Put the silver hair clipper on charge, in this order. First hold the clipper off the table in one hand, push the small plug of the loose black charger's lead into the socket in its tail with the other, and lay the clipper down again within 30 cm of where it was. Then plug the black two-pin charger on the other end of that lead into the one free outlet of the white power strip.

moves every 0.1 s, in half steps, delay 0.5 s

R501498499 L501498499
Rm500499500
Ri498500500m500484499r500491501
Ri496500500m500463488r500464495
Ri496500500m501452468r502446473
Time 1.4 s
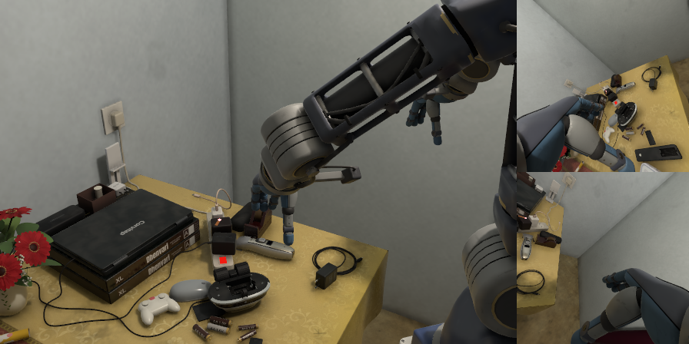C529 R588609490500600500472500596080t513490603i518589604m503590605r489590602e644525410 L510615414500600500528500404081t513510603i518411604m503411605r489410602e582524380

Ri497500500m502464463r502456456
Rm502483472r502479460
hold
Rm500498494
Rt500501500i500499500m500500496r500500497 Lt500499500i500501500m500501500r500501500
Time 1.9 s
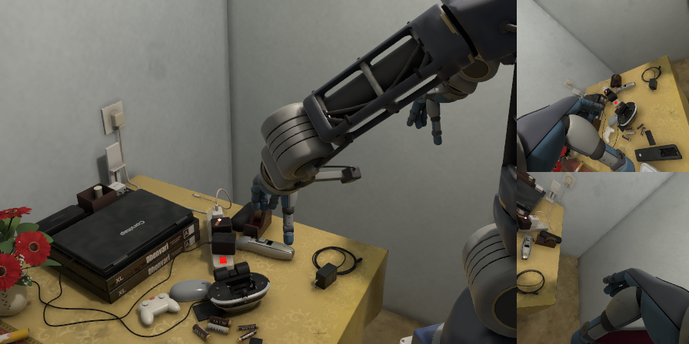C529 R588609490500600500472500596074t513490603i515589604m503563600r489567602e644525410 L510615414500600500528500404081t513510603i518411604m503411605r489410602e582524380

R499504499500508500500t500508501i499491500 L500504508500502500500t500489501i500512501m500512500r500512500
R493514499500522500500t500512496i500487494 L501514525500506500500i500514501
R489526500500536500500t500515490i500485488 L500522544500510500500t500487501i500512501m500512500r500512500
R486534503500546500500t500513487i500489488 L498528558500512500500t500495500i500504500m500505500r500505500
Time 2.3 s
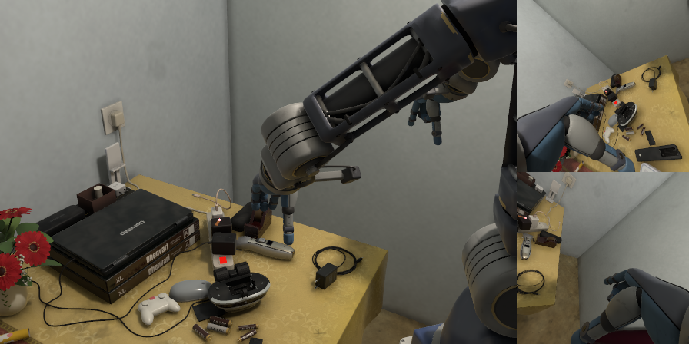C529 R588609490500600500472500596060t513489603i513589604m505536565r491534557e644525410 L510615414500600500528500404081t513510603i518411604m503411605r489410602e582524380

R482540505501554501500t500511489i500490492 L498534569501514501500t500499500i500500499m500501500r500504500
R479546505501558501500t501511494i501490497 L499540578501516501500t500486500i500508500m500504500
R477550504500560500500t501510498i501490499 L497542582500514500500t500497500i500501500m500501500
R477554504500560500500t501511500i501490500 L499544584500514500500t501482499i500509500m500506500
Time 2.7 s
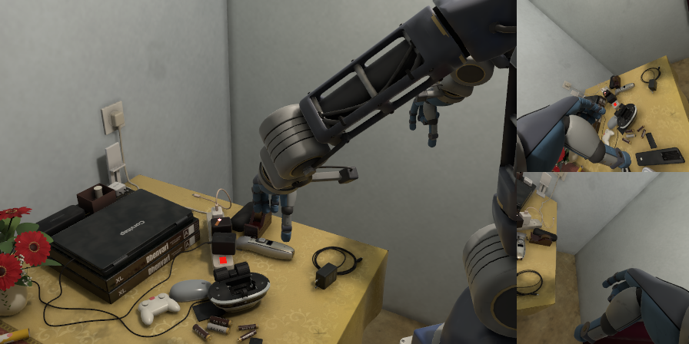C529 R587613490500600499487501599041t513502601i513574599m505537563r491534556e641526413 L510618420500600500524500403064t513499605i518424606m503422605r489422602e578524381

R479556505501560499500t501508500i501495500 L499544584500516500500t500505500i500497500m500501500
R478556507500560500500t501506500i501496500 L499544584501516501500
R476558505500560500500t500498500i501496499 L499546581503514500500m500498500
R477560504500558500500t500506496i502487494m500500498r500500498 L499548581500514500500
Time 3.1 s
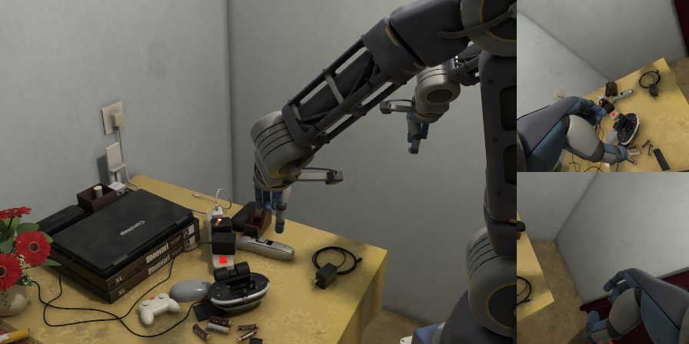C529 R582623492500600500530500595021t514516590i514562591m505537563r491534556e628531422 L510627437500600499513500401050t513490605i518430606m503426605r490425602e566527387

R477560504500558500500t500501500i500499500m500500499r501500500 L499548581500514500500
R479560505500560500500t500502499i500499500 L499548581501514501500
R479562505501560501500t500499501i499506503m500500501r500500501 L500550579501514501500
R479564505501558501500t500499501 L499552578500514500500
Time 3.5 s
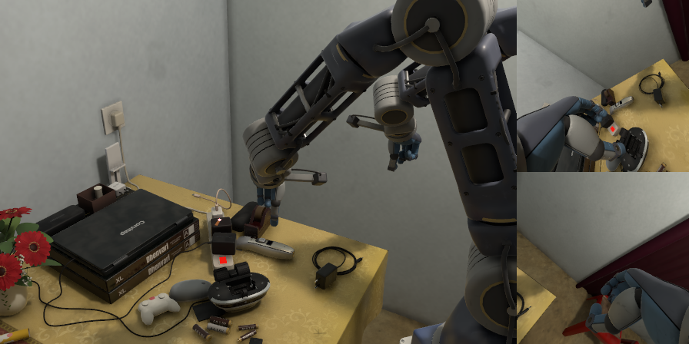C529 R577636493500600500570500572010t515523591i515555591m505537563r491534556e612541432 L509637456500600500501500400054t513493605i518427606m503427605r490426602e553533397

R480564506500558500500 L499554575500514500500
R483562506500558500500 L500556574501516501500
R485562505500558500500 L499560572501516501500
R485562502500560500500 L498562569501518501500
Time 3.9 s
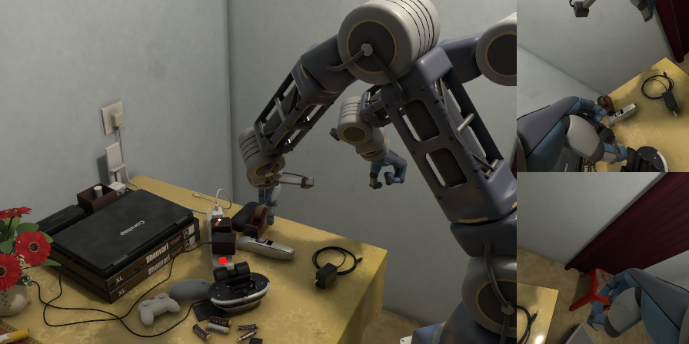C529 R572650495500600500594500534006t514525590i515551590m505537562r492534555e598556440 L509649474500600500490500400056t513495605i518427606m503426605r490426602e541543409

R487562502500560500500e493582546 L500566562500518500500
R489560503500558500500 L501568555501518499500
R492560503501554501500 L500566544503516500500
R492560500500548503500e494570519 L500560530501512501500
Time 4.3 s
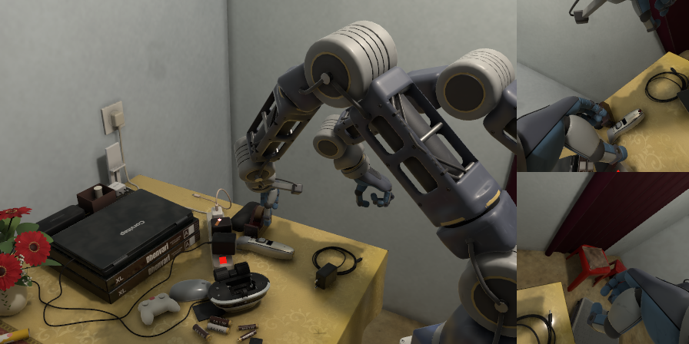C529 R567664496500600500599500489008t515525591i515554591m505537562r492534556e590574449 L508662491500600500478500402056t513495605i518427606m503426605r490426602e533557422

R496556502499536501500e490566507 L499550518
R497550500500520500500e489556500 L500538511500504500500
R499534499501510501500e490536499 L502522504
Re496514502
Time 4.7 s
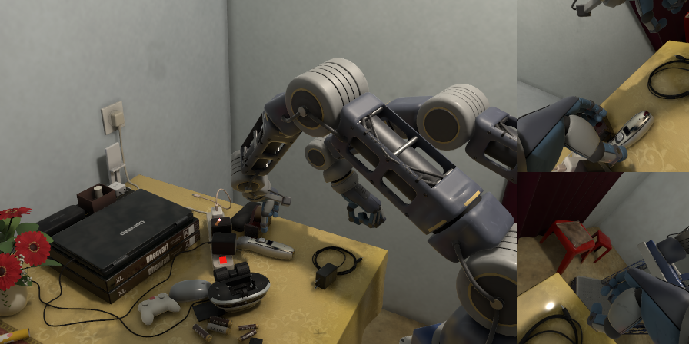C529 R564679497501600500585500447008t515525591i515554591m505537562r492534556e589591458 L508678504501600500465500406056t513495605i518427606m503426605r490426602e528573433

R501500499 L501498499
hold
hold
hold
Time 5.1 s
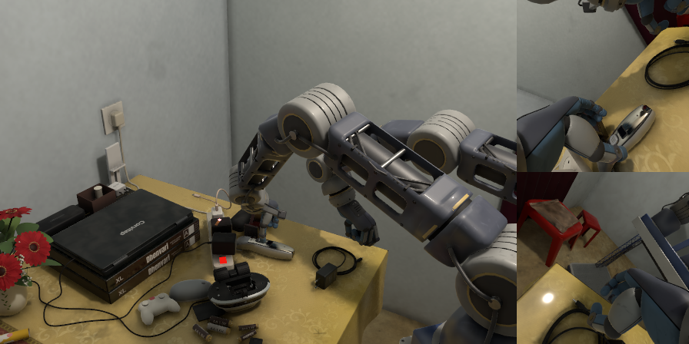C529 R563690497500600500573500432008t515525591i515554591m505537562r492534556e587603459 L507687507500600500461500408056t513495605i518427606m503426605r490426602e526582437

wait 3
R504496498 L501496499
L503494497
L503496497
hold
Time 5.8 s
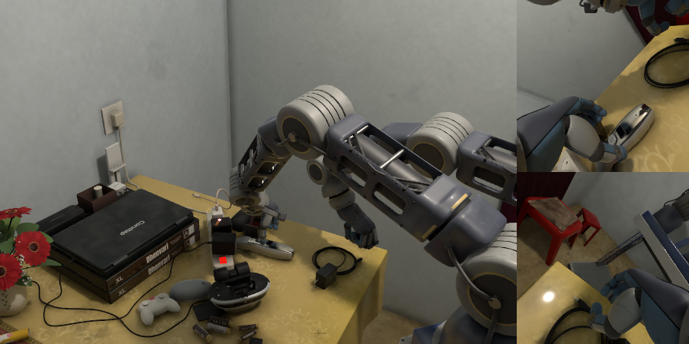C529 R563690497500600500573500432008t515525591i515554591m505537562r492534556e587603459 L507687507500600500462500408056t513495605i518427606m503426605r490426602e526582437

hold
R503500497500498500500 L501500499
R501514496499492499500 L503514497
R501528493499484499500 L501528496
R501536493500482500500 L501538496501498501500
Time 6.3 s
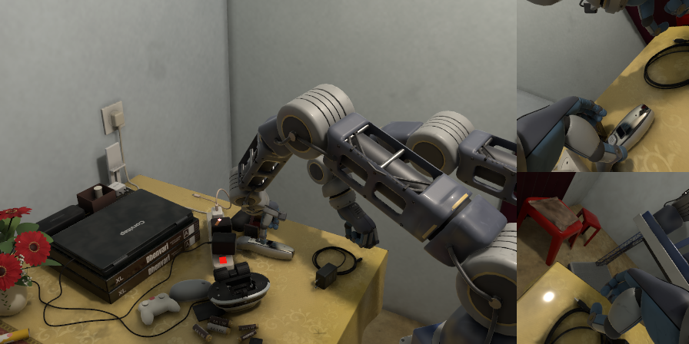C529 R564690497500600500573500432008t515525591i515554591m505537562r492534556e587602459 L508687507500600500462500408056t513495605i518427606m503426605r490426602e526582436

R503538494500486500500 L503538497
R503534497500492500500 L503534497
R503528497 L501528499
R501520499 L501520499
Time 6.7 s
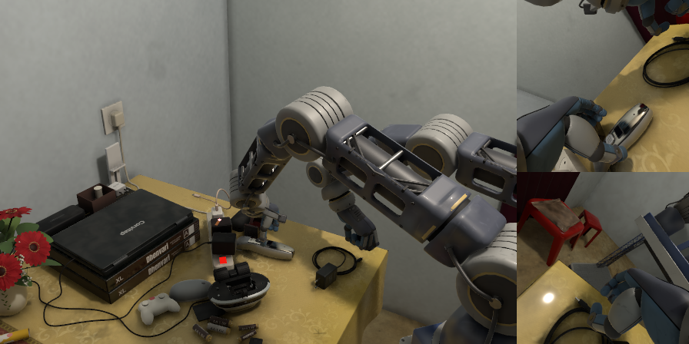C529 R564693497500600499578499437008t515525591i515554591m505537562r492534556e586605458 L508690506500600500462500408056t513495605i518427606m503426605r490426602e525584436

R501514499 L501512499
L501506499
R501500499
Lt500496500i500503500m500502500
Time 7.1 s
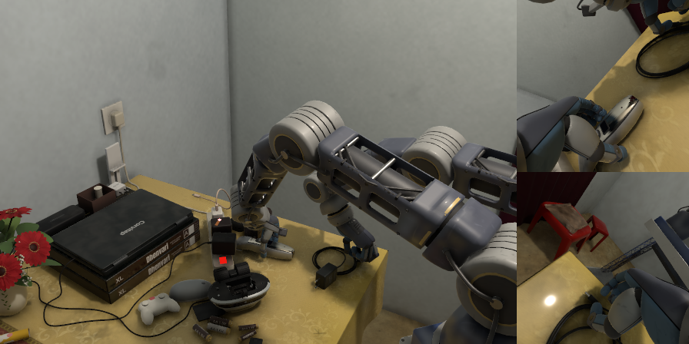C529 R564701496501600499582499442008t515525591i515554591m505537562r492534556e585611457 L508698506500600500463500407056t513495605i518427606m503426605r490426602e523590437

Lt500488500i500507500m500504500
Lt501480498i500511499m500506499
Lt501484499i500507500m500504500
Lt500493499i500501500m499500500
L503502500500500500500t499514500i500490500m500495501
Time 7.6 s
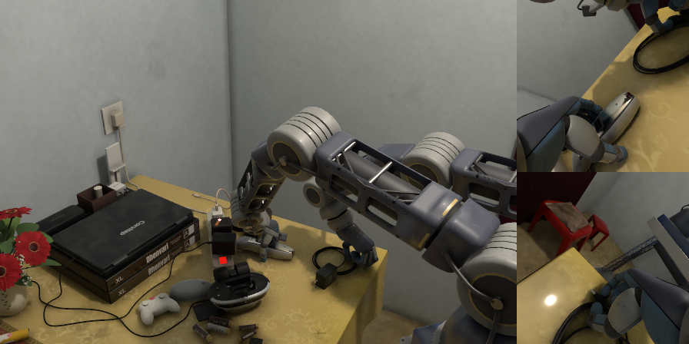C529 R564703496501600499582499442008t515525591i515554591m505537562r492534556e585613458 L508700506500600501463500407056t513495605i518427606m504427605r490426602e522592437

Lt499516500i500488500
Lt499517499i500488499m500496500
Lt500512499i500493499m500496500
L503500497t500501500i500501500m500501500r500502500
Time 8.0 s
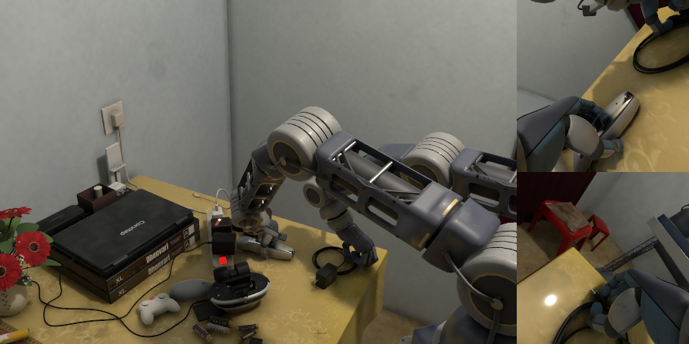C529 R564703496501600499582499442008t515525590i515554591m505537562r492534556e585613458 L508700506500600500463500407037t513483604i518436605m504432605r490426602e522592437

Lt500494501i500507501m500504501r500505500
Lt500493501m500505501
Lt500494500i500506500r500505500
Li500505500m500505500r500505500
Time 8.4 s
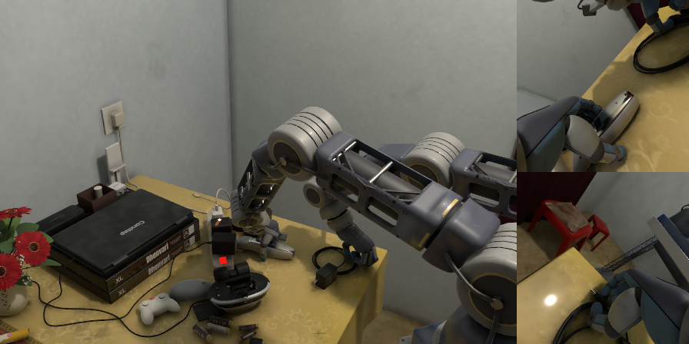C529 R564703496501600499582499442008t514525590i515554591m505537562r492534556e585613458 L508700506500600500463500407059t512498604i518424605m503429605r490426602e522592437

Lt500496500i500505500m500505500r500505500
Lt500495500i500505500m500505500r500505500
Lt500495500i500505500m500505500r500505500
Li500505500m500505500r500505500
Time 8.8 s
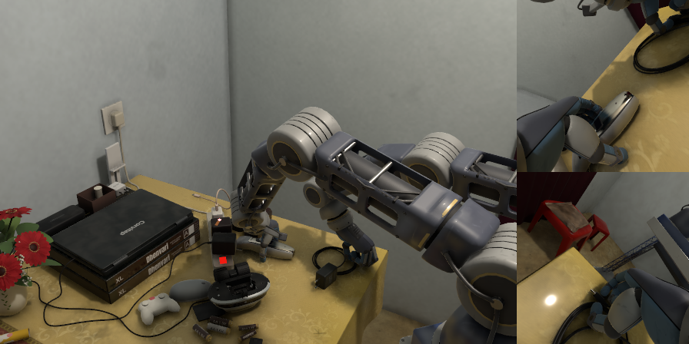C529 R564703496501600499582499442008t514525590i515554591m505537562r492534556e585613458 L508700506500600501463501407054t512496605i518428605m503430605r490429602e522592437

Lt500495500i500505500m500505500r500505500
Lt500495500i500505500m500505500r500505500
Lt500495500i500506500m500505500r500505500
Lt501500500i500506500m500501500r500505500
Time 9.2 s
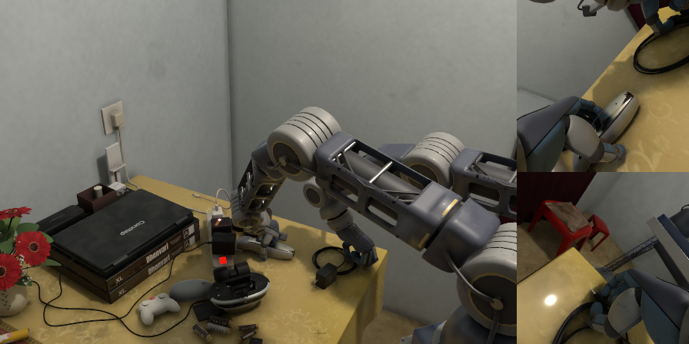C529 R564703496501600499582499442008t514525590i515554591m505537562r492534556e585613458 L508700506500600501463500407044t512491605i518434605m503436605r490436602e522592437

Li500506500r500500499
Li500507500m500499500r500499500
Lt500499500i500507500
Lt500495500i500505499m500502500
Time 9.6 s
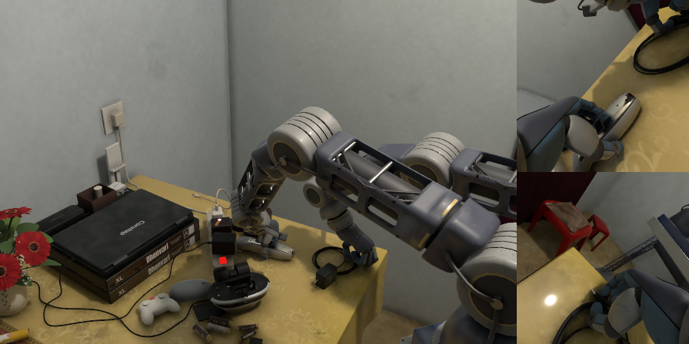C529 R564703496501600499582499442008t514525590i515554591m505537562r492534556e585613458 L508700506500600501463500407036t512487605i518437606m503440605r490441602e522592437

Lt501475494i499515495m500508497r500503499
Rt500499500 Lt504458484i499524490m500513495r500506498
Lt506451476i499530486m501515494r501508498
hold
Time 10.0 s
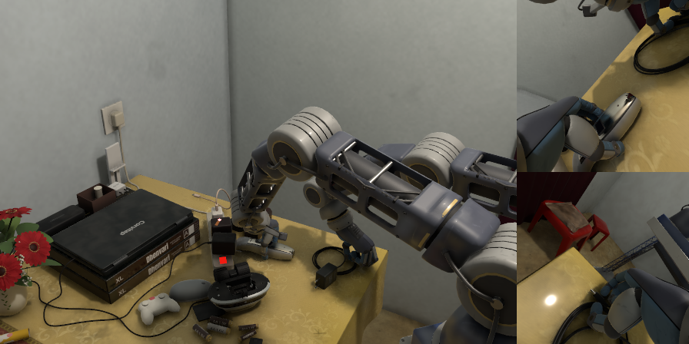C529 R564703496501600499582499442008t514525590i515554591m505537562r492534556e585613458 L508700507500600501463501407035t513488605i518441606m503441606r489442602e522592437

Lt505453475i499531486m501516494
Lt505465480i499529487m500509497r500505499
Lr500505499
Rt500501500
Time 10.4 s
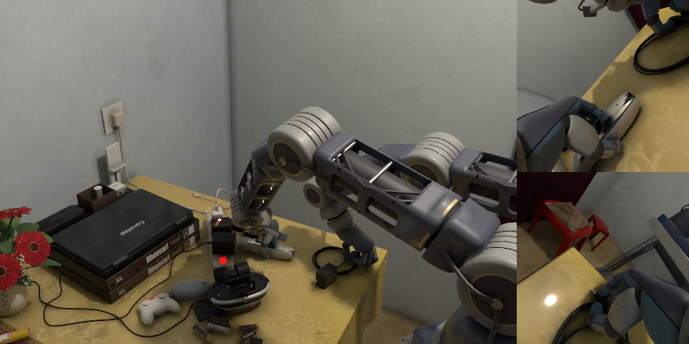C529 R564703496501600499582499442008t514524590i515554591m505537562r492534556e585613458 L508700507500600501463501407029t513485604i517443606m503443605r489444602e522592437

Rt500502500i500498500 Lt507464479m500506497
Rt500505500i500495500
hold
Ri500495500
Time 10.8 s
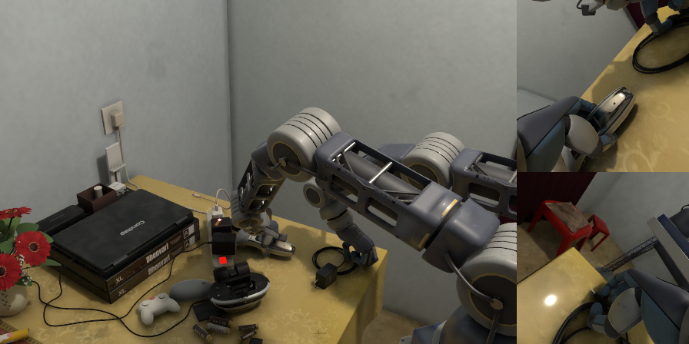C529 R564703496501600499582499442009t514524590i515554591m505537562r492534556e585613458 L508700506500600500463500407010t512473602i518448603m504453602r490449601e522592437

Ri500495500 Lr500504499
hold
Rt500503500i500501500
Rt501503498i501496498
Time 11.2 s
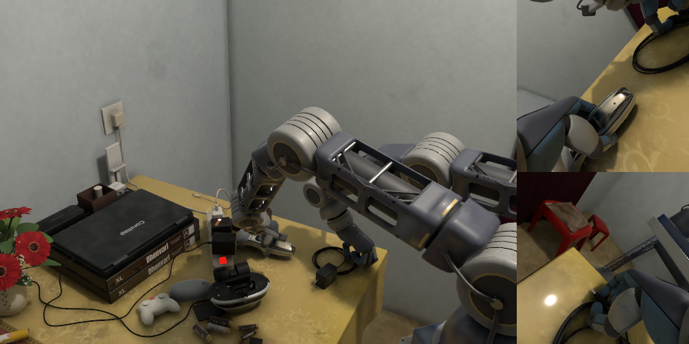C529 R564703496501600499582499442005t514527590i515551591m505537562r492534556e585613458 L508700506500600500463500407010t512473602i517448604m503453602r490450601e522592437

Rt501510495i502489494m500500498r500500498
Rt502515491i503484490m500500497
Rt502517490i503484489r500500497 Lr500505498
Rm500500497
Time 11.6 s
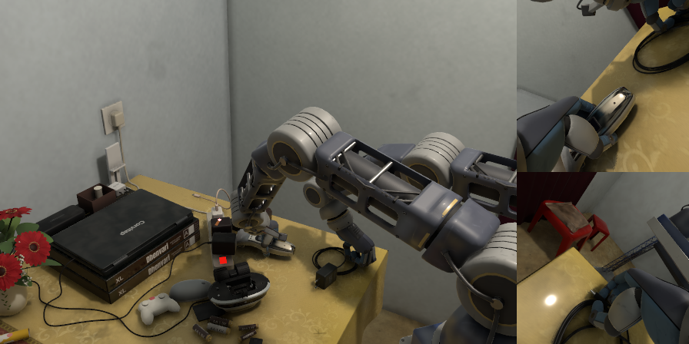C529 R564703496501600499582499442001t514528591i515547592m505537562r492534556e585613458 L508700506500600500463500407010t512474602i517448604m503453602r490451601e522592437

Ri502486491m500500497r500500498
Rr500500498
Rm500500497r500500498
hold
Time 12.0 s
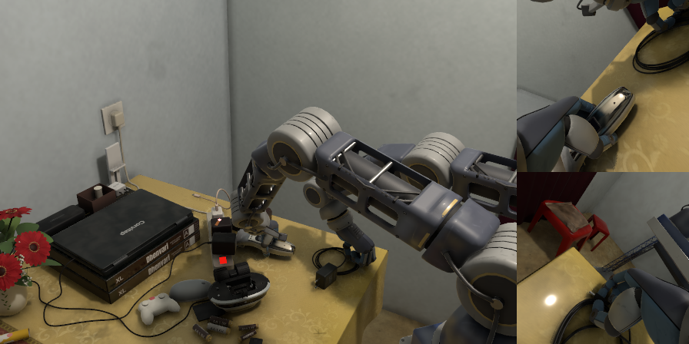C529 R564703496501600499582499442000t514530590i518544590m505537561r492534554e585613458 L508700506500600500463500407010t513474602i517448604m503453602r490451601e522592437

R500488497501498501500t504517490i503485490m500500498r500500498 L501496499
R500474497501494501500m500500498r500501498 L501492499
R498462496504488504500 L501486499
R498458496506482505500 L501484499
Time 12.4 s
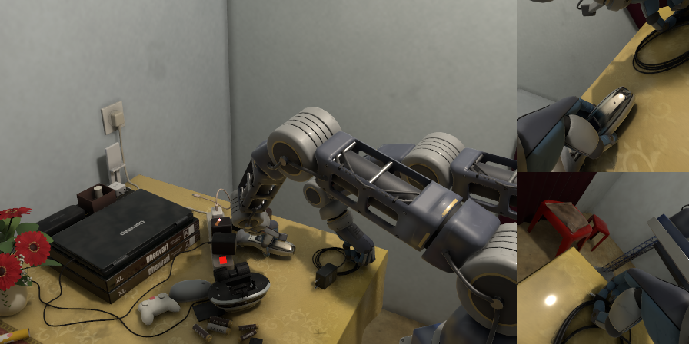C529 R564703496501600499582499442000t513530590i516544590m505537557r492534552e585613458 L508700506500600500463500407010t513474602i517448604m503454602r489451600e522592437

R496456496507472510500m500501499r500501498 L503482497
R491460495508464512500 L503480497501500499500
R490462493509460514500 L501476499503500500500
R488466492508456515500 L503474500503500500500
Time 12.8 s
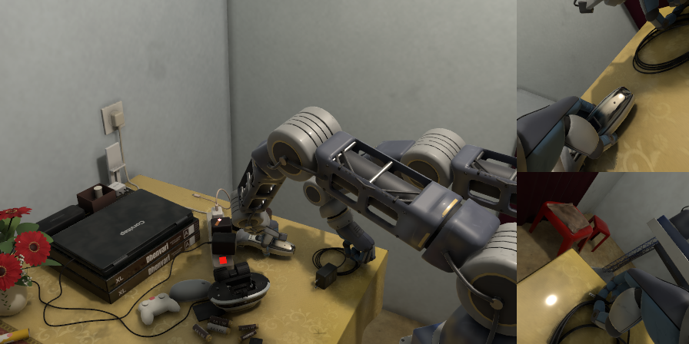C529 R564700496500600500583500445000t512530590i516544590m506537554r492534549e584606456 L508699506500600500463500407010t513474602i517448604m503454602r489451600e522591437

R487468493506454517500 L506472497504500498500e504482496
R483474492506456517500 L504472496506500497500
R481478491505456518500 L504470496507500498500
R480480492502456518500 L508468494508500497500
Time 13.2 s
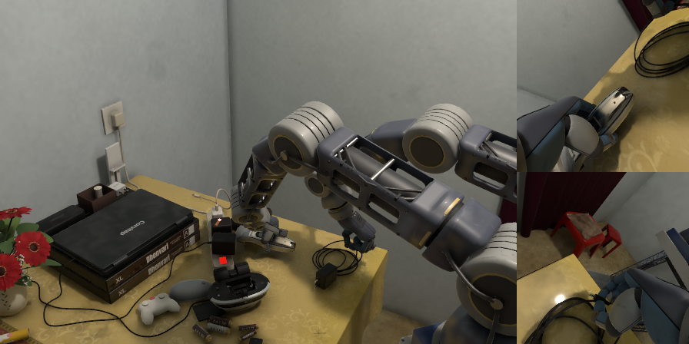C529 R561691495491599505593510466000t512530590i516544590m506538553r492535547e582591449 L508696506500600501463501407010t513474602i517448604m503454602r489451600e522588436

R480482492501456517500 L511468494510500495500
R480486492499456518500 L512472492511500497500
R477490492496454519500 L514476491511500497500
R479492494496454519500 L512480490510500495500t506464480m501506497r501505498
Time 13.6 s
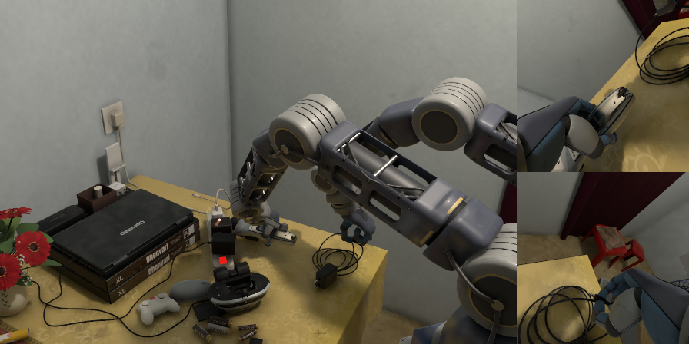C529 R557685494477597504597523500000t512530590i516544590m506538553r492535547e584578444 L509691506502600504463504407010t513474602i517448604m503454602r489451600e522584433

R479494494495456517500e531486529 L511486491510500495500
R479494494492456517500 L511490494510500495500
R479496497491458516500 L511492494508500497500
R480498495492462514500 L510494493507500498500
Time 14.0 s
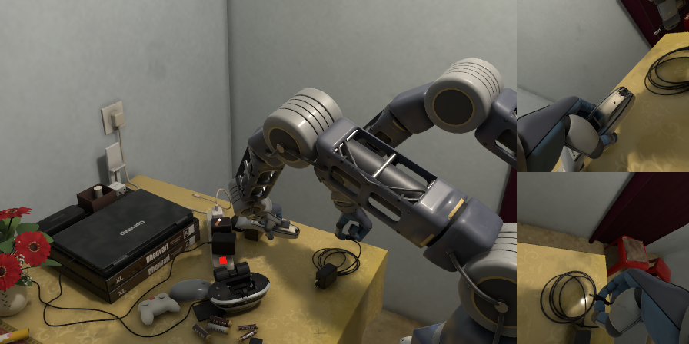C529 R552682492464593493587537532000t512530590i516544590m506538553r492535547e588571444 L511685505504599512463512408010t513474602i517448604m503454602r489451600e519581427

R483498495492466512500 L505496494506500497500
R486498498492472509500 L507496495506500497500
R485498502495482506500 L507496495
R480498504497490503500 L506496497503500500500
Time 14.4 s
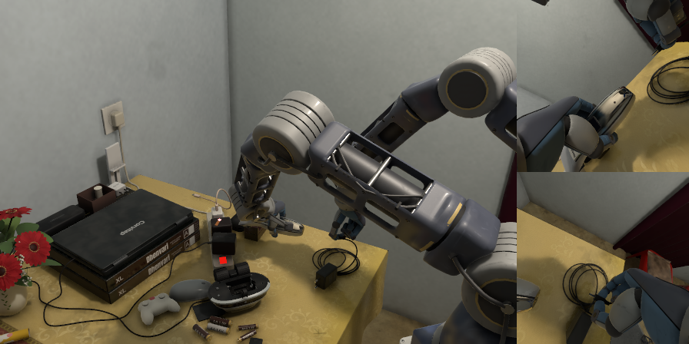C529 R546680490457587475566549557000t512530590i516544590m506538553r492535547e595568450 L513682504508598519464520409010t513474602i517448604m504454602r490452600e515581421

R486498503 L503496497503500500500
hold
hold
R501498499
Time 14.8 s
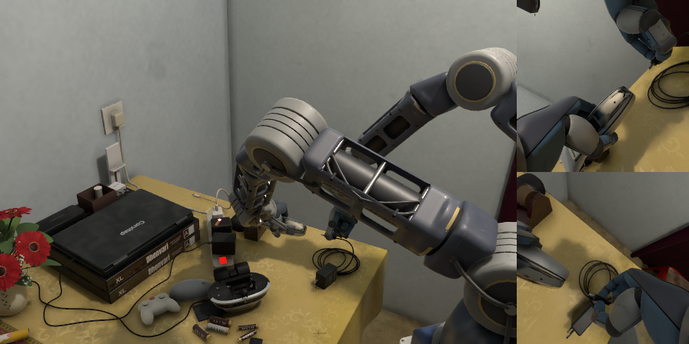C529 R542680490458582460547557567000t512530590i516544590m506538553r492535547e599571456 L514682503509597523464525410010t513474602i517448604m504454602r490452600e513582418

hold
hold
hold
R497498500500502500500
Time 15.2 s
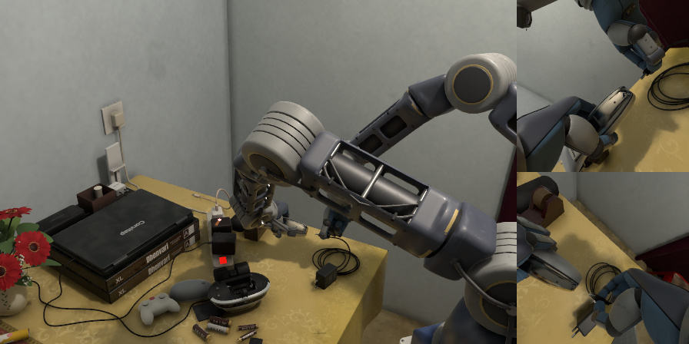C529 R540680490459581458545558568000t512530590i516544590m506538553r492535547e599572457 L515682503510597524464526410010t513474602i517448604m504454602r490452600e512583417

R493498502500504500500
R492496503499506499500
R492496503499506499500
R492498503500506500500 Lt505464481m500506497r501506497
R492498503501506499500
R492496503
R493496502499504499500 Li499528487r500504498
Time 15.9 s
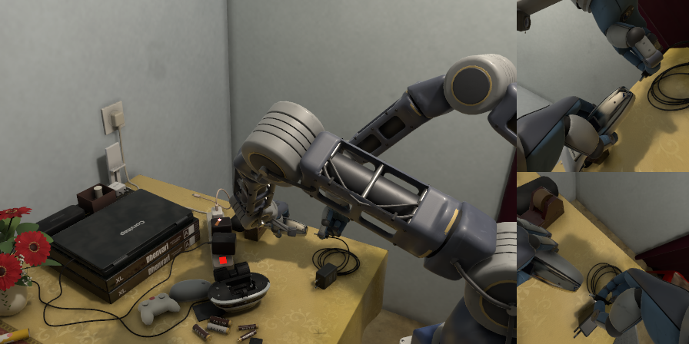C529 R539680491458581459546558567000t512530590i516544590m506538553r492535547e598573457 L515682503510597524464526410010t513474602i517448604m504454602r490452600e512583417

R497498500
R499498499
hold
hold
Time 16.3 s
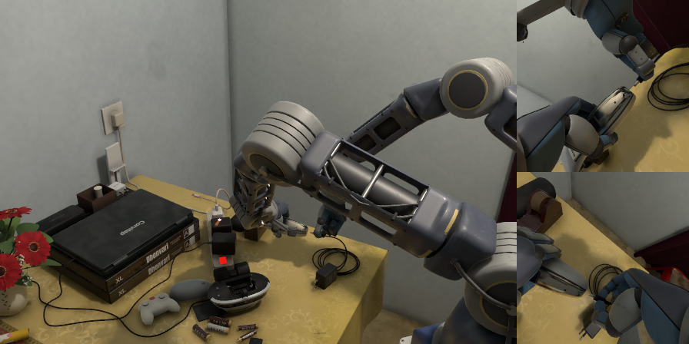C529 R536680492458581461550557565000t512530590i516544590m506538553r492535547e596575456 L515682503510597524464526410010t513474602i517448604m504454602r490452600e512583417

hold
hold
hold
R501498499500502497500
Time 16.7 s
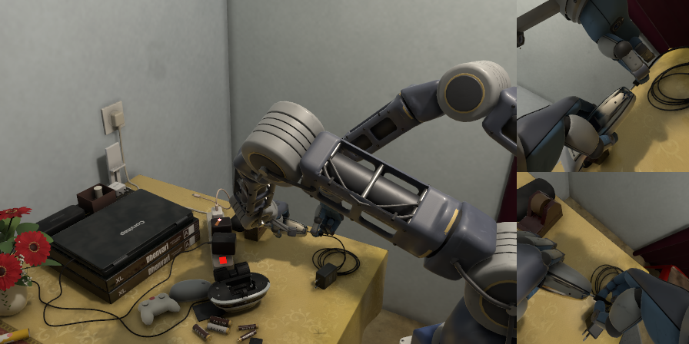C529 R535680492457581460551558564000t512530590i516544590m506538553r492535547e596575456 L515682503510597524464526410010t513474602i518448604m504454602r490452600e512583417

R500498500498504496500
hold
R499498501499502499500
R496498502499502499500
R494498500499504499500
R492498500497506497500
R490498502496506496500
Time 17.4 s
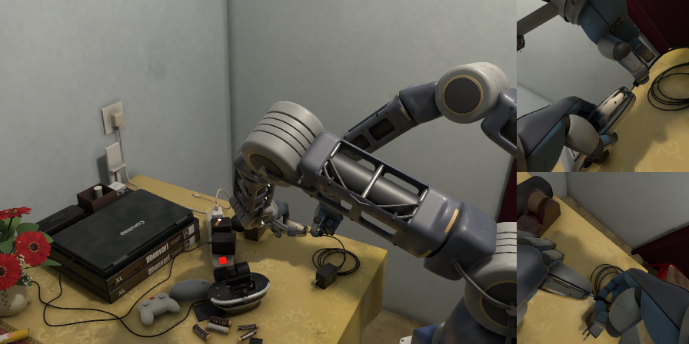C529 R535680492458582461554557562000t512530590i516544590m506538553r492535547e595576456 L515682503510597524464526410010t513474602i518448604m504454602r490452600e512583417

R489496503497508497500
R487496502497508497500
hold
hold
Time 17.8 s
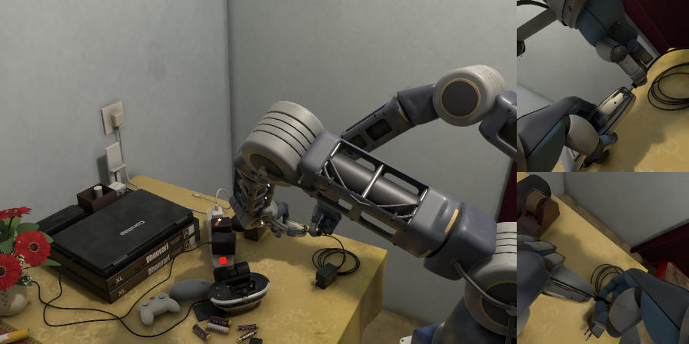C529 R534680493458582461556557560000t511530590i516544590m506538553r492535547e594578456 L515682503510597524464526410010t513474602i518448604m504454602r490452600e512583417

R496494499 Lt508465481m500507496
hold
hold
R496496499
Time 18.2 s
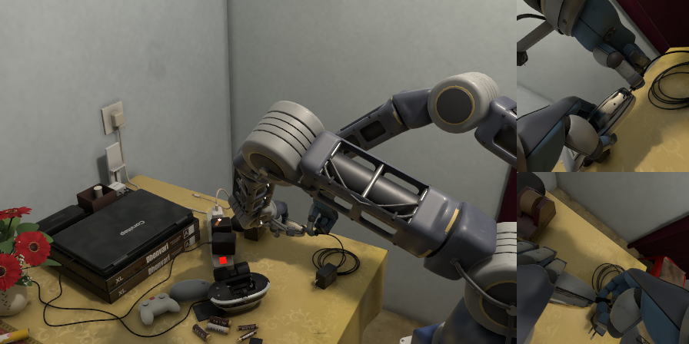C529 R532680493459582460561557555000t509531589i516544590m506538553r492535547e593581457 L514682503510597524464526410010t511474602i518449604m504454602r490451600e512583417

hold
R494496497499504499500
R494494495496510496500
R494494495496512496500
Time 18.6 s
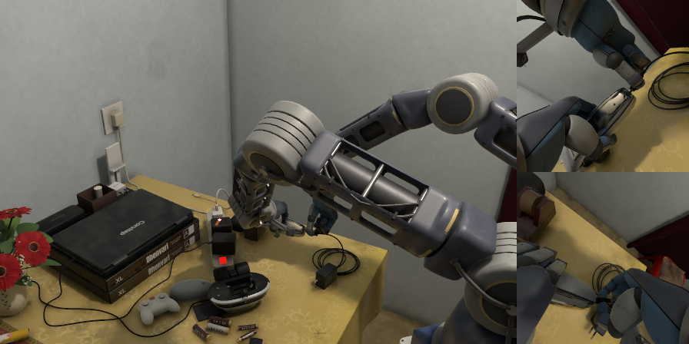C529 R532680493459582460561557555000t509532589i516544590m506538553r492535547e593581457 L514682503510597524464526410010t511474602i518449604m504454602r490451600e513583417

R494496495496510496500
R494496495494510495500 Lt510464481i499526487
R494496495494510495500
hold
R494496497500502500500
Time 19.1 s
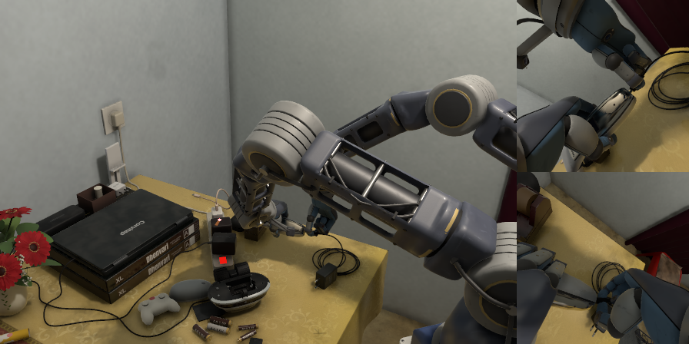C529 R532680493459582461565557550000t508532589i516544590m506538553r492535547e592582456 L514682503510597524464526410010t511474602i518449604m504454602r490451600e513583417

hold
hold
R493494496
R490494496
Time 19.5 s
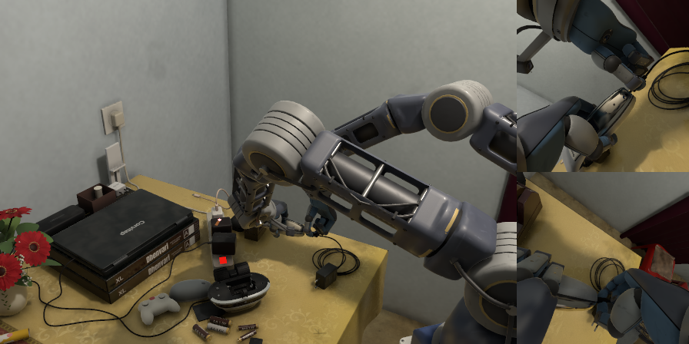C529 R532680492459582460570556543000t509532589i516544590m506538553r492535547e591585456 L514682503510597524464526410009t512474602i517450603m504455601r490451600e513583417

R487494496
R487494496 Li499525488r501506497
hold
hold
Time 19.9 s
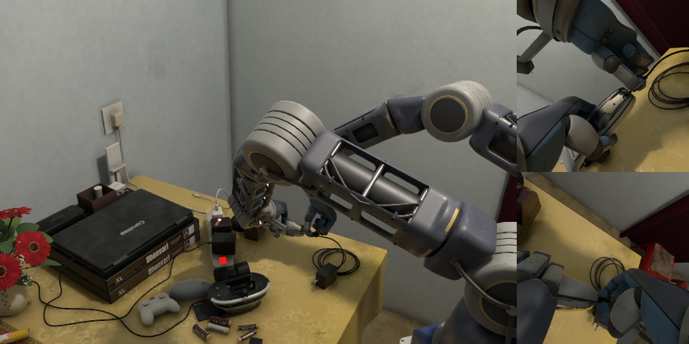C529 R531680492459582461571556543000t509532589i516544590m506538553r492535547e590585456 L514682503510597524464526410009t512474602i517450603m504455601r490451600e513583417

hold
R491494497
R490494499
hold
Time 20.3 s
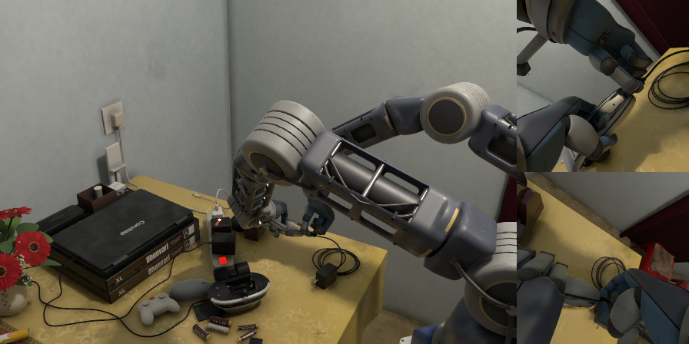C529 R530680492459582461571556543000t509532589i516544591m506538553r492535547e590585456 L514682502510597524464526410009t512474602i518450603m504455601r490451600e513583417

R491496497
hold
Lt511464481i499524489
hold
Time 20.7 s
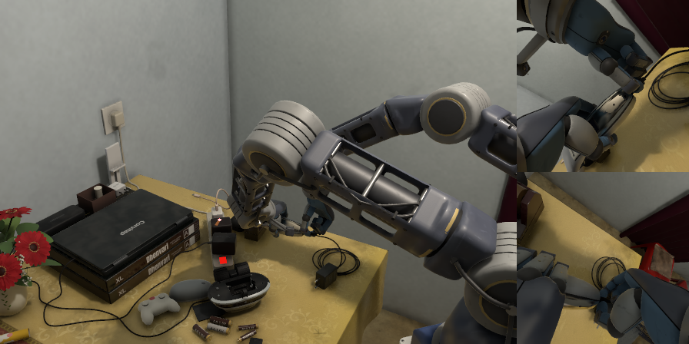C529 R530679492459582461571556543000t509532589i516544591m506538553r492535547e590586456 L514682502510597524464526410009t512474602i518450603m504455601r490451600e513583417

hold
R497496497504494504500
R501496499507488507500
R506496500506486508500
R507496498506484508500
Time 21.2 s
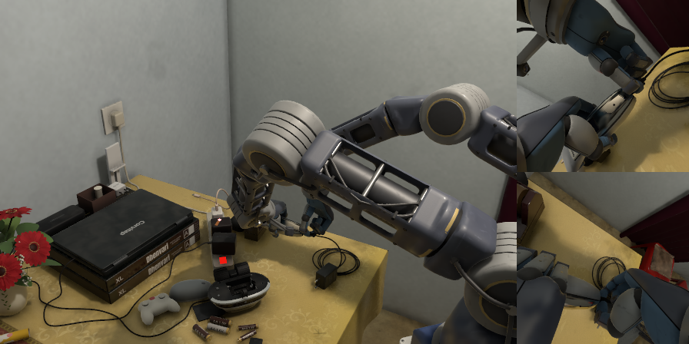C529 R530680492459582461571556543000t509532589i516544591m506538553r492535547e590586456 L514682502510597524464526410009t512474602i517450603m504455601r490451600e513583417

R508498497507484507500
R508498497507486507500
R506498497504492504500
Rt505515491i504484488r500501500
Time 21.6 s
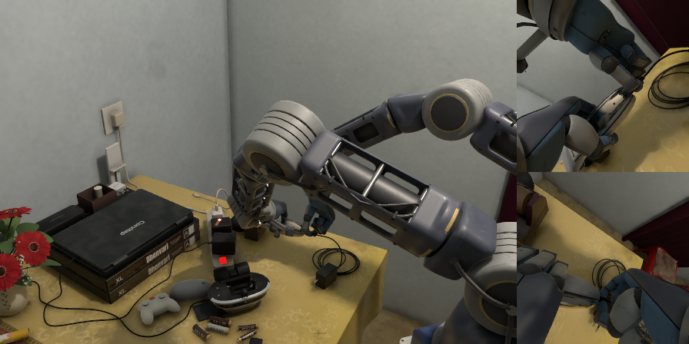C529 R531679493458582461566557549000t510532589i516544591m506538553r492535547e591583456 L514682502510597524464526410009t514474602i517450604m504455601r490452599e513583417

Lt506464482i499525488
hold
hold
Rt502508496i502491495
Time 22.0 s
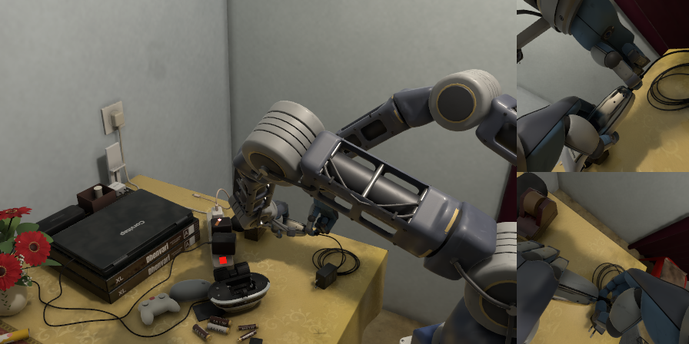C529 R533680493458582461559557557000t511531589i516545591m506538553r492535547e593579456 L515682502510597524463526411009t516474602i517450604m504455601r490453599e512583417

Rt500501500i500499500
Rt500498500i500502500
Rt500496500i499504500
Rt501491500i499511499m500499502r500499502 Lt505464482i498525489
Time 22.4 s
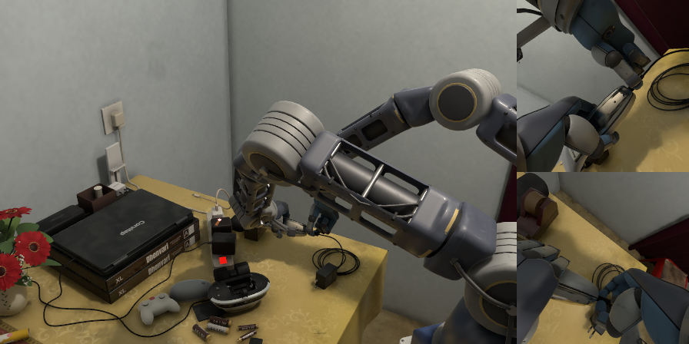C529 R533680493459582461558557557000t511531589i516544591m506538553r492536547e593579456 L515682502510597524464526411009t516474602i518450604m504455601r490453599e512583417

Rt502491500i499512499m500500505r500499504
Rt503495501i499511499m500500505r500499504
Rt502499501i499503500m500500505r500499505 Li498527487
R511490502i500499501m500500504r500499504
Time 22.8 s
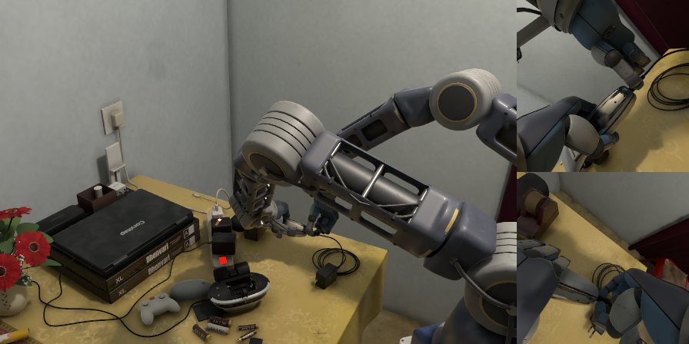C529 R533680493459582461558557558001t511529590i515547592m506538553r492536547e593579456 L515682502510597524464526410009t515474602i518450604m504455601r490453599e512583417

R524474506m500499504r500499504
R540454510503496500500
R555436508507488498500i500499500
R567418505514474497500e550418481 L500500500496500502500
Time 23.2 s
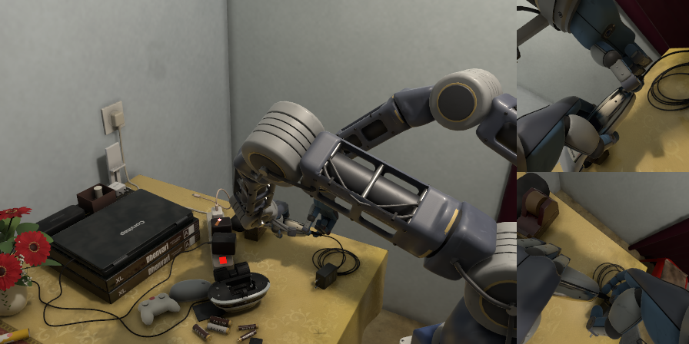C529 R532680492459582460558557558014t514521590i514560591m506537558r492535551e593579456 L515682503510597524464526410010t515474602i518449604m504456601r490454599e512583417

R572404496522462493500e557404462 L499508501492500503500
R575398490527454492500e559400445 L497516503486500506500t504465482
R576396486529452492500e564406437 L496526504482500508500
R577396487529452492500 L495534506481500509500
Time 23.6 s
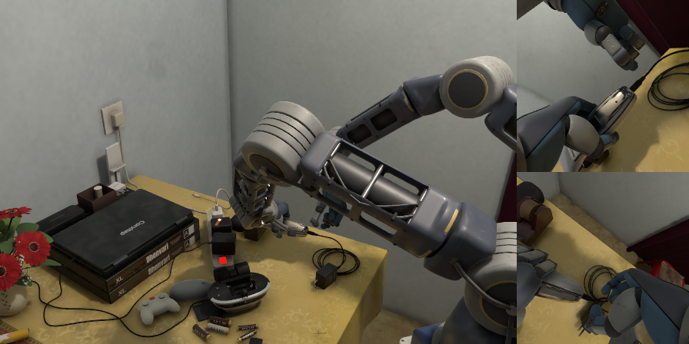C529 R541670494461583461556555562012t514522591i514557592m506536562r492534555e599569455 L515682503510597524464526410009t515474602i519449604m504456601r490454599e512583417

R577396487528452490500 L495542506481500509500
R576396489528452490500 L496542504485500508500
R576398489529452492500 L499538501489500506500
R573404486527454492500 L499528499492498503500
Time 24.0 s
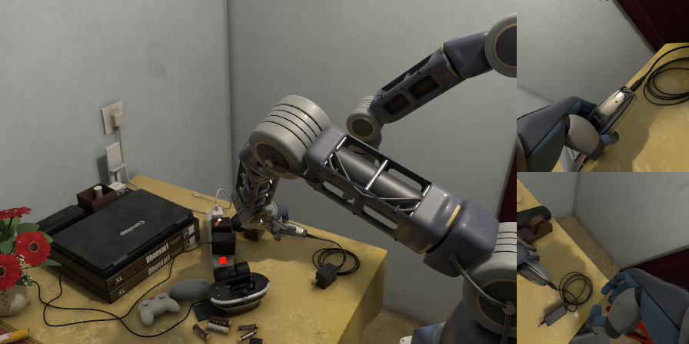C529 R557649493477592468534538586012t514522591i514557592m506536562r492534555e612547443 L514686503506599514463515408009t515474602i519449604m504456601r490453599e517582424

R567412486524458492500 L501518499
R556426489520466494500 L500510500499500501500
R542444493515474495500
R527466495510484498500
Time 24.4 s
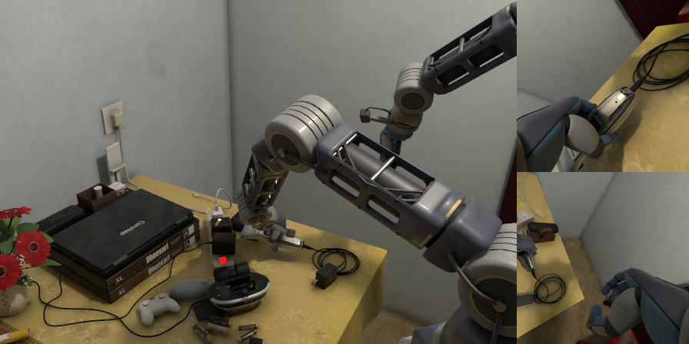C529 R572629492491598481505519598012t514522591i514557592m506536562r492534555e625535431 L512695504501600503463503407009t515474602i519449604m504456601r490453599e521585432

R511484497
hold
hold
Lt503465482r500503499
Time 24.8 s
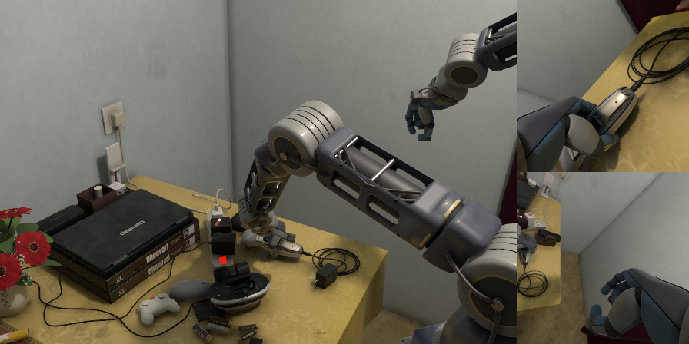C529 R586612490499600497477502597012t514522591i514557592m506536562r492534555e642526414 L512699504500600500463500407009t515474602i519449604m504456601r490453599e522589436

L501498499t501481494i498514495m500503499r500502499
Lt501500500i500501500m500501500r500501500
Lt501502500i500498500m500498500r500498500
Lt501503500i501497500m500496500r500496500
Lt500508500i500490500m500487501r500487501
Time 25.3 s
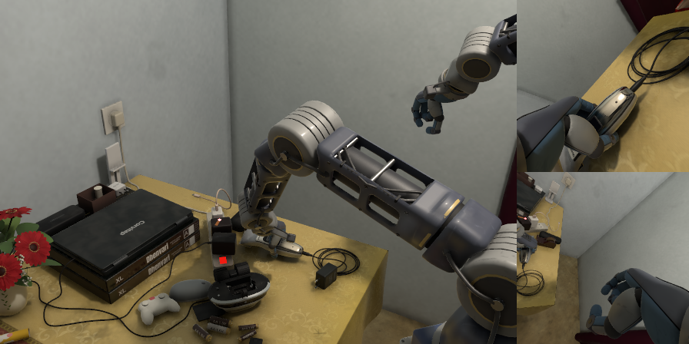C529 R589609490500600500472500596012t514522591i514557592m506536562r492534555e645525410 L512699504500600500463500407009t515474602i519449604m504455601r490453599e522589436

Lt499519501i500480500m500478503r500478503
Lt498519501i499481500m500471502r500478502
Lt498513501i499489500m500477501
Lt499502500i499498500m500492500r500494500
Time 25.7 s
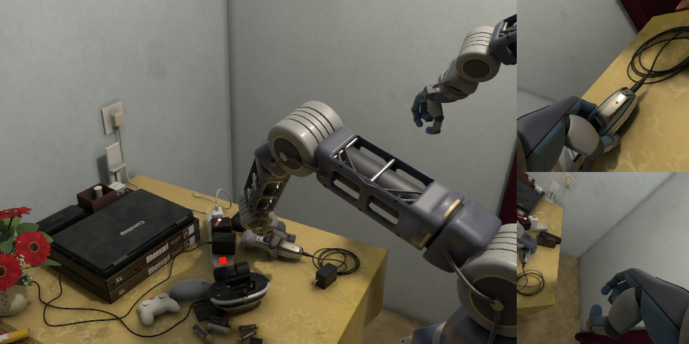C529 R588609490500600500472500596012t514522591i514557592m506536562r492534555e645525410 L512699504500600500463500407015t514478603i518447605m504455602r490452599e522589436

Lt500497501m500502501r500499500
hold
hold
hold
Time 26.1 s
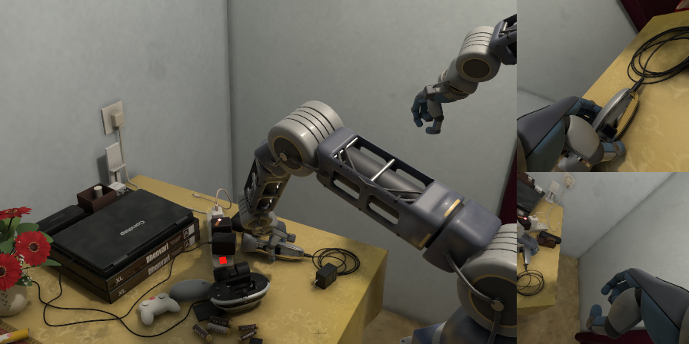C529 R588609490500600500473500596012t514522591i514557592m506536562r492534555e645525410 L512699504500600500463500407055t513495604i518427605m504428605r490430602e522589436

Lt500506500i500494501m499494500r500494500
Lt500515499i500487500m499488500r500490500
Lr500490500
Lt500507499r500492500
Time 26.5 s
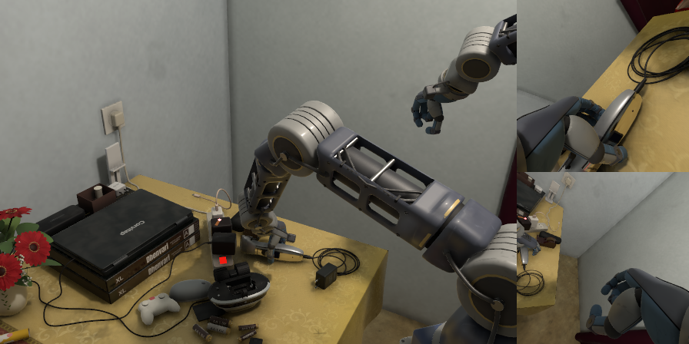C529 R588609490500600500473500596012t514522591i514557592m506536562r492534555e645525410 L512699504500600500463500407055t513495605i518427605m504426605r490427602e522589436

hold
hold
L501494499
L504476496499504499500
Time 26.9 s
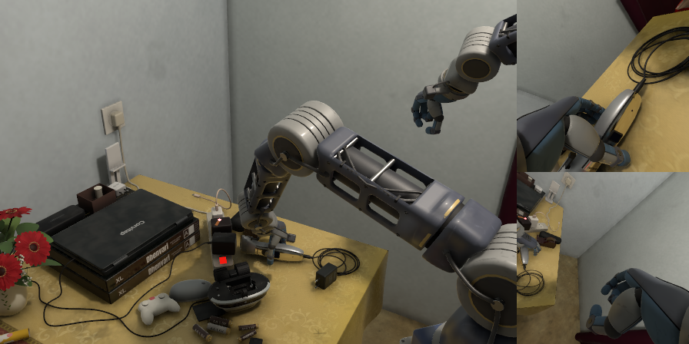C529 R588609490500600500473500596012t514522591i514557592m506536562r492534555e645525410 L512699504500600500463500407073t513504605i518418606m503419606r490420602e522589436

L505456494498510496500
L510444493497522492500
L514442491494536486500
L519446488488546483500
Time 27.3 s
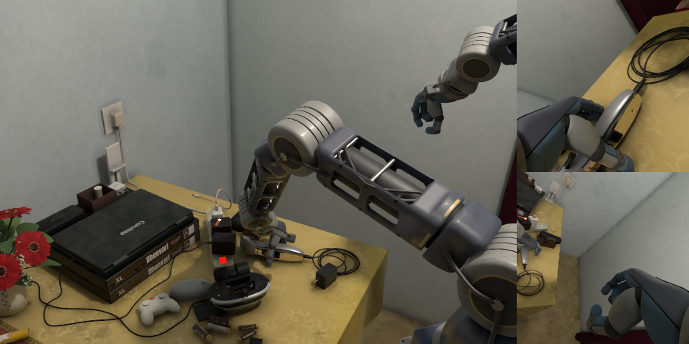C529 R588609490500600500473500596012t514522591i514557592m506536562r492534555e645525410 L512699504500600500463500407080t513507604i518414605m503415605r490414602e522589436

L523454484484552482500
L528460479481554482500
L532466478481554482500
L537472477478554485500
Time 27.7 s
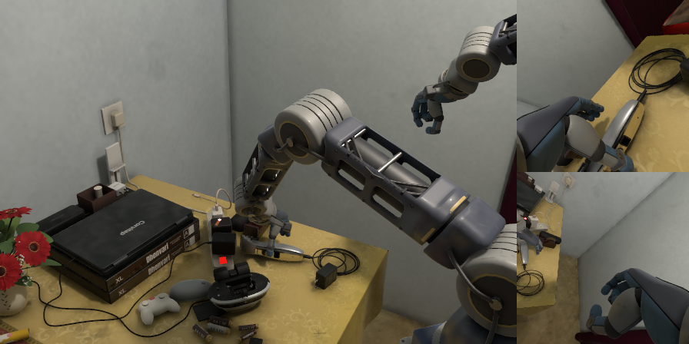C529 R588609490500600500473500596012t514522591i514557592m506536562r492534555e645525410 L514690503505600498452500412080t513507604i518414605m503415605r490414602e525584436

L540478477477556487500e530540541
L542482476477556490500e536538544
L543488474476554494500
L543492474474554495500
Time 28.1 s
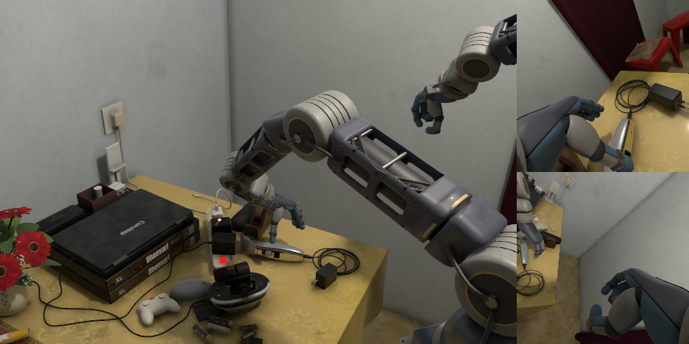C529 R588609490500600500473500596012t514522591i514557592m506536562r492534555e645525410 L521679498514597479418500442080t513507604i518414605m503415605r490414602e530587442

L543498474474554498500
L543502474475554501500
L542506476475556504500
L539510479476556505500
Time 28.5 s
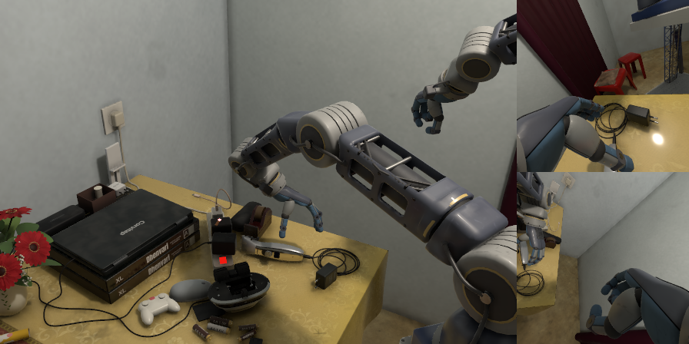C529 R588609490500600500473500596012t514522591i514557592m506536562r492534555e645525410 L528676493509591460403499476080t513507604i518414605m503415605r490414602e535593449

L536516479476554508500
L530518482479550511500
L525518485482544511500
L519524488486534509500
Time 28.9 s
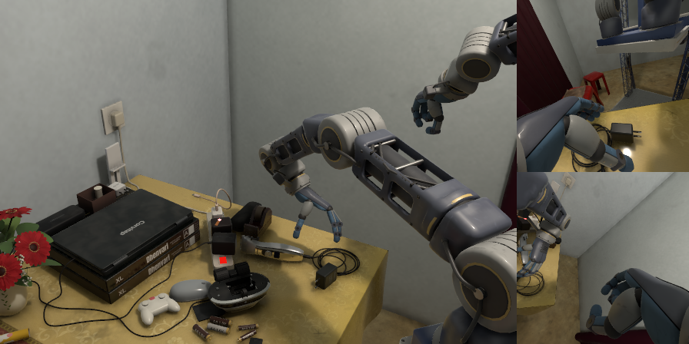C529 R588609490500600500473500596012t514522591i514557592m506536562r492534555e645525410 L536676487489581443402499518080t513507604i518414605m503415605r490414602e545599457

L515528490492524506500
L507518493497512503500
hold
hold
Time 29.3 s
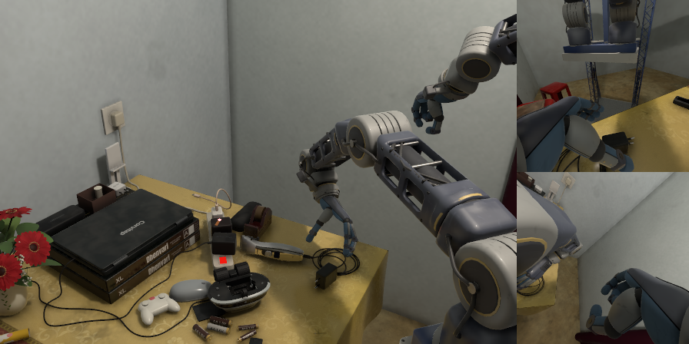C529 R589609490500600500473500596012t514522591i514557592m506536562r492534555e645525410 L543680483457568441419500558080t513507604i518414605m503415605r490414602e562603465

L501498499
hold
Lr500501500
Lt500501500i501498500m501498500r500518500
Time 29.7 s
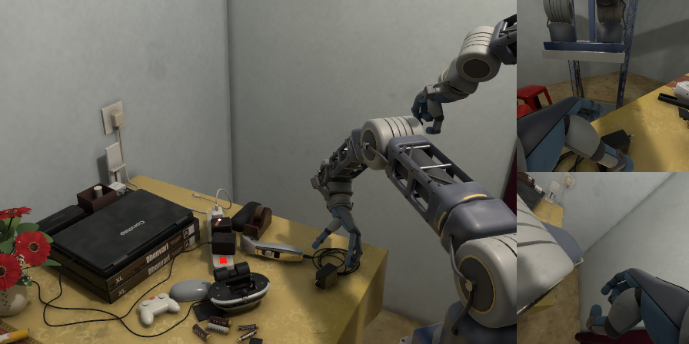C529 R589609490500600500473500596012t514522591i514557592m506536562r492534555e645525410 L545684482449564443426500567080t513507604i518414605m503415605r490414602e566605467

Lt500502500i502497500m502497500r500543486
Lt500503499i502497499m502496499r501549465
Lm502497500r502532458
Lm501498500r502512470
hold
Lr500501494
L501500499t500493501i501503500m500506500r500500496
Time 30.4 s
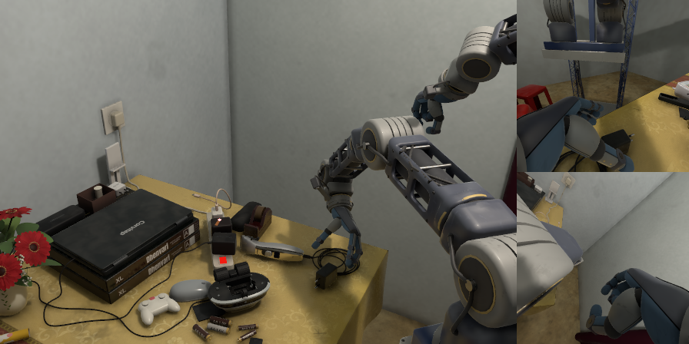C529 R589609490500600500473500596012t514522591i514557592m506536562r492534555e645525410 L545684482449565443426500567081t513509604i518412605m504413606r489433601e566605467

L501514499t500484501i501510500m500512500
L503528497499500501500m500512500
L501534496t500488500i500506499m500512500
L500536497t500493500i500507499m500512500
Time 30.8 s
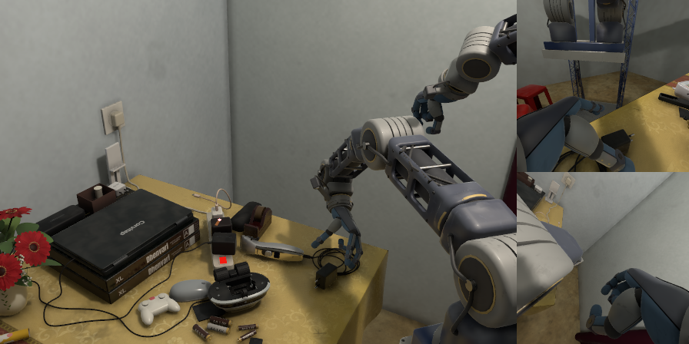C529 R589609490500600500473500596012t514522591i514557592m506536562r492534555e645525410 L545684482449565443426500567081t513510603i519414605m505410605r492466560e566605467

L500532497t500491500i500501500m500503500
L501526499t501475496i499510499m500509498r500500498
L501520499t500498500i500504500m500503500r500500499
L501514499i500504500
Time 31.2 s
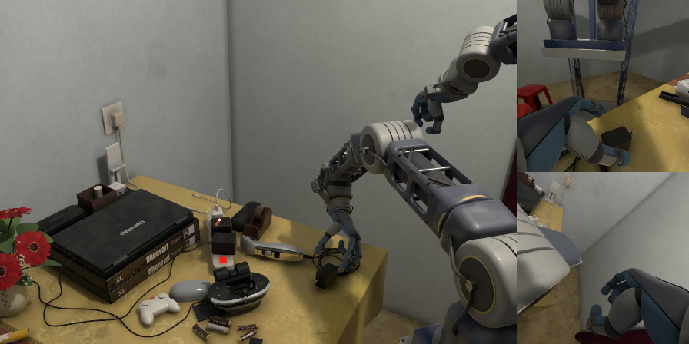C529 R589609490500600500473500596012t514522591i514557592m506536562r492534555e645525410 L545688482449564443426500567060t513496604i520424606m505422605r492466556e566611467

L501508499t499511501r500500501
hold
hold
hold
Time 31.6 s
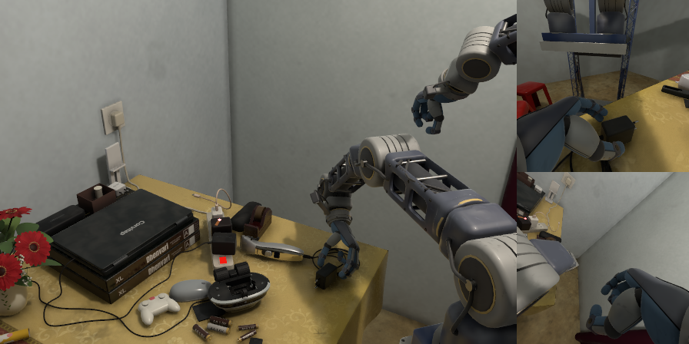C529 R589609490500600500473500596012t514522591i514557592m506536562r492534555e645525410 L545695482449564443426500567043t513485604i520428606m505429605r492466555e566616467

hold
Lt500495500i500505500m500505500
hold
Lt500495500i500505500m500505500
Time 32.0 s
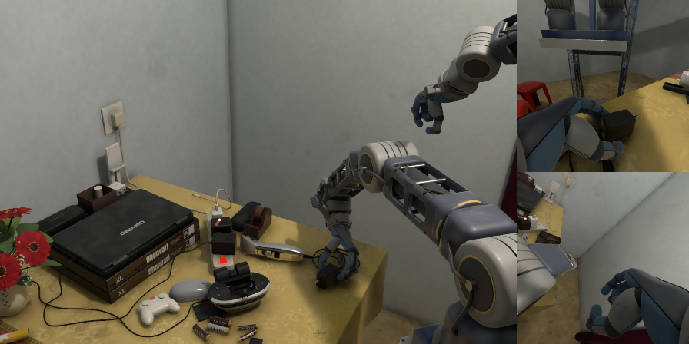C529 R589609490500600500473500596012t514522591i514557592m506536562r492534555e645525410 L545697482449564443426500567044t512489604i520432606m505432605r492466556e566618467

Lt500496500i500506500m500505500
Lt500496500i500506500m500505500
Li500506500m500505500
Lt500497500i500506500m500505500
Lt500496500i500506500m500505500
Lt500499500i500502499m500501499
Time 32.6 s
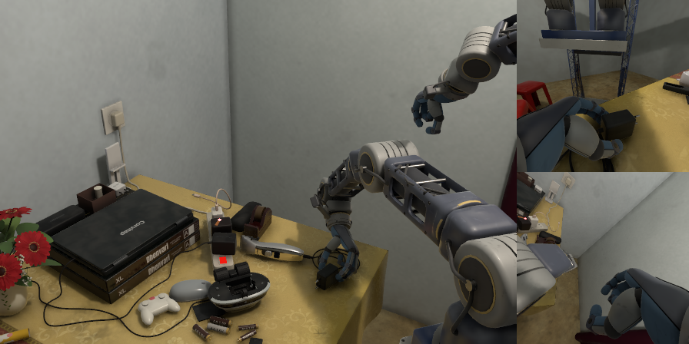C529 R589609490500600500473500596012t514522591i514557592m506536562r492534555e645525410 L545697482449564443426500567034t513484604i520437606m505437605r492466556e566618467

Lt501485497i499509497m500508497r500500499
Lt503471490i498515494m499514494r500500497
Lt504463484i497519493m499518492
L499486499i497519493
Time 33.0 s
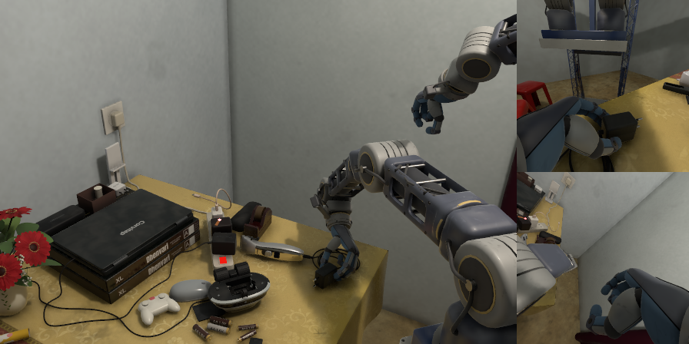C529 R589609490500600500473500596012t514522591i514557592m506536562r492534555e645525410 L545697482449564443426500567026t513482604i520443606m505442606r492466556e566618467

L497468500r500500498
L494448503501496499500t504464484i497520493m499518492r500500498
L489434506507490495500r500500498
L481426512512478492500e471444490
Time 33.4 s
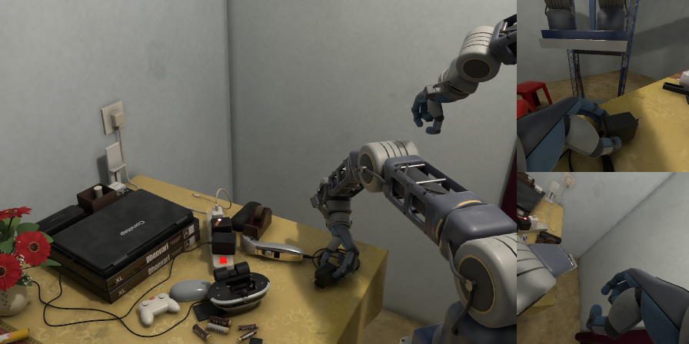C529 R589609490500600500473500596012t514522591i514557592m506536562r492534555e645525410 L545697482449564443426500567022t513480604i520446605m505445605r492466554e566618467

L471422517518462487500m497519492r500500498
L464424521525452485500
L457430523529450486500
L453436527531448488500t506463483i497520492r500499498
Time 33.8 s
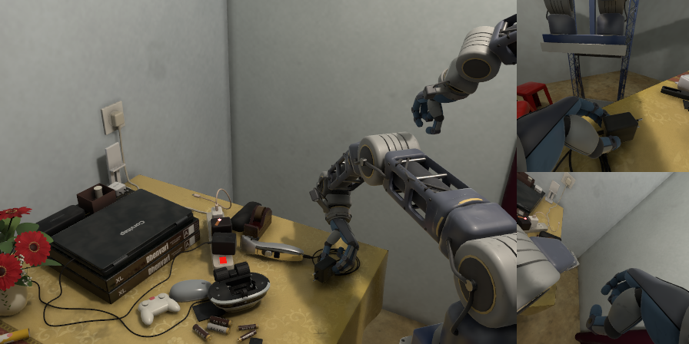C529 R589609490500600500473500596012t514522591i514557592m506536562r492534555e645525410 L544689482450565442424500565022t512480604i520446606m507445605r492466551e564609466

L447440530531448490500
L445446533532448495500
L442452533532448497500
L440458535533448500500m499519491r500499499
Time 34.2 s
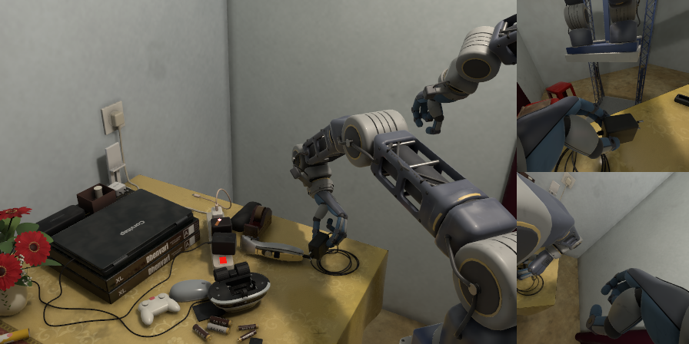C529 R589609490500600500473500596012t514522591i514557592m506536562r492534555e645525410 L538673487475578443408500540022t511480604i520447606m505445605r492466549e551597460

L438464538533448503500
L436468539534448507500
L436474539533448511500
L438480541530448514500
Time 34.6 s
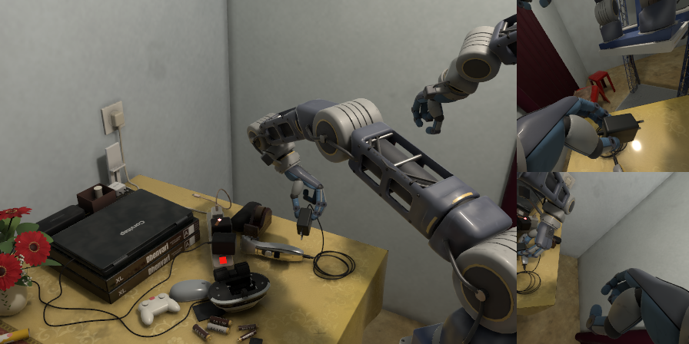C529 R589609490500600500473500596012t514522591i514557592m506536562r492534555e645525410 L528662494497590456400500506022t510480604i522447606m505445606r492465548e541593453

L439486542529448516500
L441490540526448519500
L441496540525448523500e506464484
L444504540524448525500e512470492
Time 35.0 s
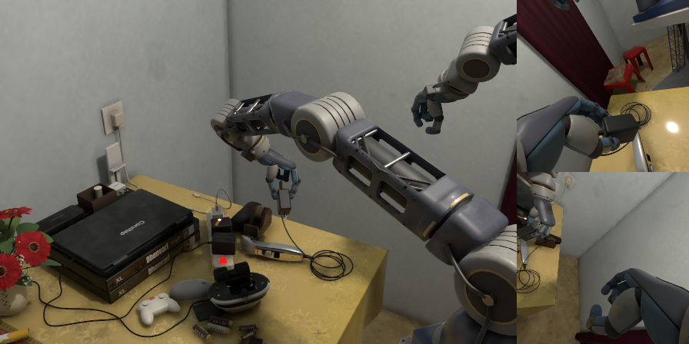C529 R588609490500600500473500596012t514522591i514557592m506536562r492534555e645525410 L513654504508599485408502462021t510480604i522447606m506445606r492464547e530585442

L449510540521448528500
L451514539518448530500
L455520537515448531500
L459526536511448532500
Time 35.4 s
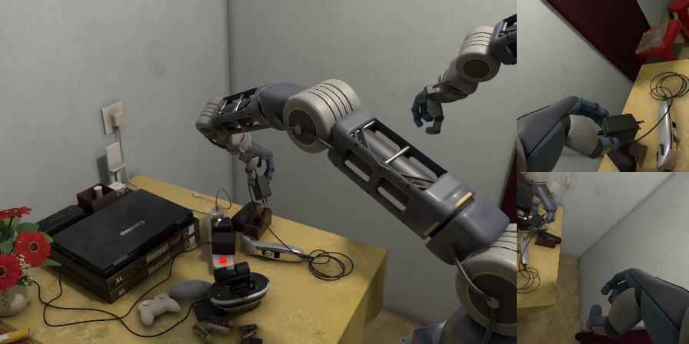C529 R588609490500600500473500596012t514522591i514557592m506536562r492534555e645525410 L500652514499600505426502433021t510480604i522447606m506445606r492464547e529579437

L464532533507448534500
L471536528504450531500
L478540523501458528500i494520491
L484540520501464525500
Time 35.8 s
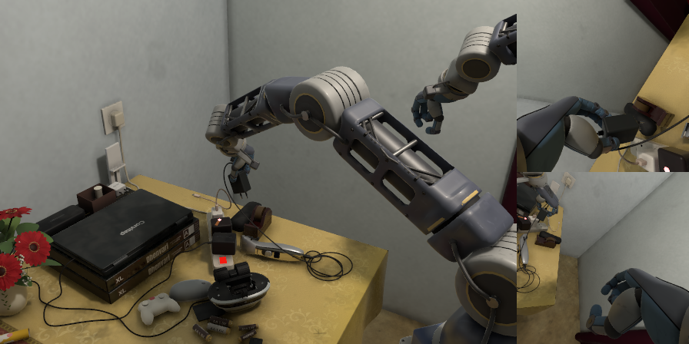C529 R588609490500600500473500596012t514522591i514557592m506536562r492534555e645525410 L486654524471595515463504407021t510480604i522447606m506445606r492464547e532574437

L488544516501472520500
L491544513498482514500i503519492
L495538509499492507500
L500528506500498503500t502462483m500516492
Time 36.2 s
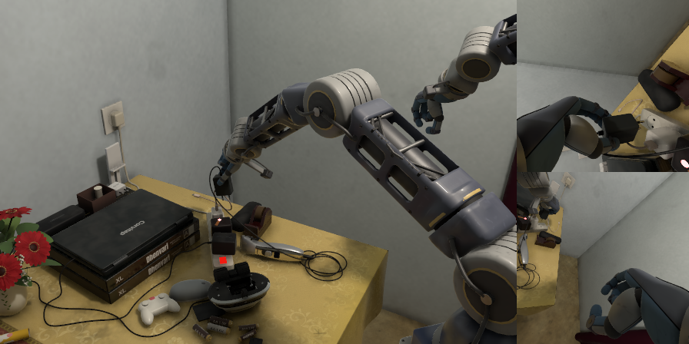C529 R588609490500600500473500596012t514522591i514557592m506536562r492534555e645525410 L477662530447585503500504400021t510480604i522447606m506445606r492464547e542580449

L497516500
L503506500
Lt500463483i500520492
hold
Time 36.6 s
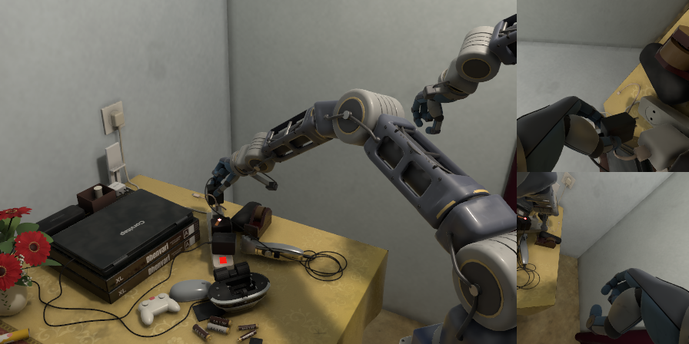C529 R588609490500600500473500596012t514522591i514557592m506536562r492534555e645525410 L473672533437577492517504402021t513481605i515446605m504447605r492464547e555595461

hold
L501496499
Lt502463484m501518491
hold
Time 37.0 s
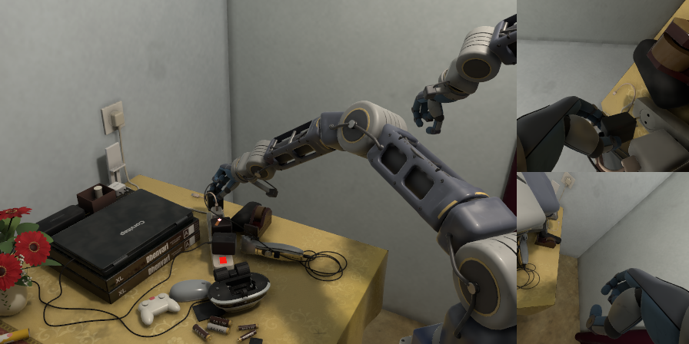C529 R589609490500600500473500596012t514522591i514557592m506536562r492534555e645525410 L473675534437577492518504402022t513481605i517446605m503447605r492464547e555597462

hold
L499504499m503519490
L500510500501500499500
L500512500503500497500
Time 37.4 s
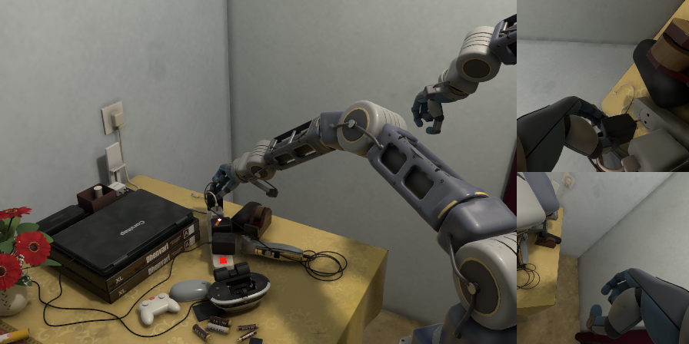C529 R589609490500600500473500596012t514522591i514557592m506536562r492534555e645525410 L473675534437577492518504402022t509480604i517446605m503446605r492464547e555598462

L499512501503500497500
L499512501503500497500t502463484i501519493
L500510500503500497500
L499508499
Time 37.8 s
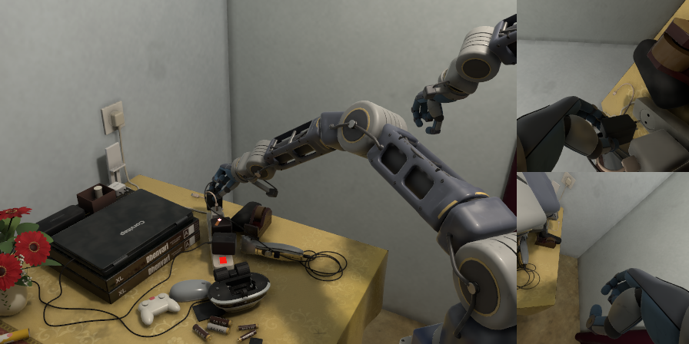C529 R588609490500600500473500596012t514522591i514557592m506536562r492534555e645525410 L473676534437577492518504402022t508480604i516447605m501446605r492464547e555599462

L501508499
L503508500
L501508499t509463485i497515494m502520490
L501508499
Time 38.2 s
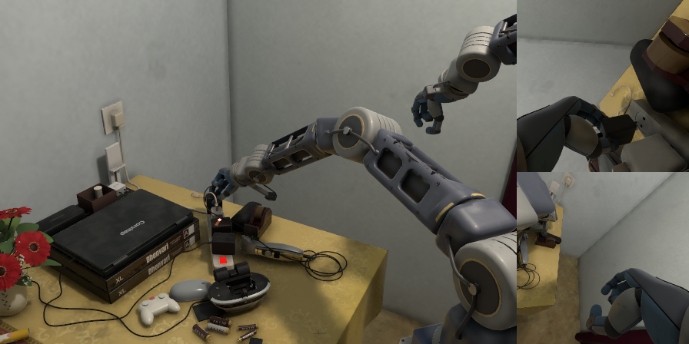C529 R588609490500600500473500596012t514522591i514557592m506536562r492534555e645525410 L473679535439579493518506402021t507481604i519448605m501446605r492464547e552601461

L501510496t515461484i496517493m500521491
L500510494
L498512493
L500516494
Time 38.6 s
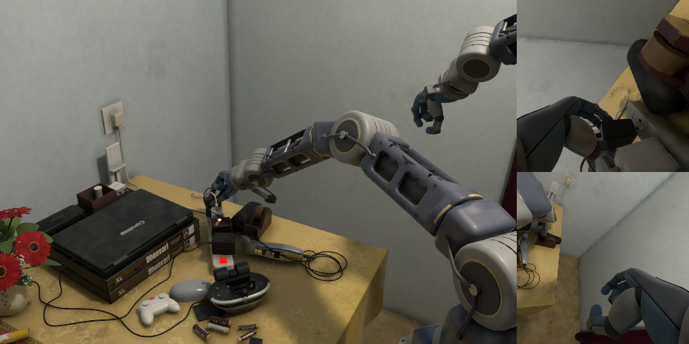C529 R589609490500600500473500596012t514522591i514557592m506536562r492534555e645525410 L472681535439579494518506402020t501480603i521450605m502445605r492464547e552603461

L500518494i498518492
L500518494
hold
Lt520462485i494514493m501523489
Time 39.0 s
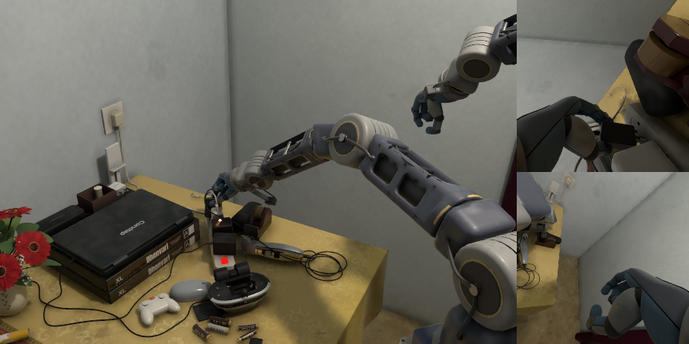C529 R589609490500600500473500596012t514522591i514557592m506536562r492534555e645525410 L472682535439579494518507402018t497479602i518451605m504444606r492464547e551603461

hold
hold
L498506493
L498500493
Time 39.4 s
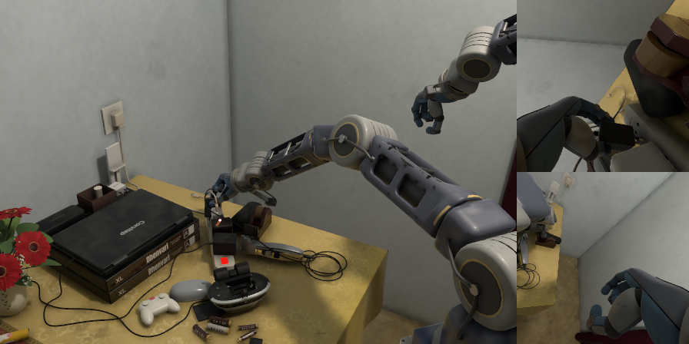C529 R589609490500600500473500596012t514522591i514557592m506536562r492534555e645525410 L473683536438579494518507402016t495478601i524455604m503444606r492464547e551604461

L500496494
L500490494
L500488497
L501484499
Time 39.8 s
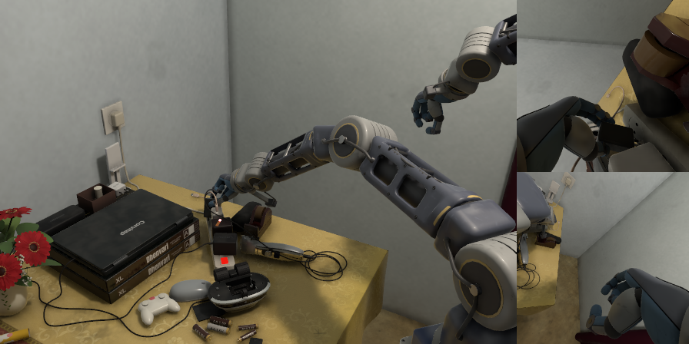C529 R589609490500600500473500596012t514522591i514557592m506536562r492534555e645525410 L473683535438579494518506402016t493478601i521455604m503444606r492464547e551604461

L501482499
L501482499
hold
L501494499
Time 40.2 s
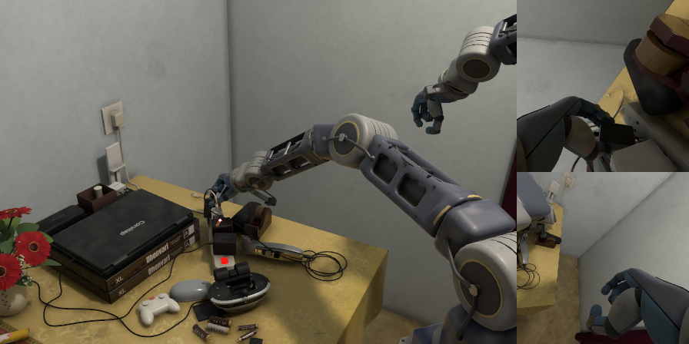C529 R588609490500600500473500596012t514522591i514557592m506536562r492534555e645525410 L472682535439579493518506402017t496479602i522453605m503444606r492464547e551603461

hold
hold
hold
hold
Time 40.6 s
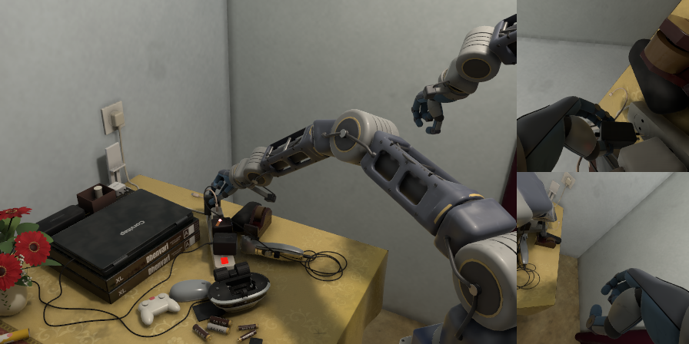C529 R589609490500600500473500596012t514522591i514557592m506536562r492534555e645525410 L472679535439579494518506402018t498479603i522452605m503444606r492464547e552601461

hold
hold
Lt516464487i495515494m502521491r500499500
Lt515468490i495513495m502519493
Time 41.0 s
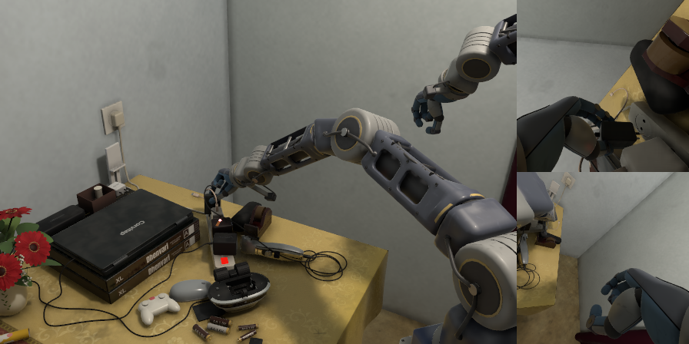C529 R588609490500600500473500596012t514522591i514557592m506536562r492534555e645525410 L472679535439579494518506402019t499480603i522452605m503445606r492464547e552601461

Lt514471491i495512495m500518493
Lt515472492
Lt514473493i496513495m497517493
Lt513474493i497513495
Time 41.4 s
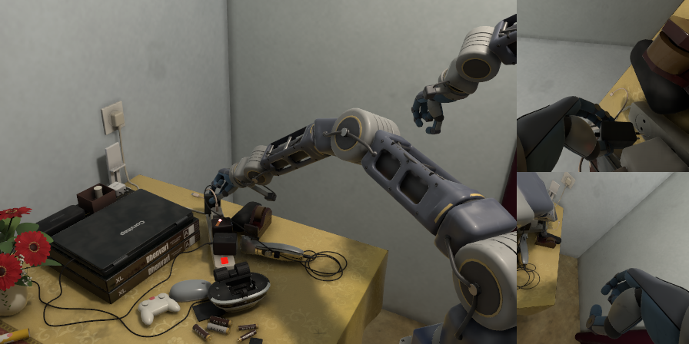C529 R588609490500600500473500596012t514522591i514557592m506536562r492534555e645525410 L472679535439579494518506402019t499480603i522452605m503445606r492464547e552601461

Lt512473493
Lt510473493m499515494
Lt509473493i496512495m499514494
Li496512496m499513495
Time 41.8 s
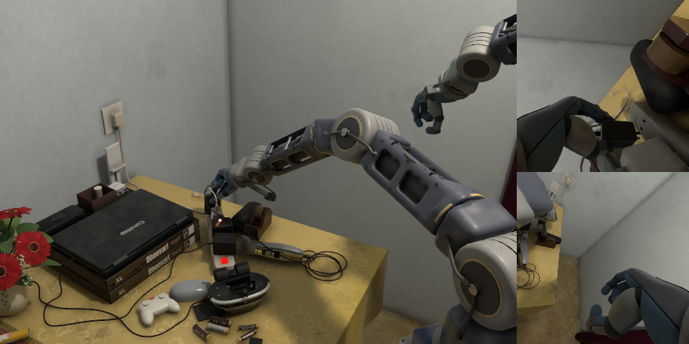C529 R588609490500600500473500596012t514522591i514557592m506536562r492534555e645525410 L472679535439579494518506402019t500479603i521450606m507445607r492463547e552601461

hold
Lt507473493
Lt506474493i497514495
L501498499503496500500
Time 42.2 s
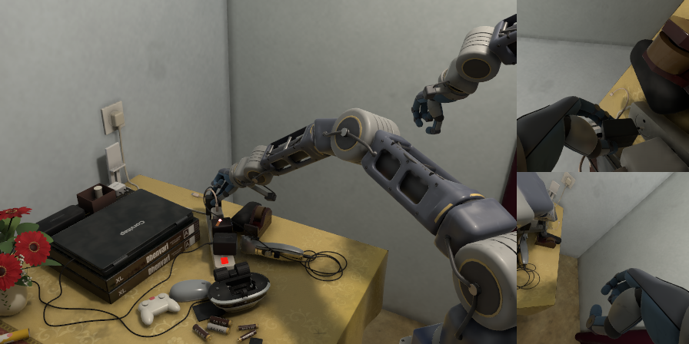C529 R588609490500600500473500596012t514522591i514557592m506536562r492534555e645525410 L472679535439579494518506402021t505482605i522450606m506446607r492463547e552601461

L501498499508492500500t505474493
L500500497508490500500
L498498496508490500500
L504498498508492500500e486492492
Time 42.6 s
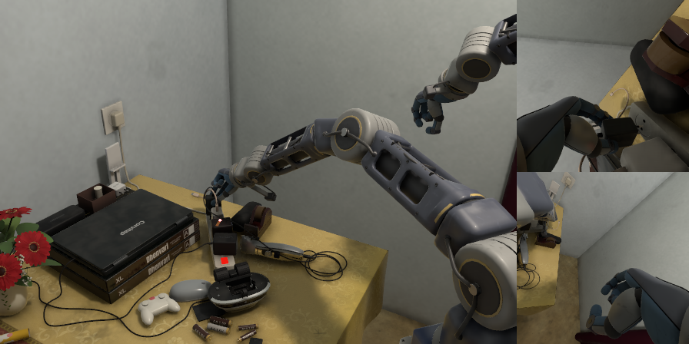C529 R588609490500600500473500596012t514522591i514557592m506536562r492534555e645525410 L472679535439579494518506402022t506481605i521449607m505446607r492463547e552601461

L501498496510492501500
L501498499510492501500
L501498499508492500500
L501498499
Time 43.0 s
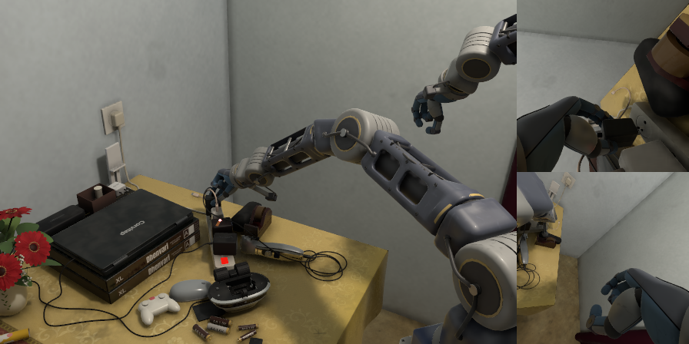C529 R588609490500600500473500596012t514522591i514557592m506536562r492534555e645525410 L472679535440580494524511404021t504481605i521449606m505446607r492463547e552601461

hold
hold
hold
hold
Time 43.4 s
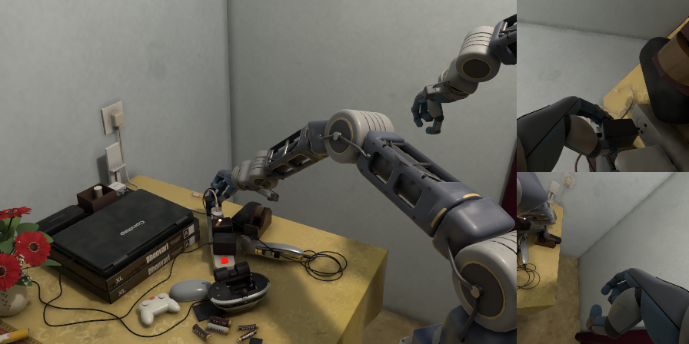C529 R589609490500600500473500596012t514522591i514557592m506536562r492534555e645525410 L472679535440580496530518406021t504481605i521450606m505446607r492463547e549599459

Lt506475493
hold
hold
hold
L501500499
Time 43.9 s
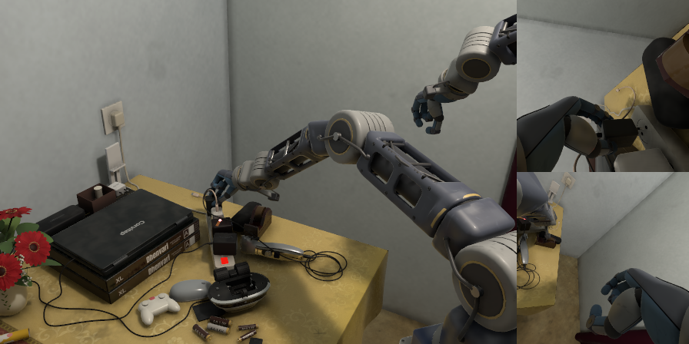C529 R588609490500600500473500596012t514522591i514557592m506536562r492534555e645525410 L472679535440580496531519407021t504481605i521450606m505446607r492463547e549599459

L501502499
L503504497
L503504497
L501506499
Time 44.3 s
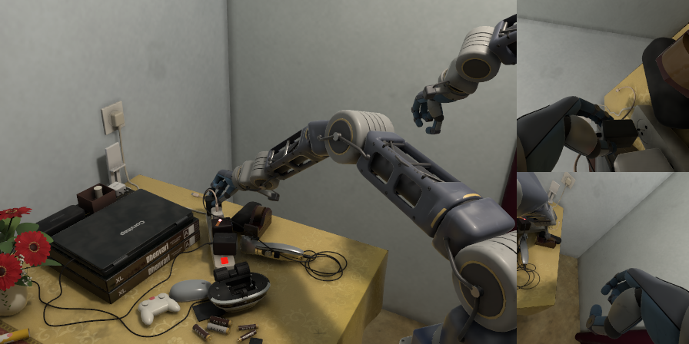C529 R588609490500600500473500596012t514522591i514557592m506536562r492534555e645525410 L472679535440580496531519407021t503481604i521450606m505446607r492463547e549599459

L501508499
L500506497
L501508496
L501510496
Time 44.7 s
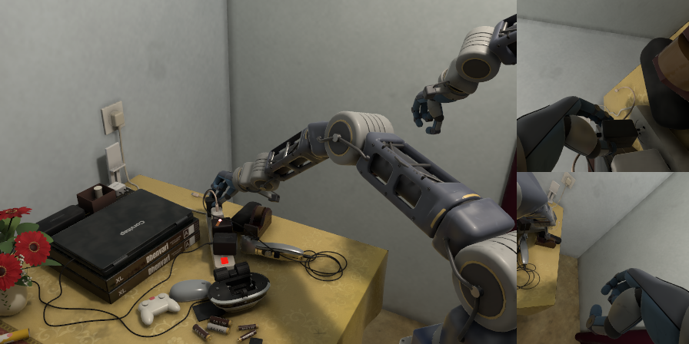C529 R588609490500600500473500596012t514522591i514557592m506536562r492534555e645525410 L473680535440580496531519407021t502481604i521450606m505446607r492463547e549600459

L501510496
L501496499500500500500
hold
hold
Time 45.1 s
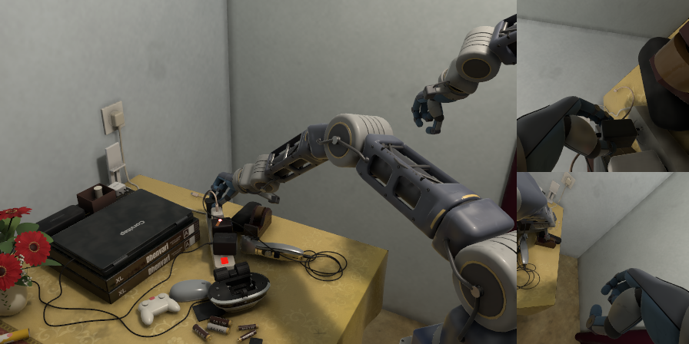C529 R589609490500600500473500596012t514522591i514557592m506536562r492534555e645525410 L473682535440580496531519407021t502481604i521450606m505446607r492463547e549601460

hold
L500498497
hold
L500500497t507471492i496515494m499516493
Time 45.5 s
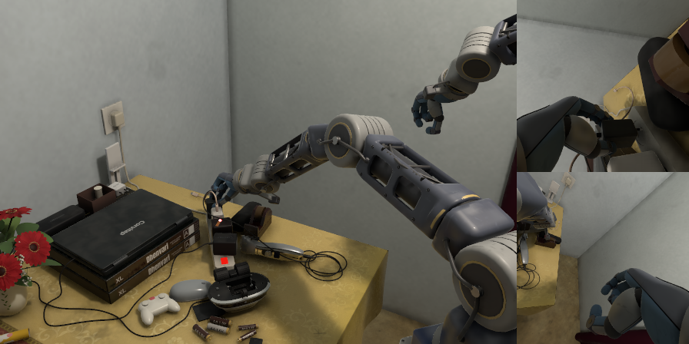C529 R589609490500600500473500596012t514522591i514557592m506536562r492534555e645525410 L473682535440580496531519407021t503481604i521450606m505446607r492463547e549602460

L501504499503498500500t508470491
L501508499503496500500
L500512497503496500500m500517492
L501514496
L501516496503498500500
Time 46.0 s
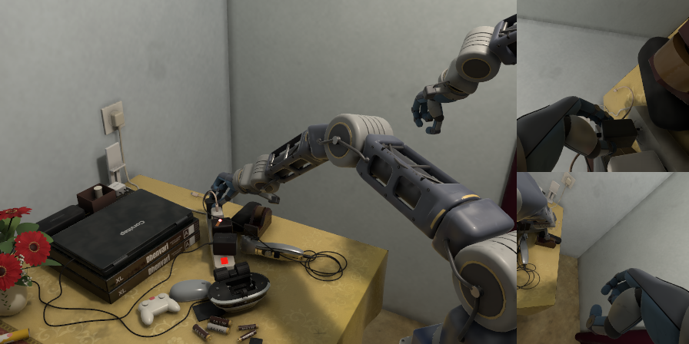C529 R588609490500600500473500596012t514522591i514557592m506536562r492534555e645525410 L473682535440580496531519407021t503481604i521450606m505446607r492463547e549601460

L500512497503498500500
hold
hold
Lt513470492m498516493
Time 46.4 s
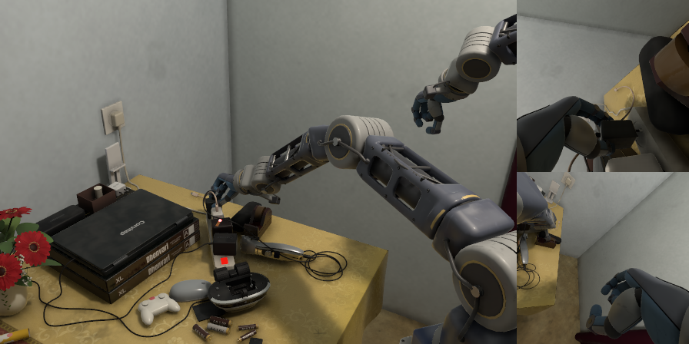C529 R589609490500600500473500596012t514522591i514557592m506536562r492534555e645525410 L472683535440580496534521408020t501480604i520450606m506446607r492463547e549603460

hold
hold
L501504496t507485498i499508498m499509497
L501498496500500497500t499500500i500501500m500501500
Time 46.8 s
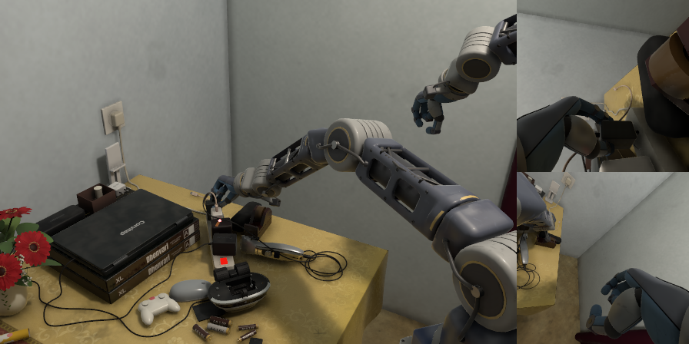C529 R589609490500600500473500596012t514522591i514557592m506536562r492534555e645525410 L473684536440580497535523409019t500480604i520451606m507446607r492463547e549604460

L498488496500500492500t500502500i500498500m500498500
L495482493499500483500t500504499i500496499m500496499
L494480495501500482500t503507499i500487498m500489498r500501502
Re497500500 L497484497502502483500t509507500i499485498m499491498r500501504e483488489
L500490497501502484500t512506501i499491500m499495499r500501504e452482469
L498490496501500484500t513504501i499498501m499500500r500501505e432486459
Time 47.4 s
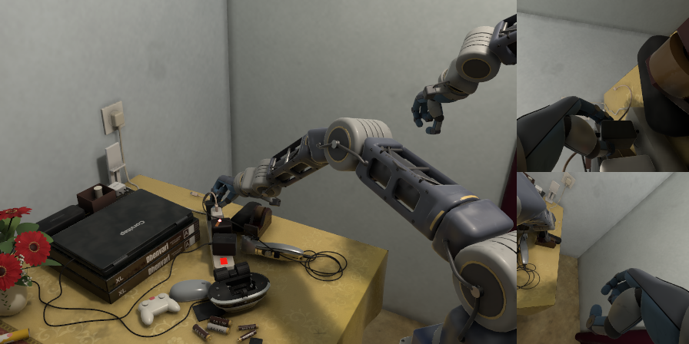C529 R588609490500600500473500596012t514522591i514557592m506536562r492534555e645525410 L473683535441581496536522409022t500482604i521450607m507445608r492463547e549603460

L498490496501500482500t511502500m499502500r500501504
L497488494501500479500t509502500i500502500r500501504
L496484496502502474500t505501500
L497482497502502472500t501500500
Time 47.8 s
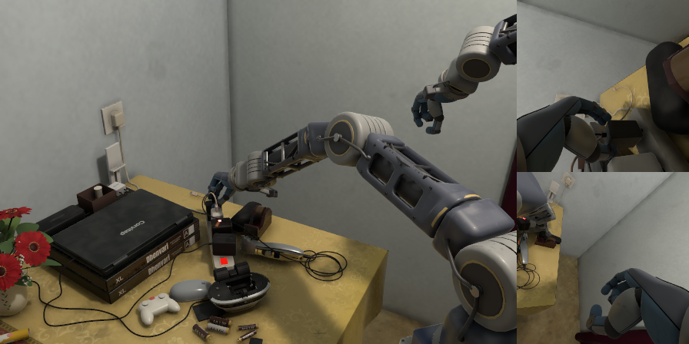C529 R588609490500600500472500596012t514522591i514557592m506536562r492534555e645525409 L472680535452588497538518409037t505486604i520437605m507436606r492464549e544599457

L496482496502502469500t496496501
L497486497502502474500t494495500
L498492496502502489500
hold
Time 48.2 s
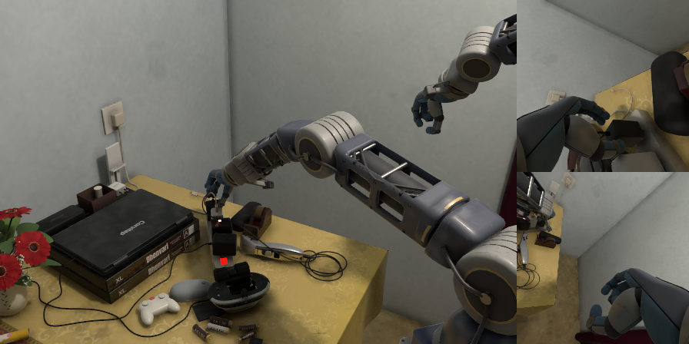C529 R589609490500600500473500596012t514522591i514557592m506536562r492534555e645525409 L472679534466594497540512409038t518488604i520438606m505437606r492466554e529600446

hold
hold
hold
hold
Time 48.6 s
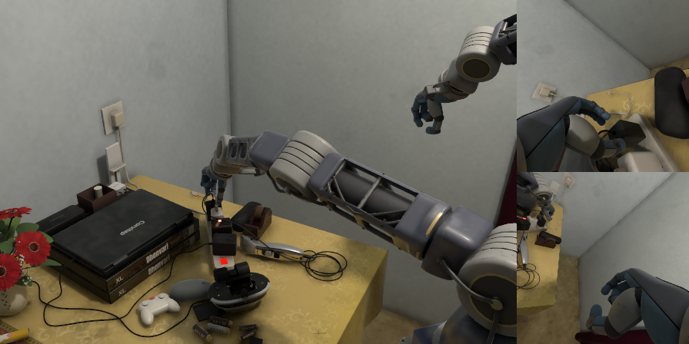C529 R588609490500600500473500596012t514522591i514557592m506536562r492534555e645525410 L471676534485599499541505409035t514485605i520438605m505438605r492466555e522606441

L501498499
Li500502500m500502500
Lt500489500i500512500m500512500
hold
Lt500490500i500506499m500506499
Lt500497500i500503499m500503499
Lt500501500i500501500
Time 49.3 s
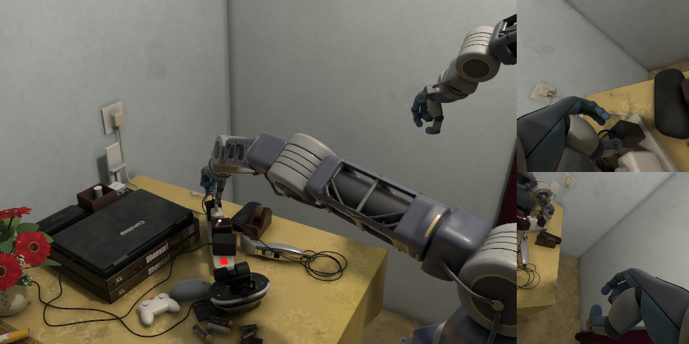C529 R588609490500600500473500596012t514522591i514557592m506536562r492534555e645525410 L471676534485599499541506409033t513484604i520438605m505438605r492466555e522606440

Lt500496498i499504499m500504499
Lt500499500i500499500m500499500
Lt501492498i499503499m500503499r500500499
Lt501486495i499505498m499506497r500500497
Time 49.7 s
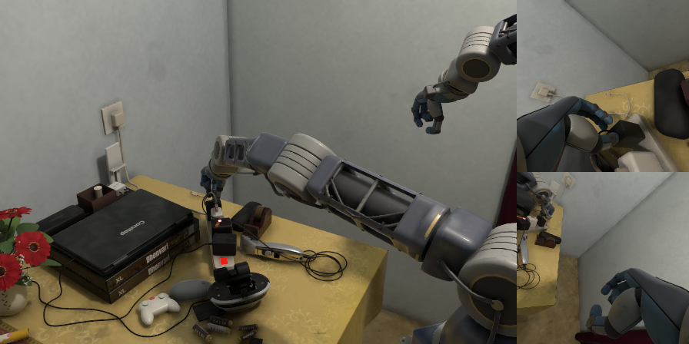C529 R588609490500600500473500596012t514522591i514557592m506536562r492534555e645525410 L471676534485599499541506409012t513474604i520449605m505448605r492466555e522606440

Lt502481492i499509497m499509496
Lt500501501i500499501m500500501r500500501
L501496499t500497499i500501500m500501500r500500501
Lt501491497i499505498m500504499r500500498
Lt500493498i500505499m500503499r500500498
Lt500498500i500502500m500501500r500500498
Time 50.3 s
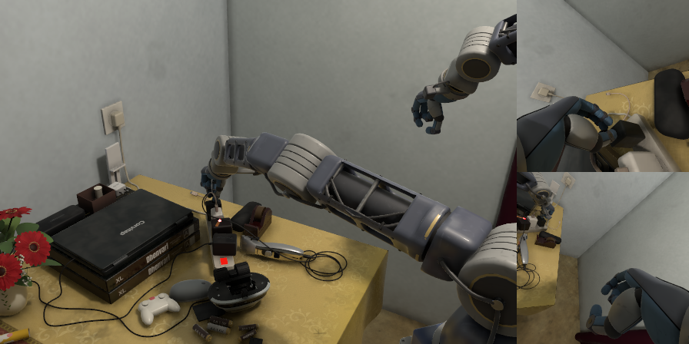C529 R588609490500600500473500596012t514522591i514557592m506536562r492534555e645525410 L471676534485599499541505409000t514464601i519454603m505453603r492466553e522606440

Lt500501501i500501500m500499501r500500498
L503498497t500502501
L503502494t499503501i500500501m500499501r500500498
L501506496t499503501r500499499
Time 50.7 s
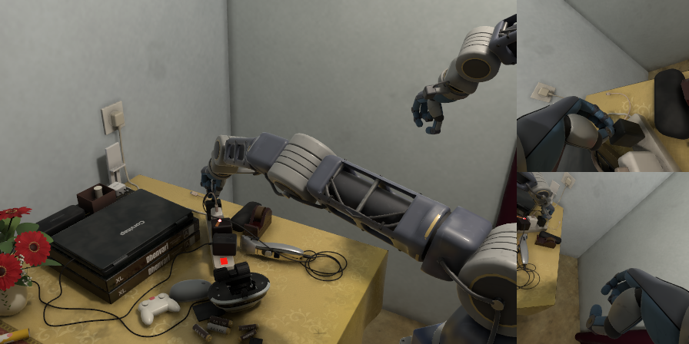C529 R588609490500600500473500596012t514522591i514557592m506536562r492534555e645525410 L471676534485599499541505409000t514462601i519454604m505455603r492466552e522606440

L501506499t500503501i500499500m500499501r500499500
L501506499r500500502
L503508497t500502501
L503514497t500503501m500499501r500501503
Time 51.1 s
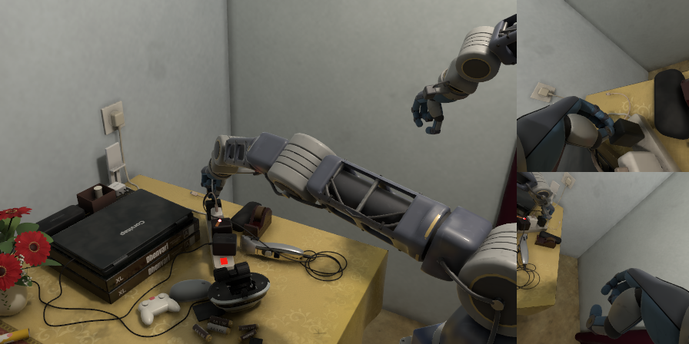C529 R588609490500600500473500596012t514522591i514557592m506536562r492534555e645525410 L471676534485599499541506409000t513463602i519454604m505455603r492466550e522606440

L506518497
L507524495r500500502
L506528497
L504532496r500500501
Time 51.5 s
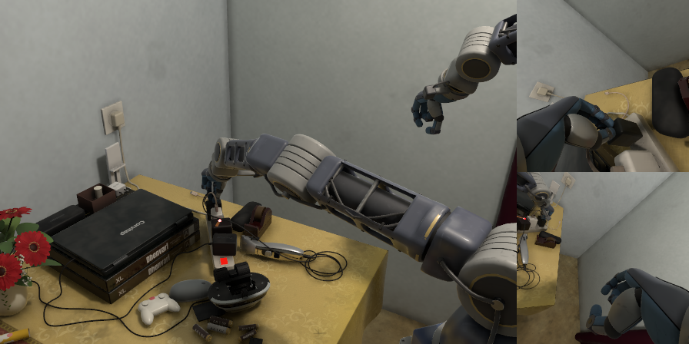C529 R588609490500600500473500596012t514522591i514557592m506536562r492534555e645525410 L471678533485599500541506409000t513466603i519453605m505454604r492465551e522606440

L504538493
L504542493
L503540494
L504546493
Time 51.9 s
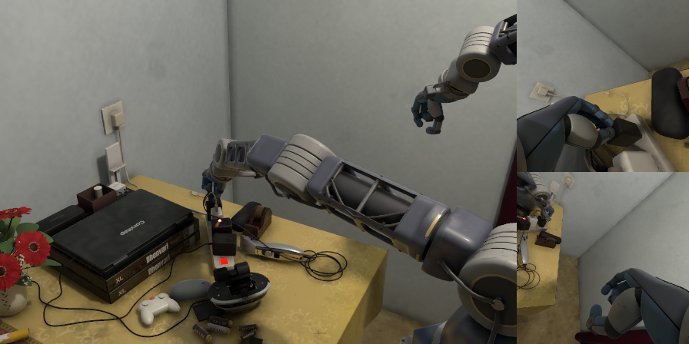C529 R589609490500600500473500596012t514522591i514557592m506536562r492534555e645525410 L472678534485599500541506409000t512465603i519453605m505453605r492466553e522607441

L504552493
L504554493
hold
hold
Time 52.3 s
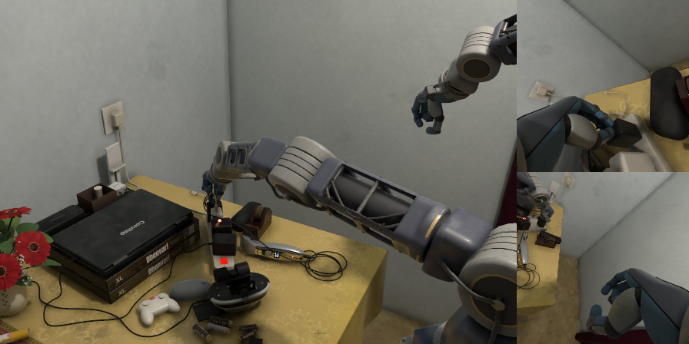C529 R589609490499600500473500596012t514522591i514557592m506536562r492534555e645525410 L472679534484599501541507409000t512465602i519455604m505453605r492466554e522608441

hold
hold
L505556488
L507558487
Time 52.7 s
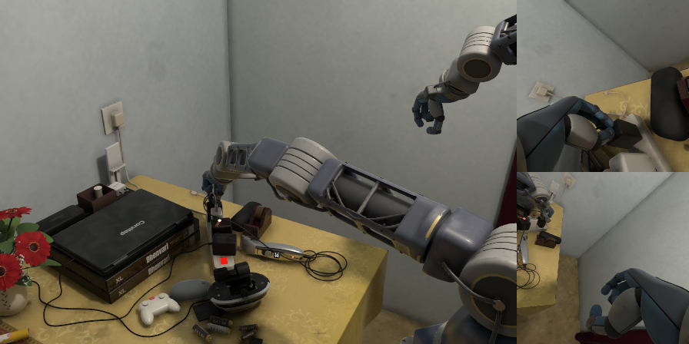C529 R589609489499600500473500596012t514522591i514557592m506536562r492534555e645525410 L472679534484599501541507409000t512465602i519455604m505453605r492466554e523608441

L508560486
L508562486
L509564487
hold
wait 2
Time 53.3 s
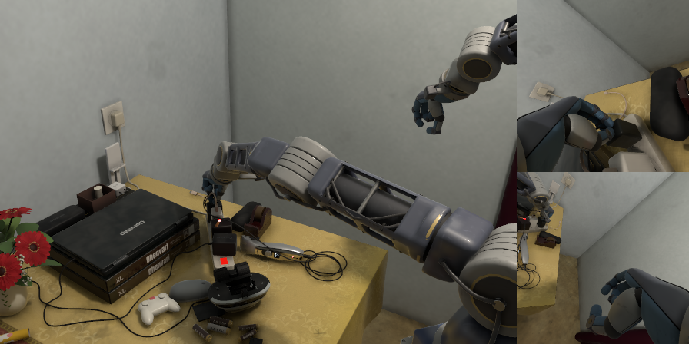C529 R589609489499600500473500596012t514522591i514557592m506536562r492534555e645525410 L472680534484599501541508409000t512465602i519455604m505453605r492466554e522607440

hold
L508566488
L509568487
hold
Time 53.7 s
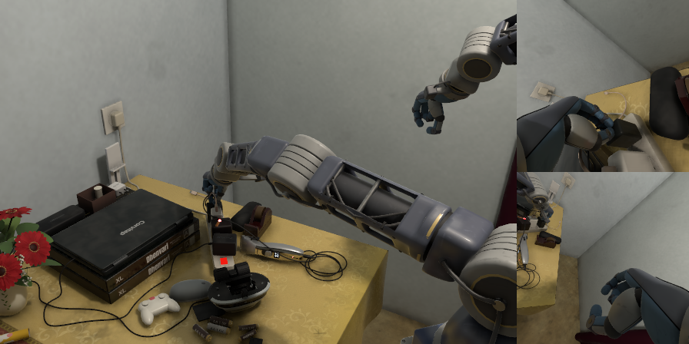C529 R589609489499600500473500596012t514522591i514557592m506536562r492534555e645525410 L472680533484599502541509409000t512465602i519455603m505453605r492466554e522607440

hold
hold
L509536487t501506502i501496502m501497500
L509502484t501516503i502485503m501487501r500500501
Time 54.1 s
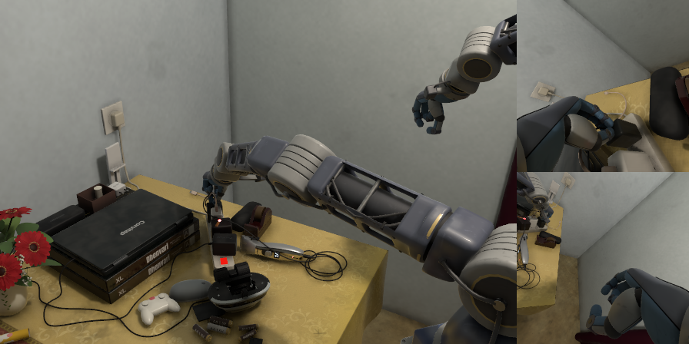C529 R589609489499600500473500596012t514522591i514557592m506536562r492534555e645525410 L472680533484599502541509409000t512465602i519455603m505453605r492466554e522607440

L509454481496502496500t501528503i502476503m501476501
L510408477t500528501i502477501m500475500r500500501e493418472
L510380466500502497500i499483499m499482499e496396461
L515384451498504496500e492400444
L519400433498506496500i499496499m500497499e484408423
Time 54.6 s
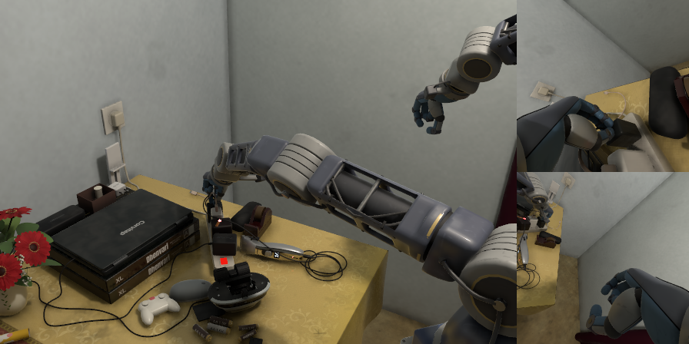C529 R589609490500600500473500596012t514522591i514557592m506536562r492534555e645525410 L472679532485599501541507409002t512466603i519452604m505452605r492466554e521604439

L524416418500506494500e487414411
L526440413500504494500e488428407
L526462415500504494500e488448413
L521478430501504496500e493464431
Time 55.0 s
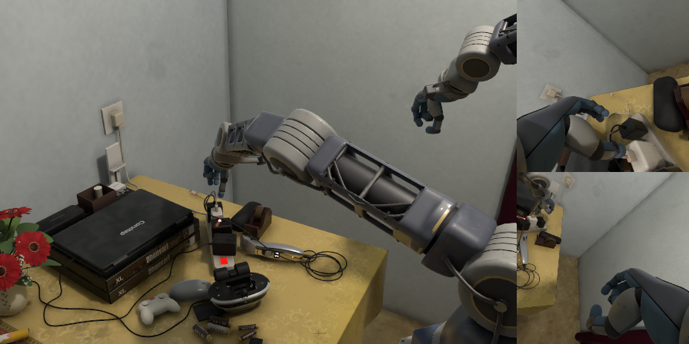C529 R588609490500600500473500596012t514522591i514557592m506536562r492534555e645525409 L475660526487599500540505408056t512495605i520427606m505425606r492466555e520584430

L515490448500504497500e498478455
L509496473
L504498490
hold
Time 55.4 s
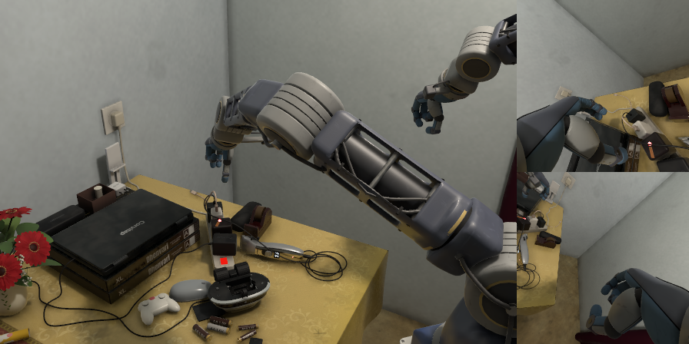C529 R588609490500600500473500596012t514522591i514557592m506536562r492534555e645525409 L479645511490599500537503407060t512497604i520425605m505424605r492466555e518570415

hold
hold
hold
hold
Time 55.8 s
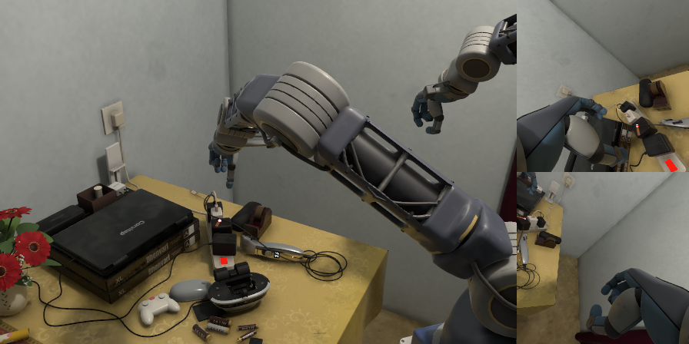C529 R588609490500600500473500596012t514522591i514557592m506536562r492534555e645525410 L483642500492600500534503406060t512497604i520425605m505424605r492466555e517564404

L501498499
hold
hold
hold
hold
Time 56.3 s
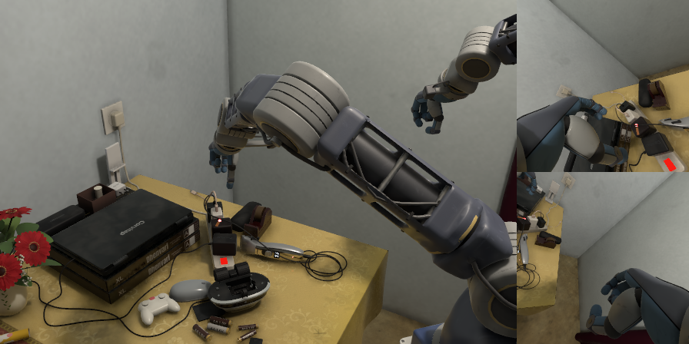C529 R588609490500600500472500596012t514522591i514557592m506536562r492534555e645525410 L482642500492600500534503406060t512497604i520425605m505424605r492466555e517564404

hold
hold
hold
hold
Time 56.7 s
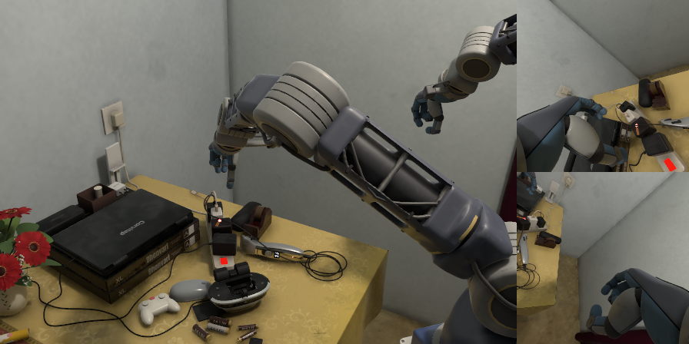C529 R588609490500600500473500596012t514522591i514557592m506536562r492534555e645525410 L482642500492600500534503406060t512497604i520425605m505424605r492466555e517564404

hold
hold
hold
hold
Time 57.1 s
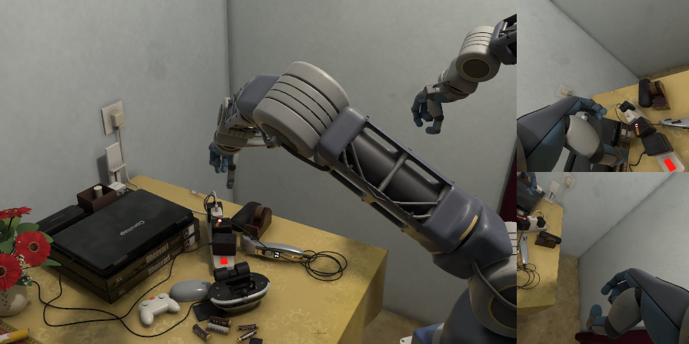C529 R588609490500600500473500596012t514522591i514557592m506536562r492534555e645525410 L482642500492600500534503406060t512497604i520425605m505424605r492466555e517564404

done
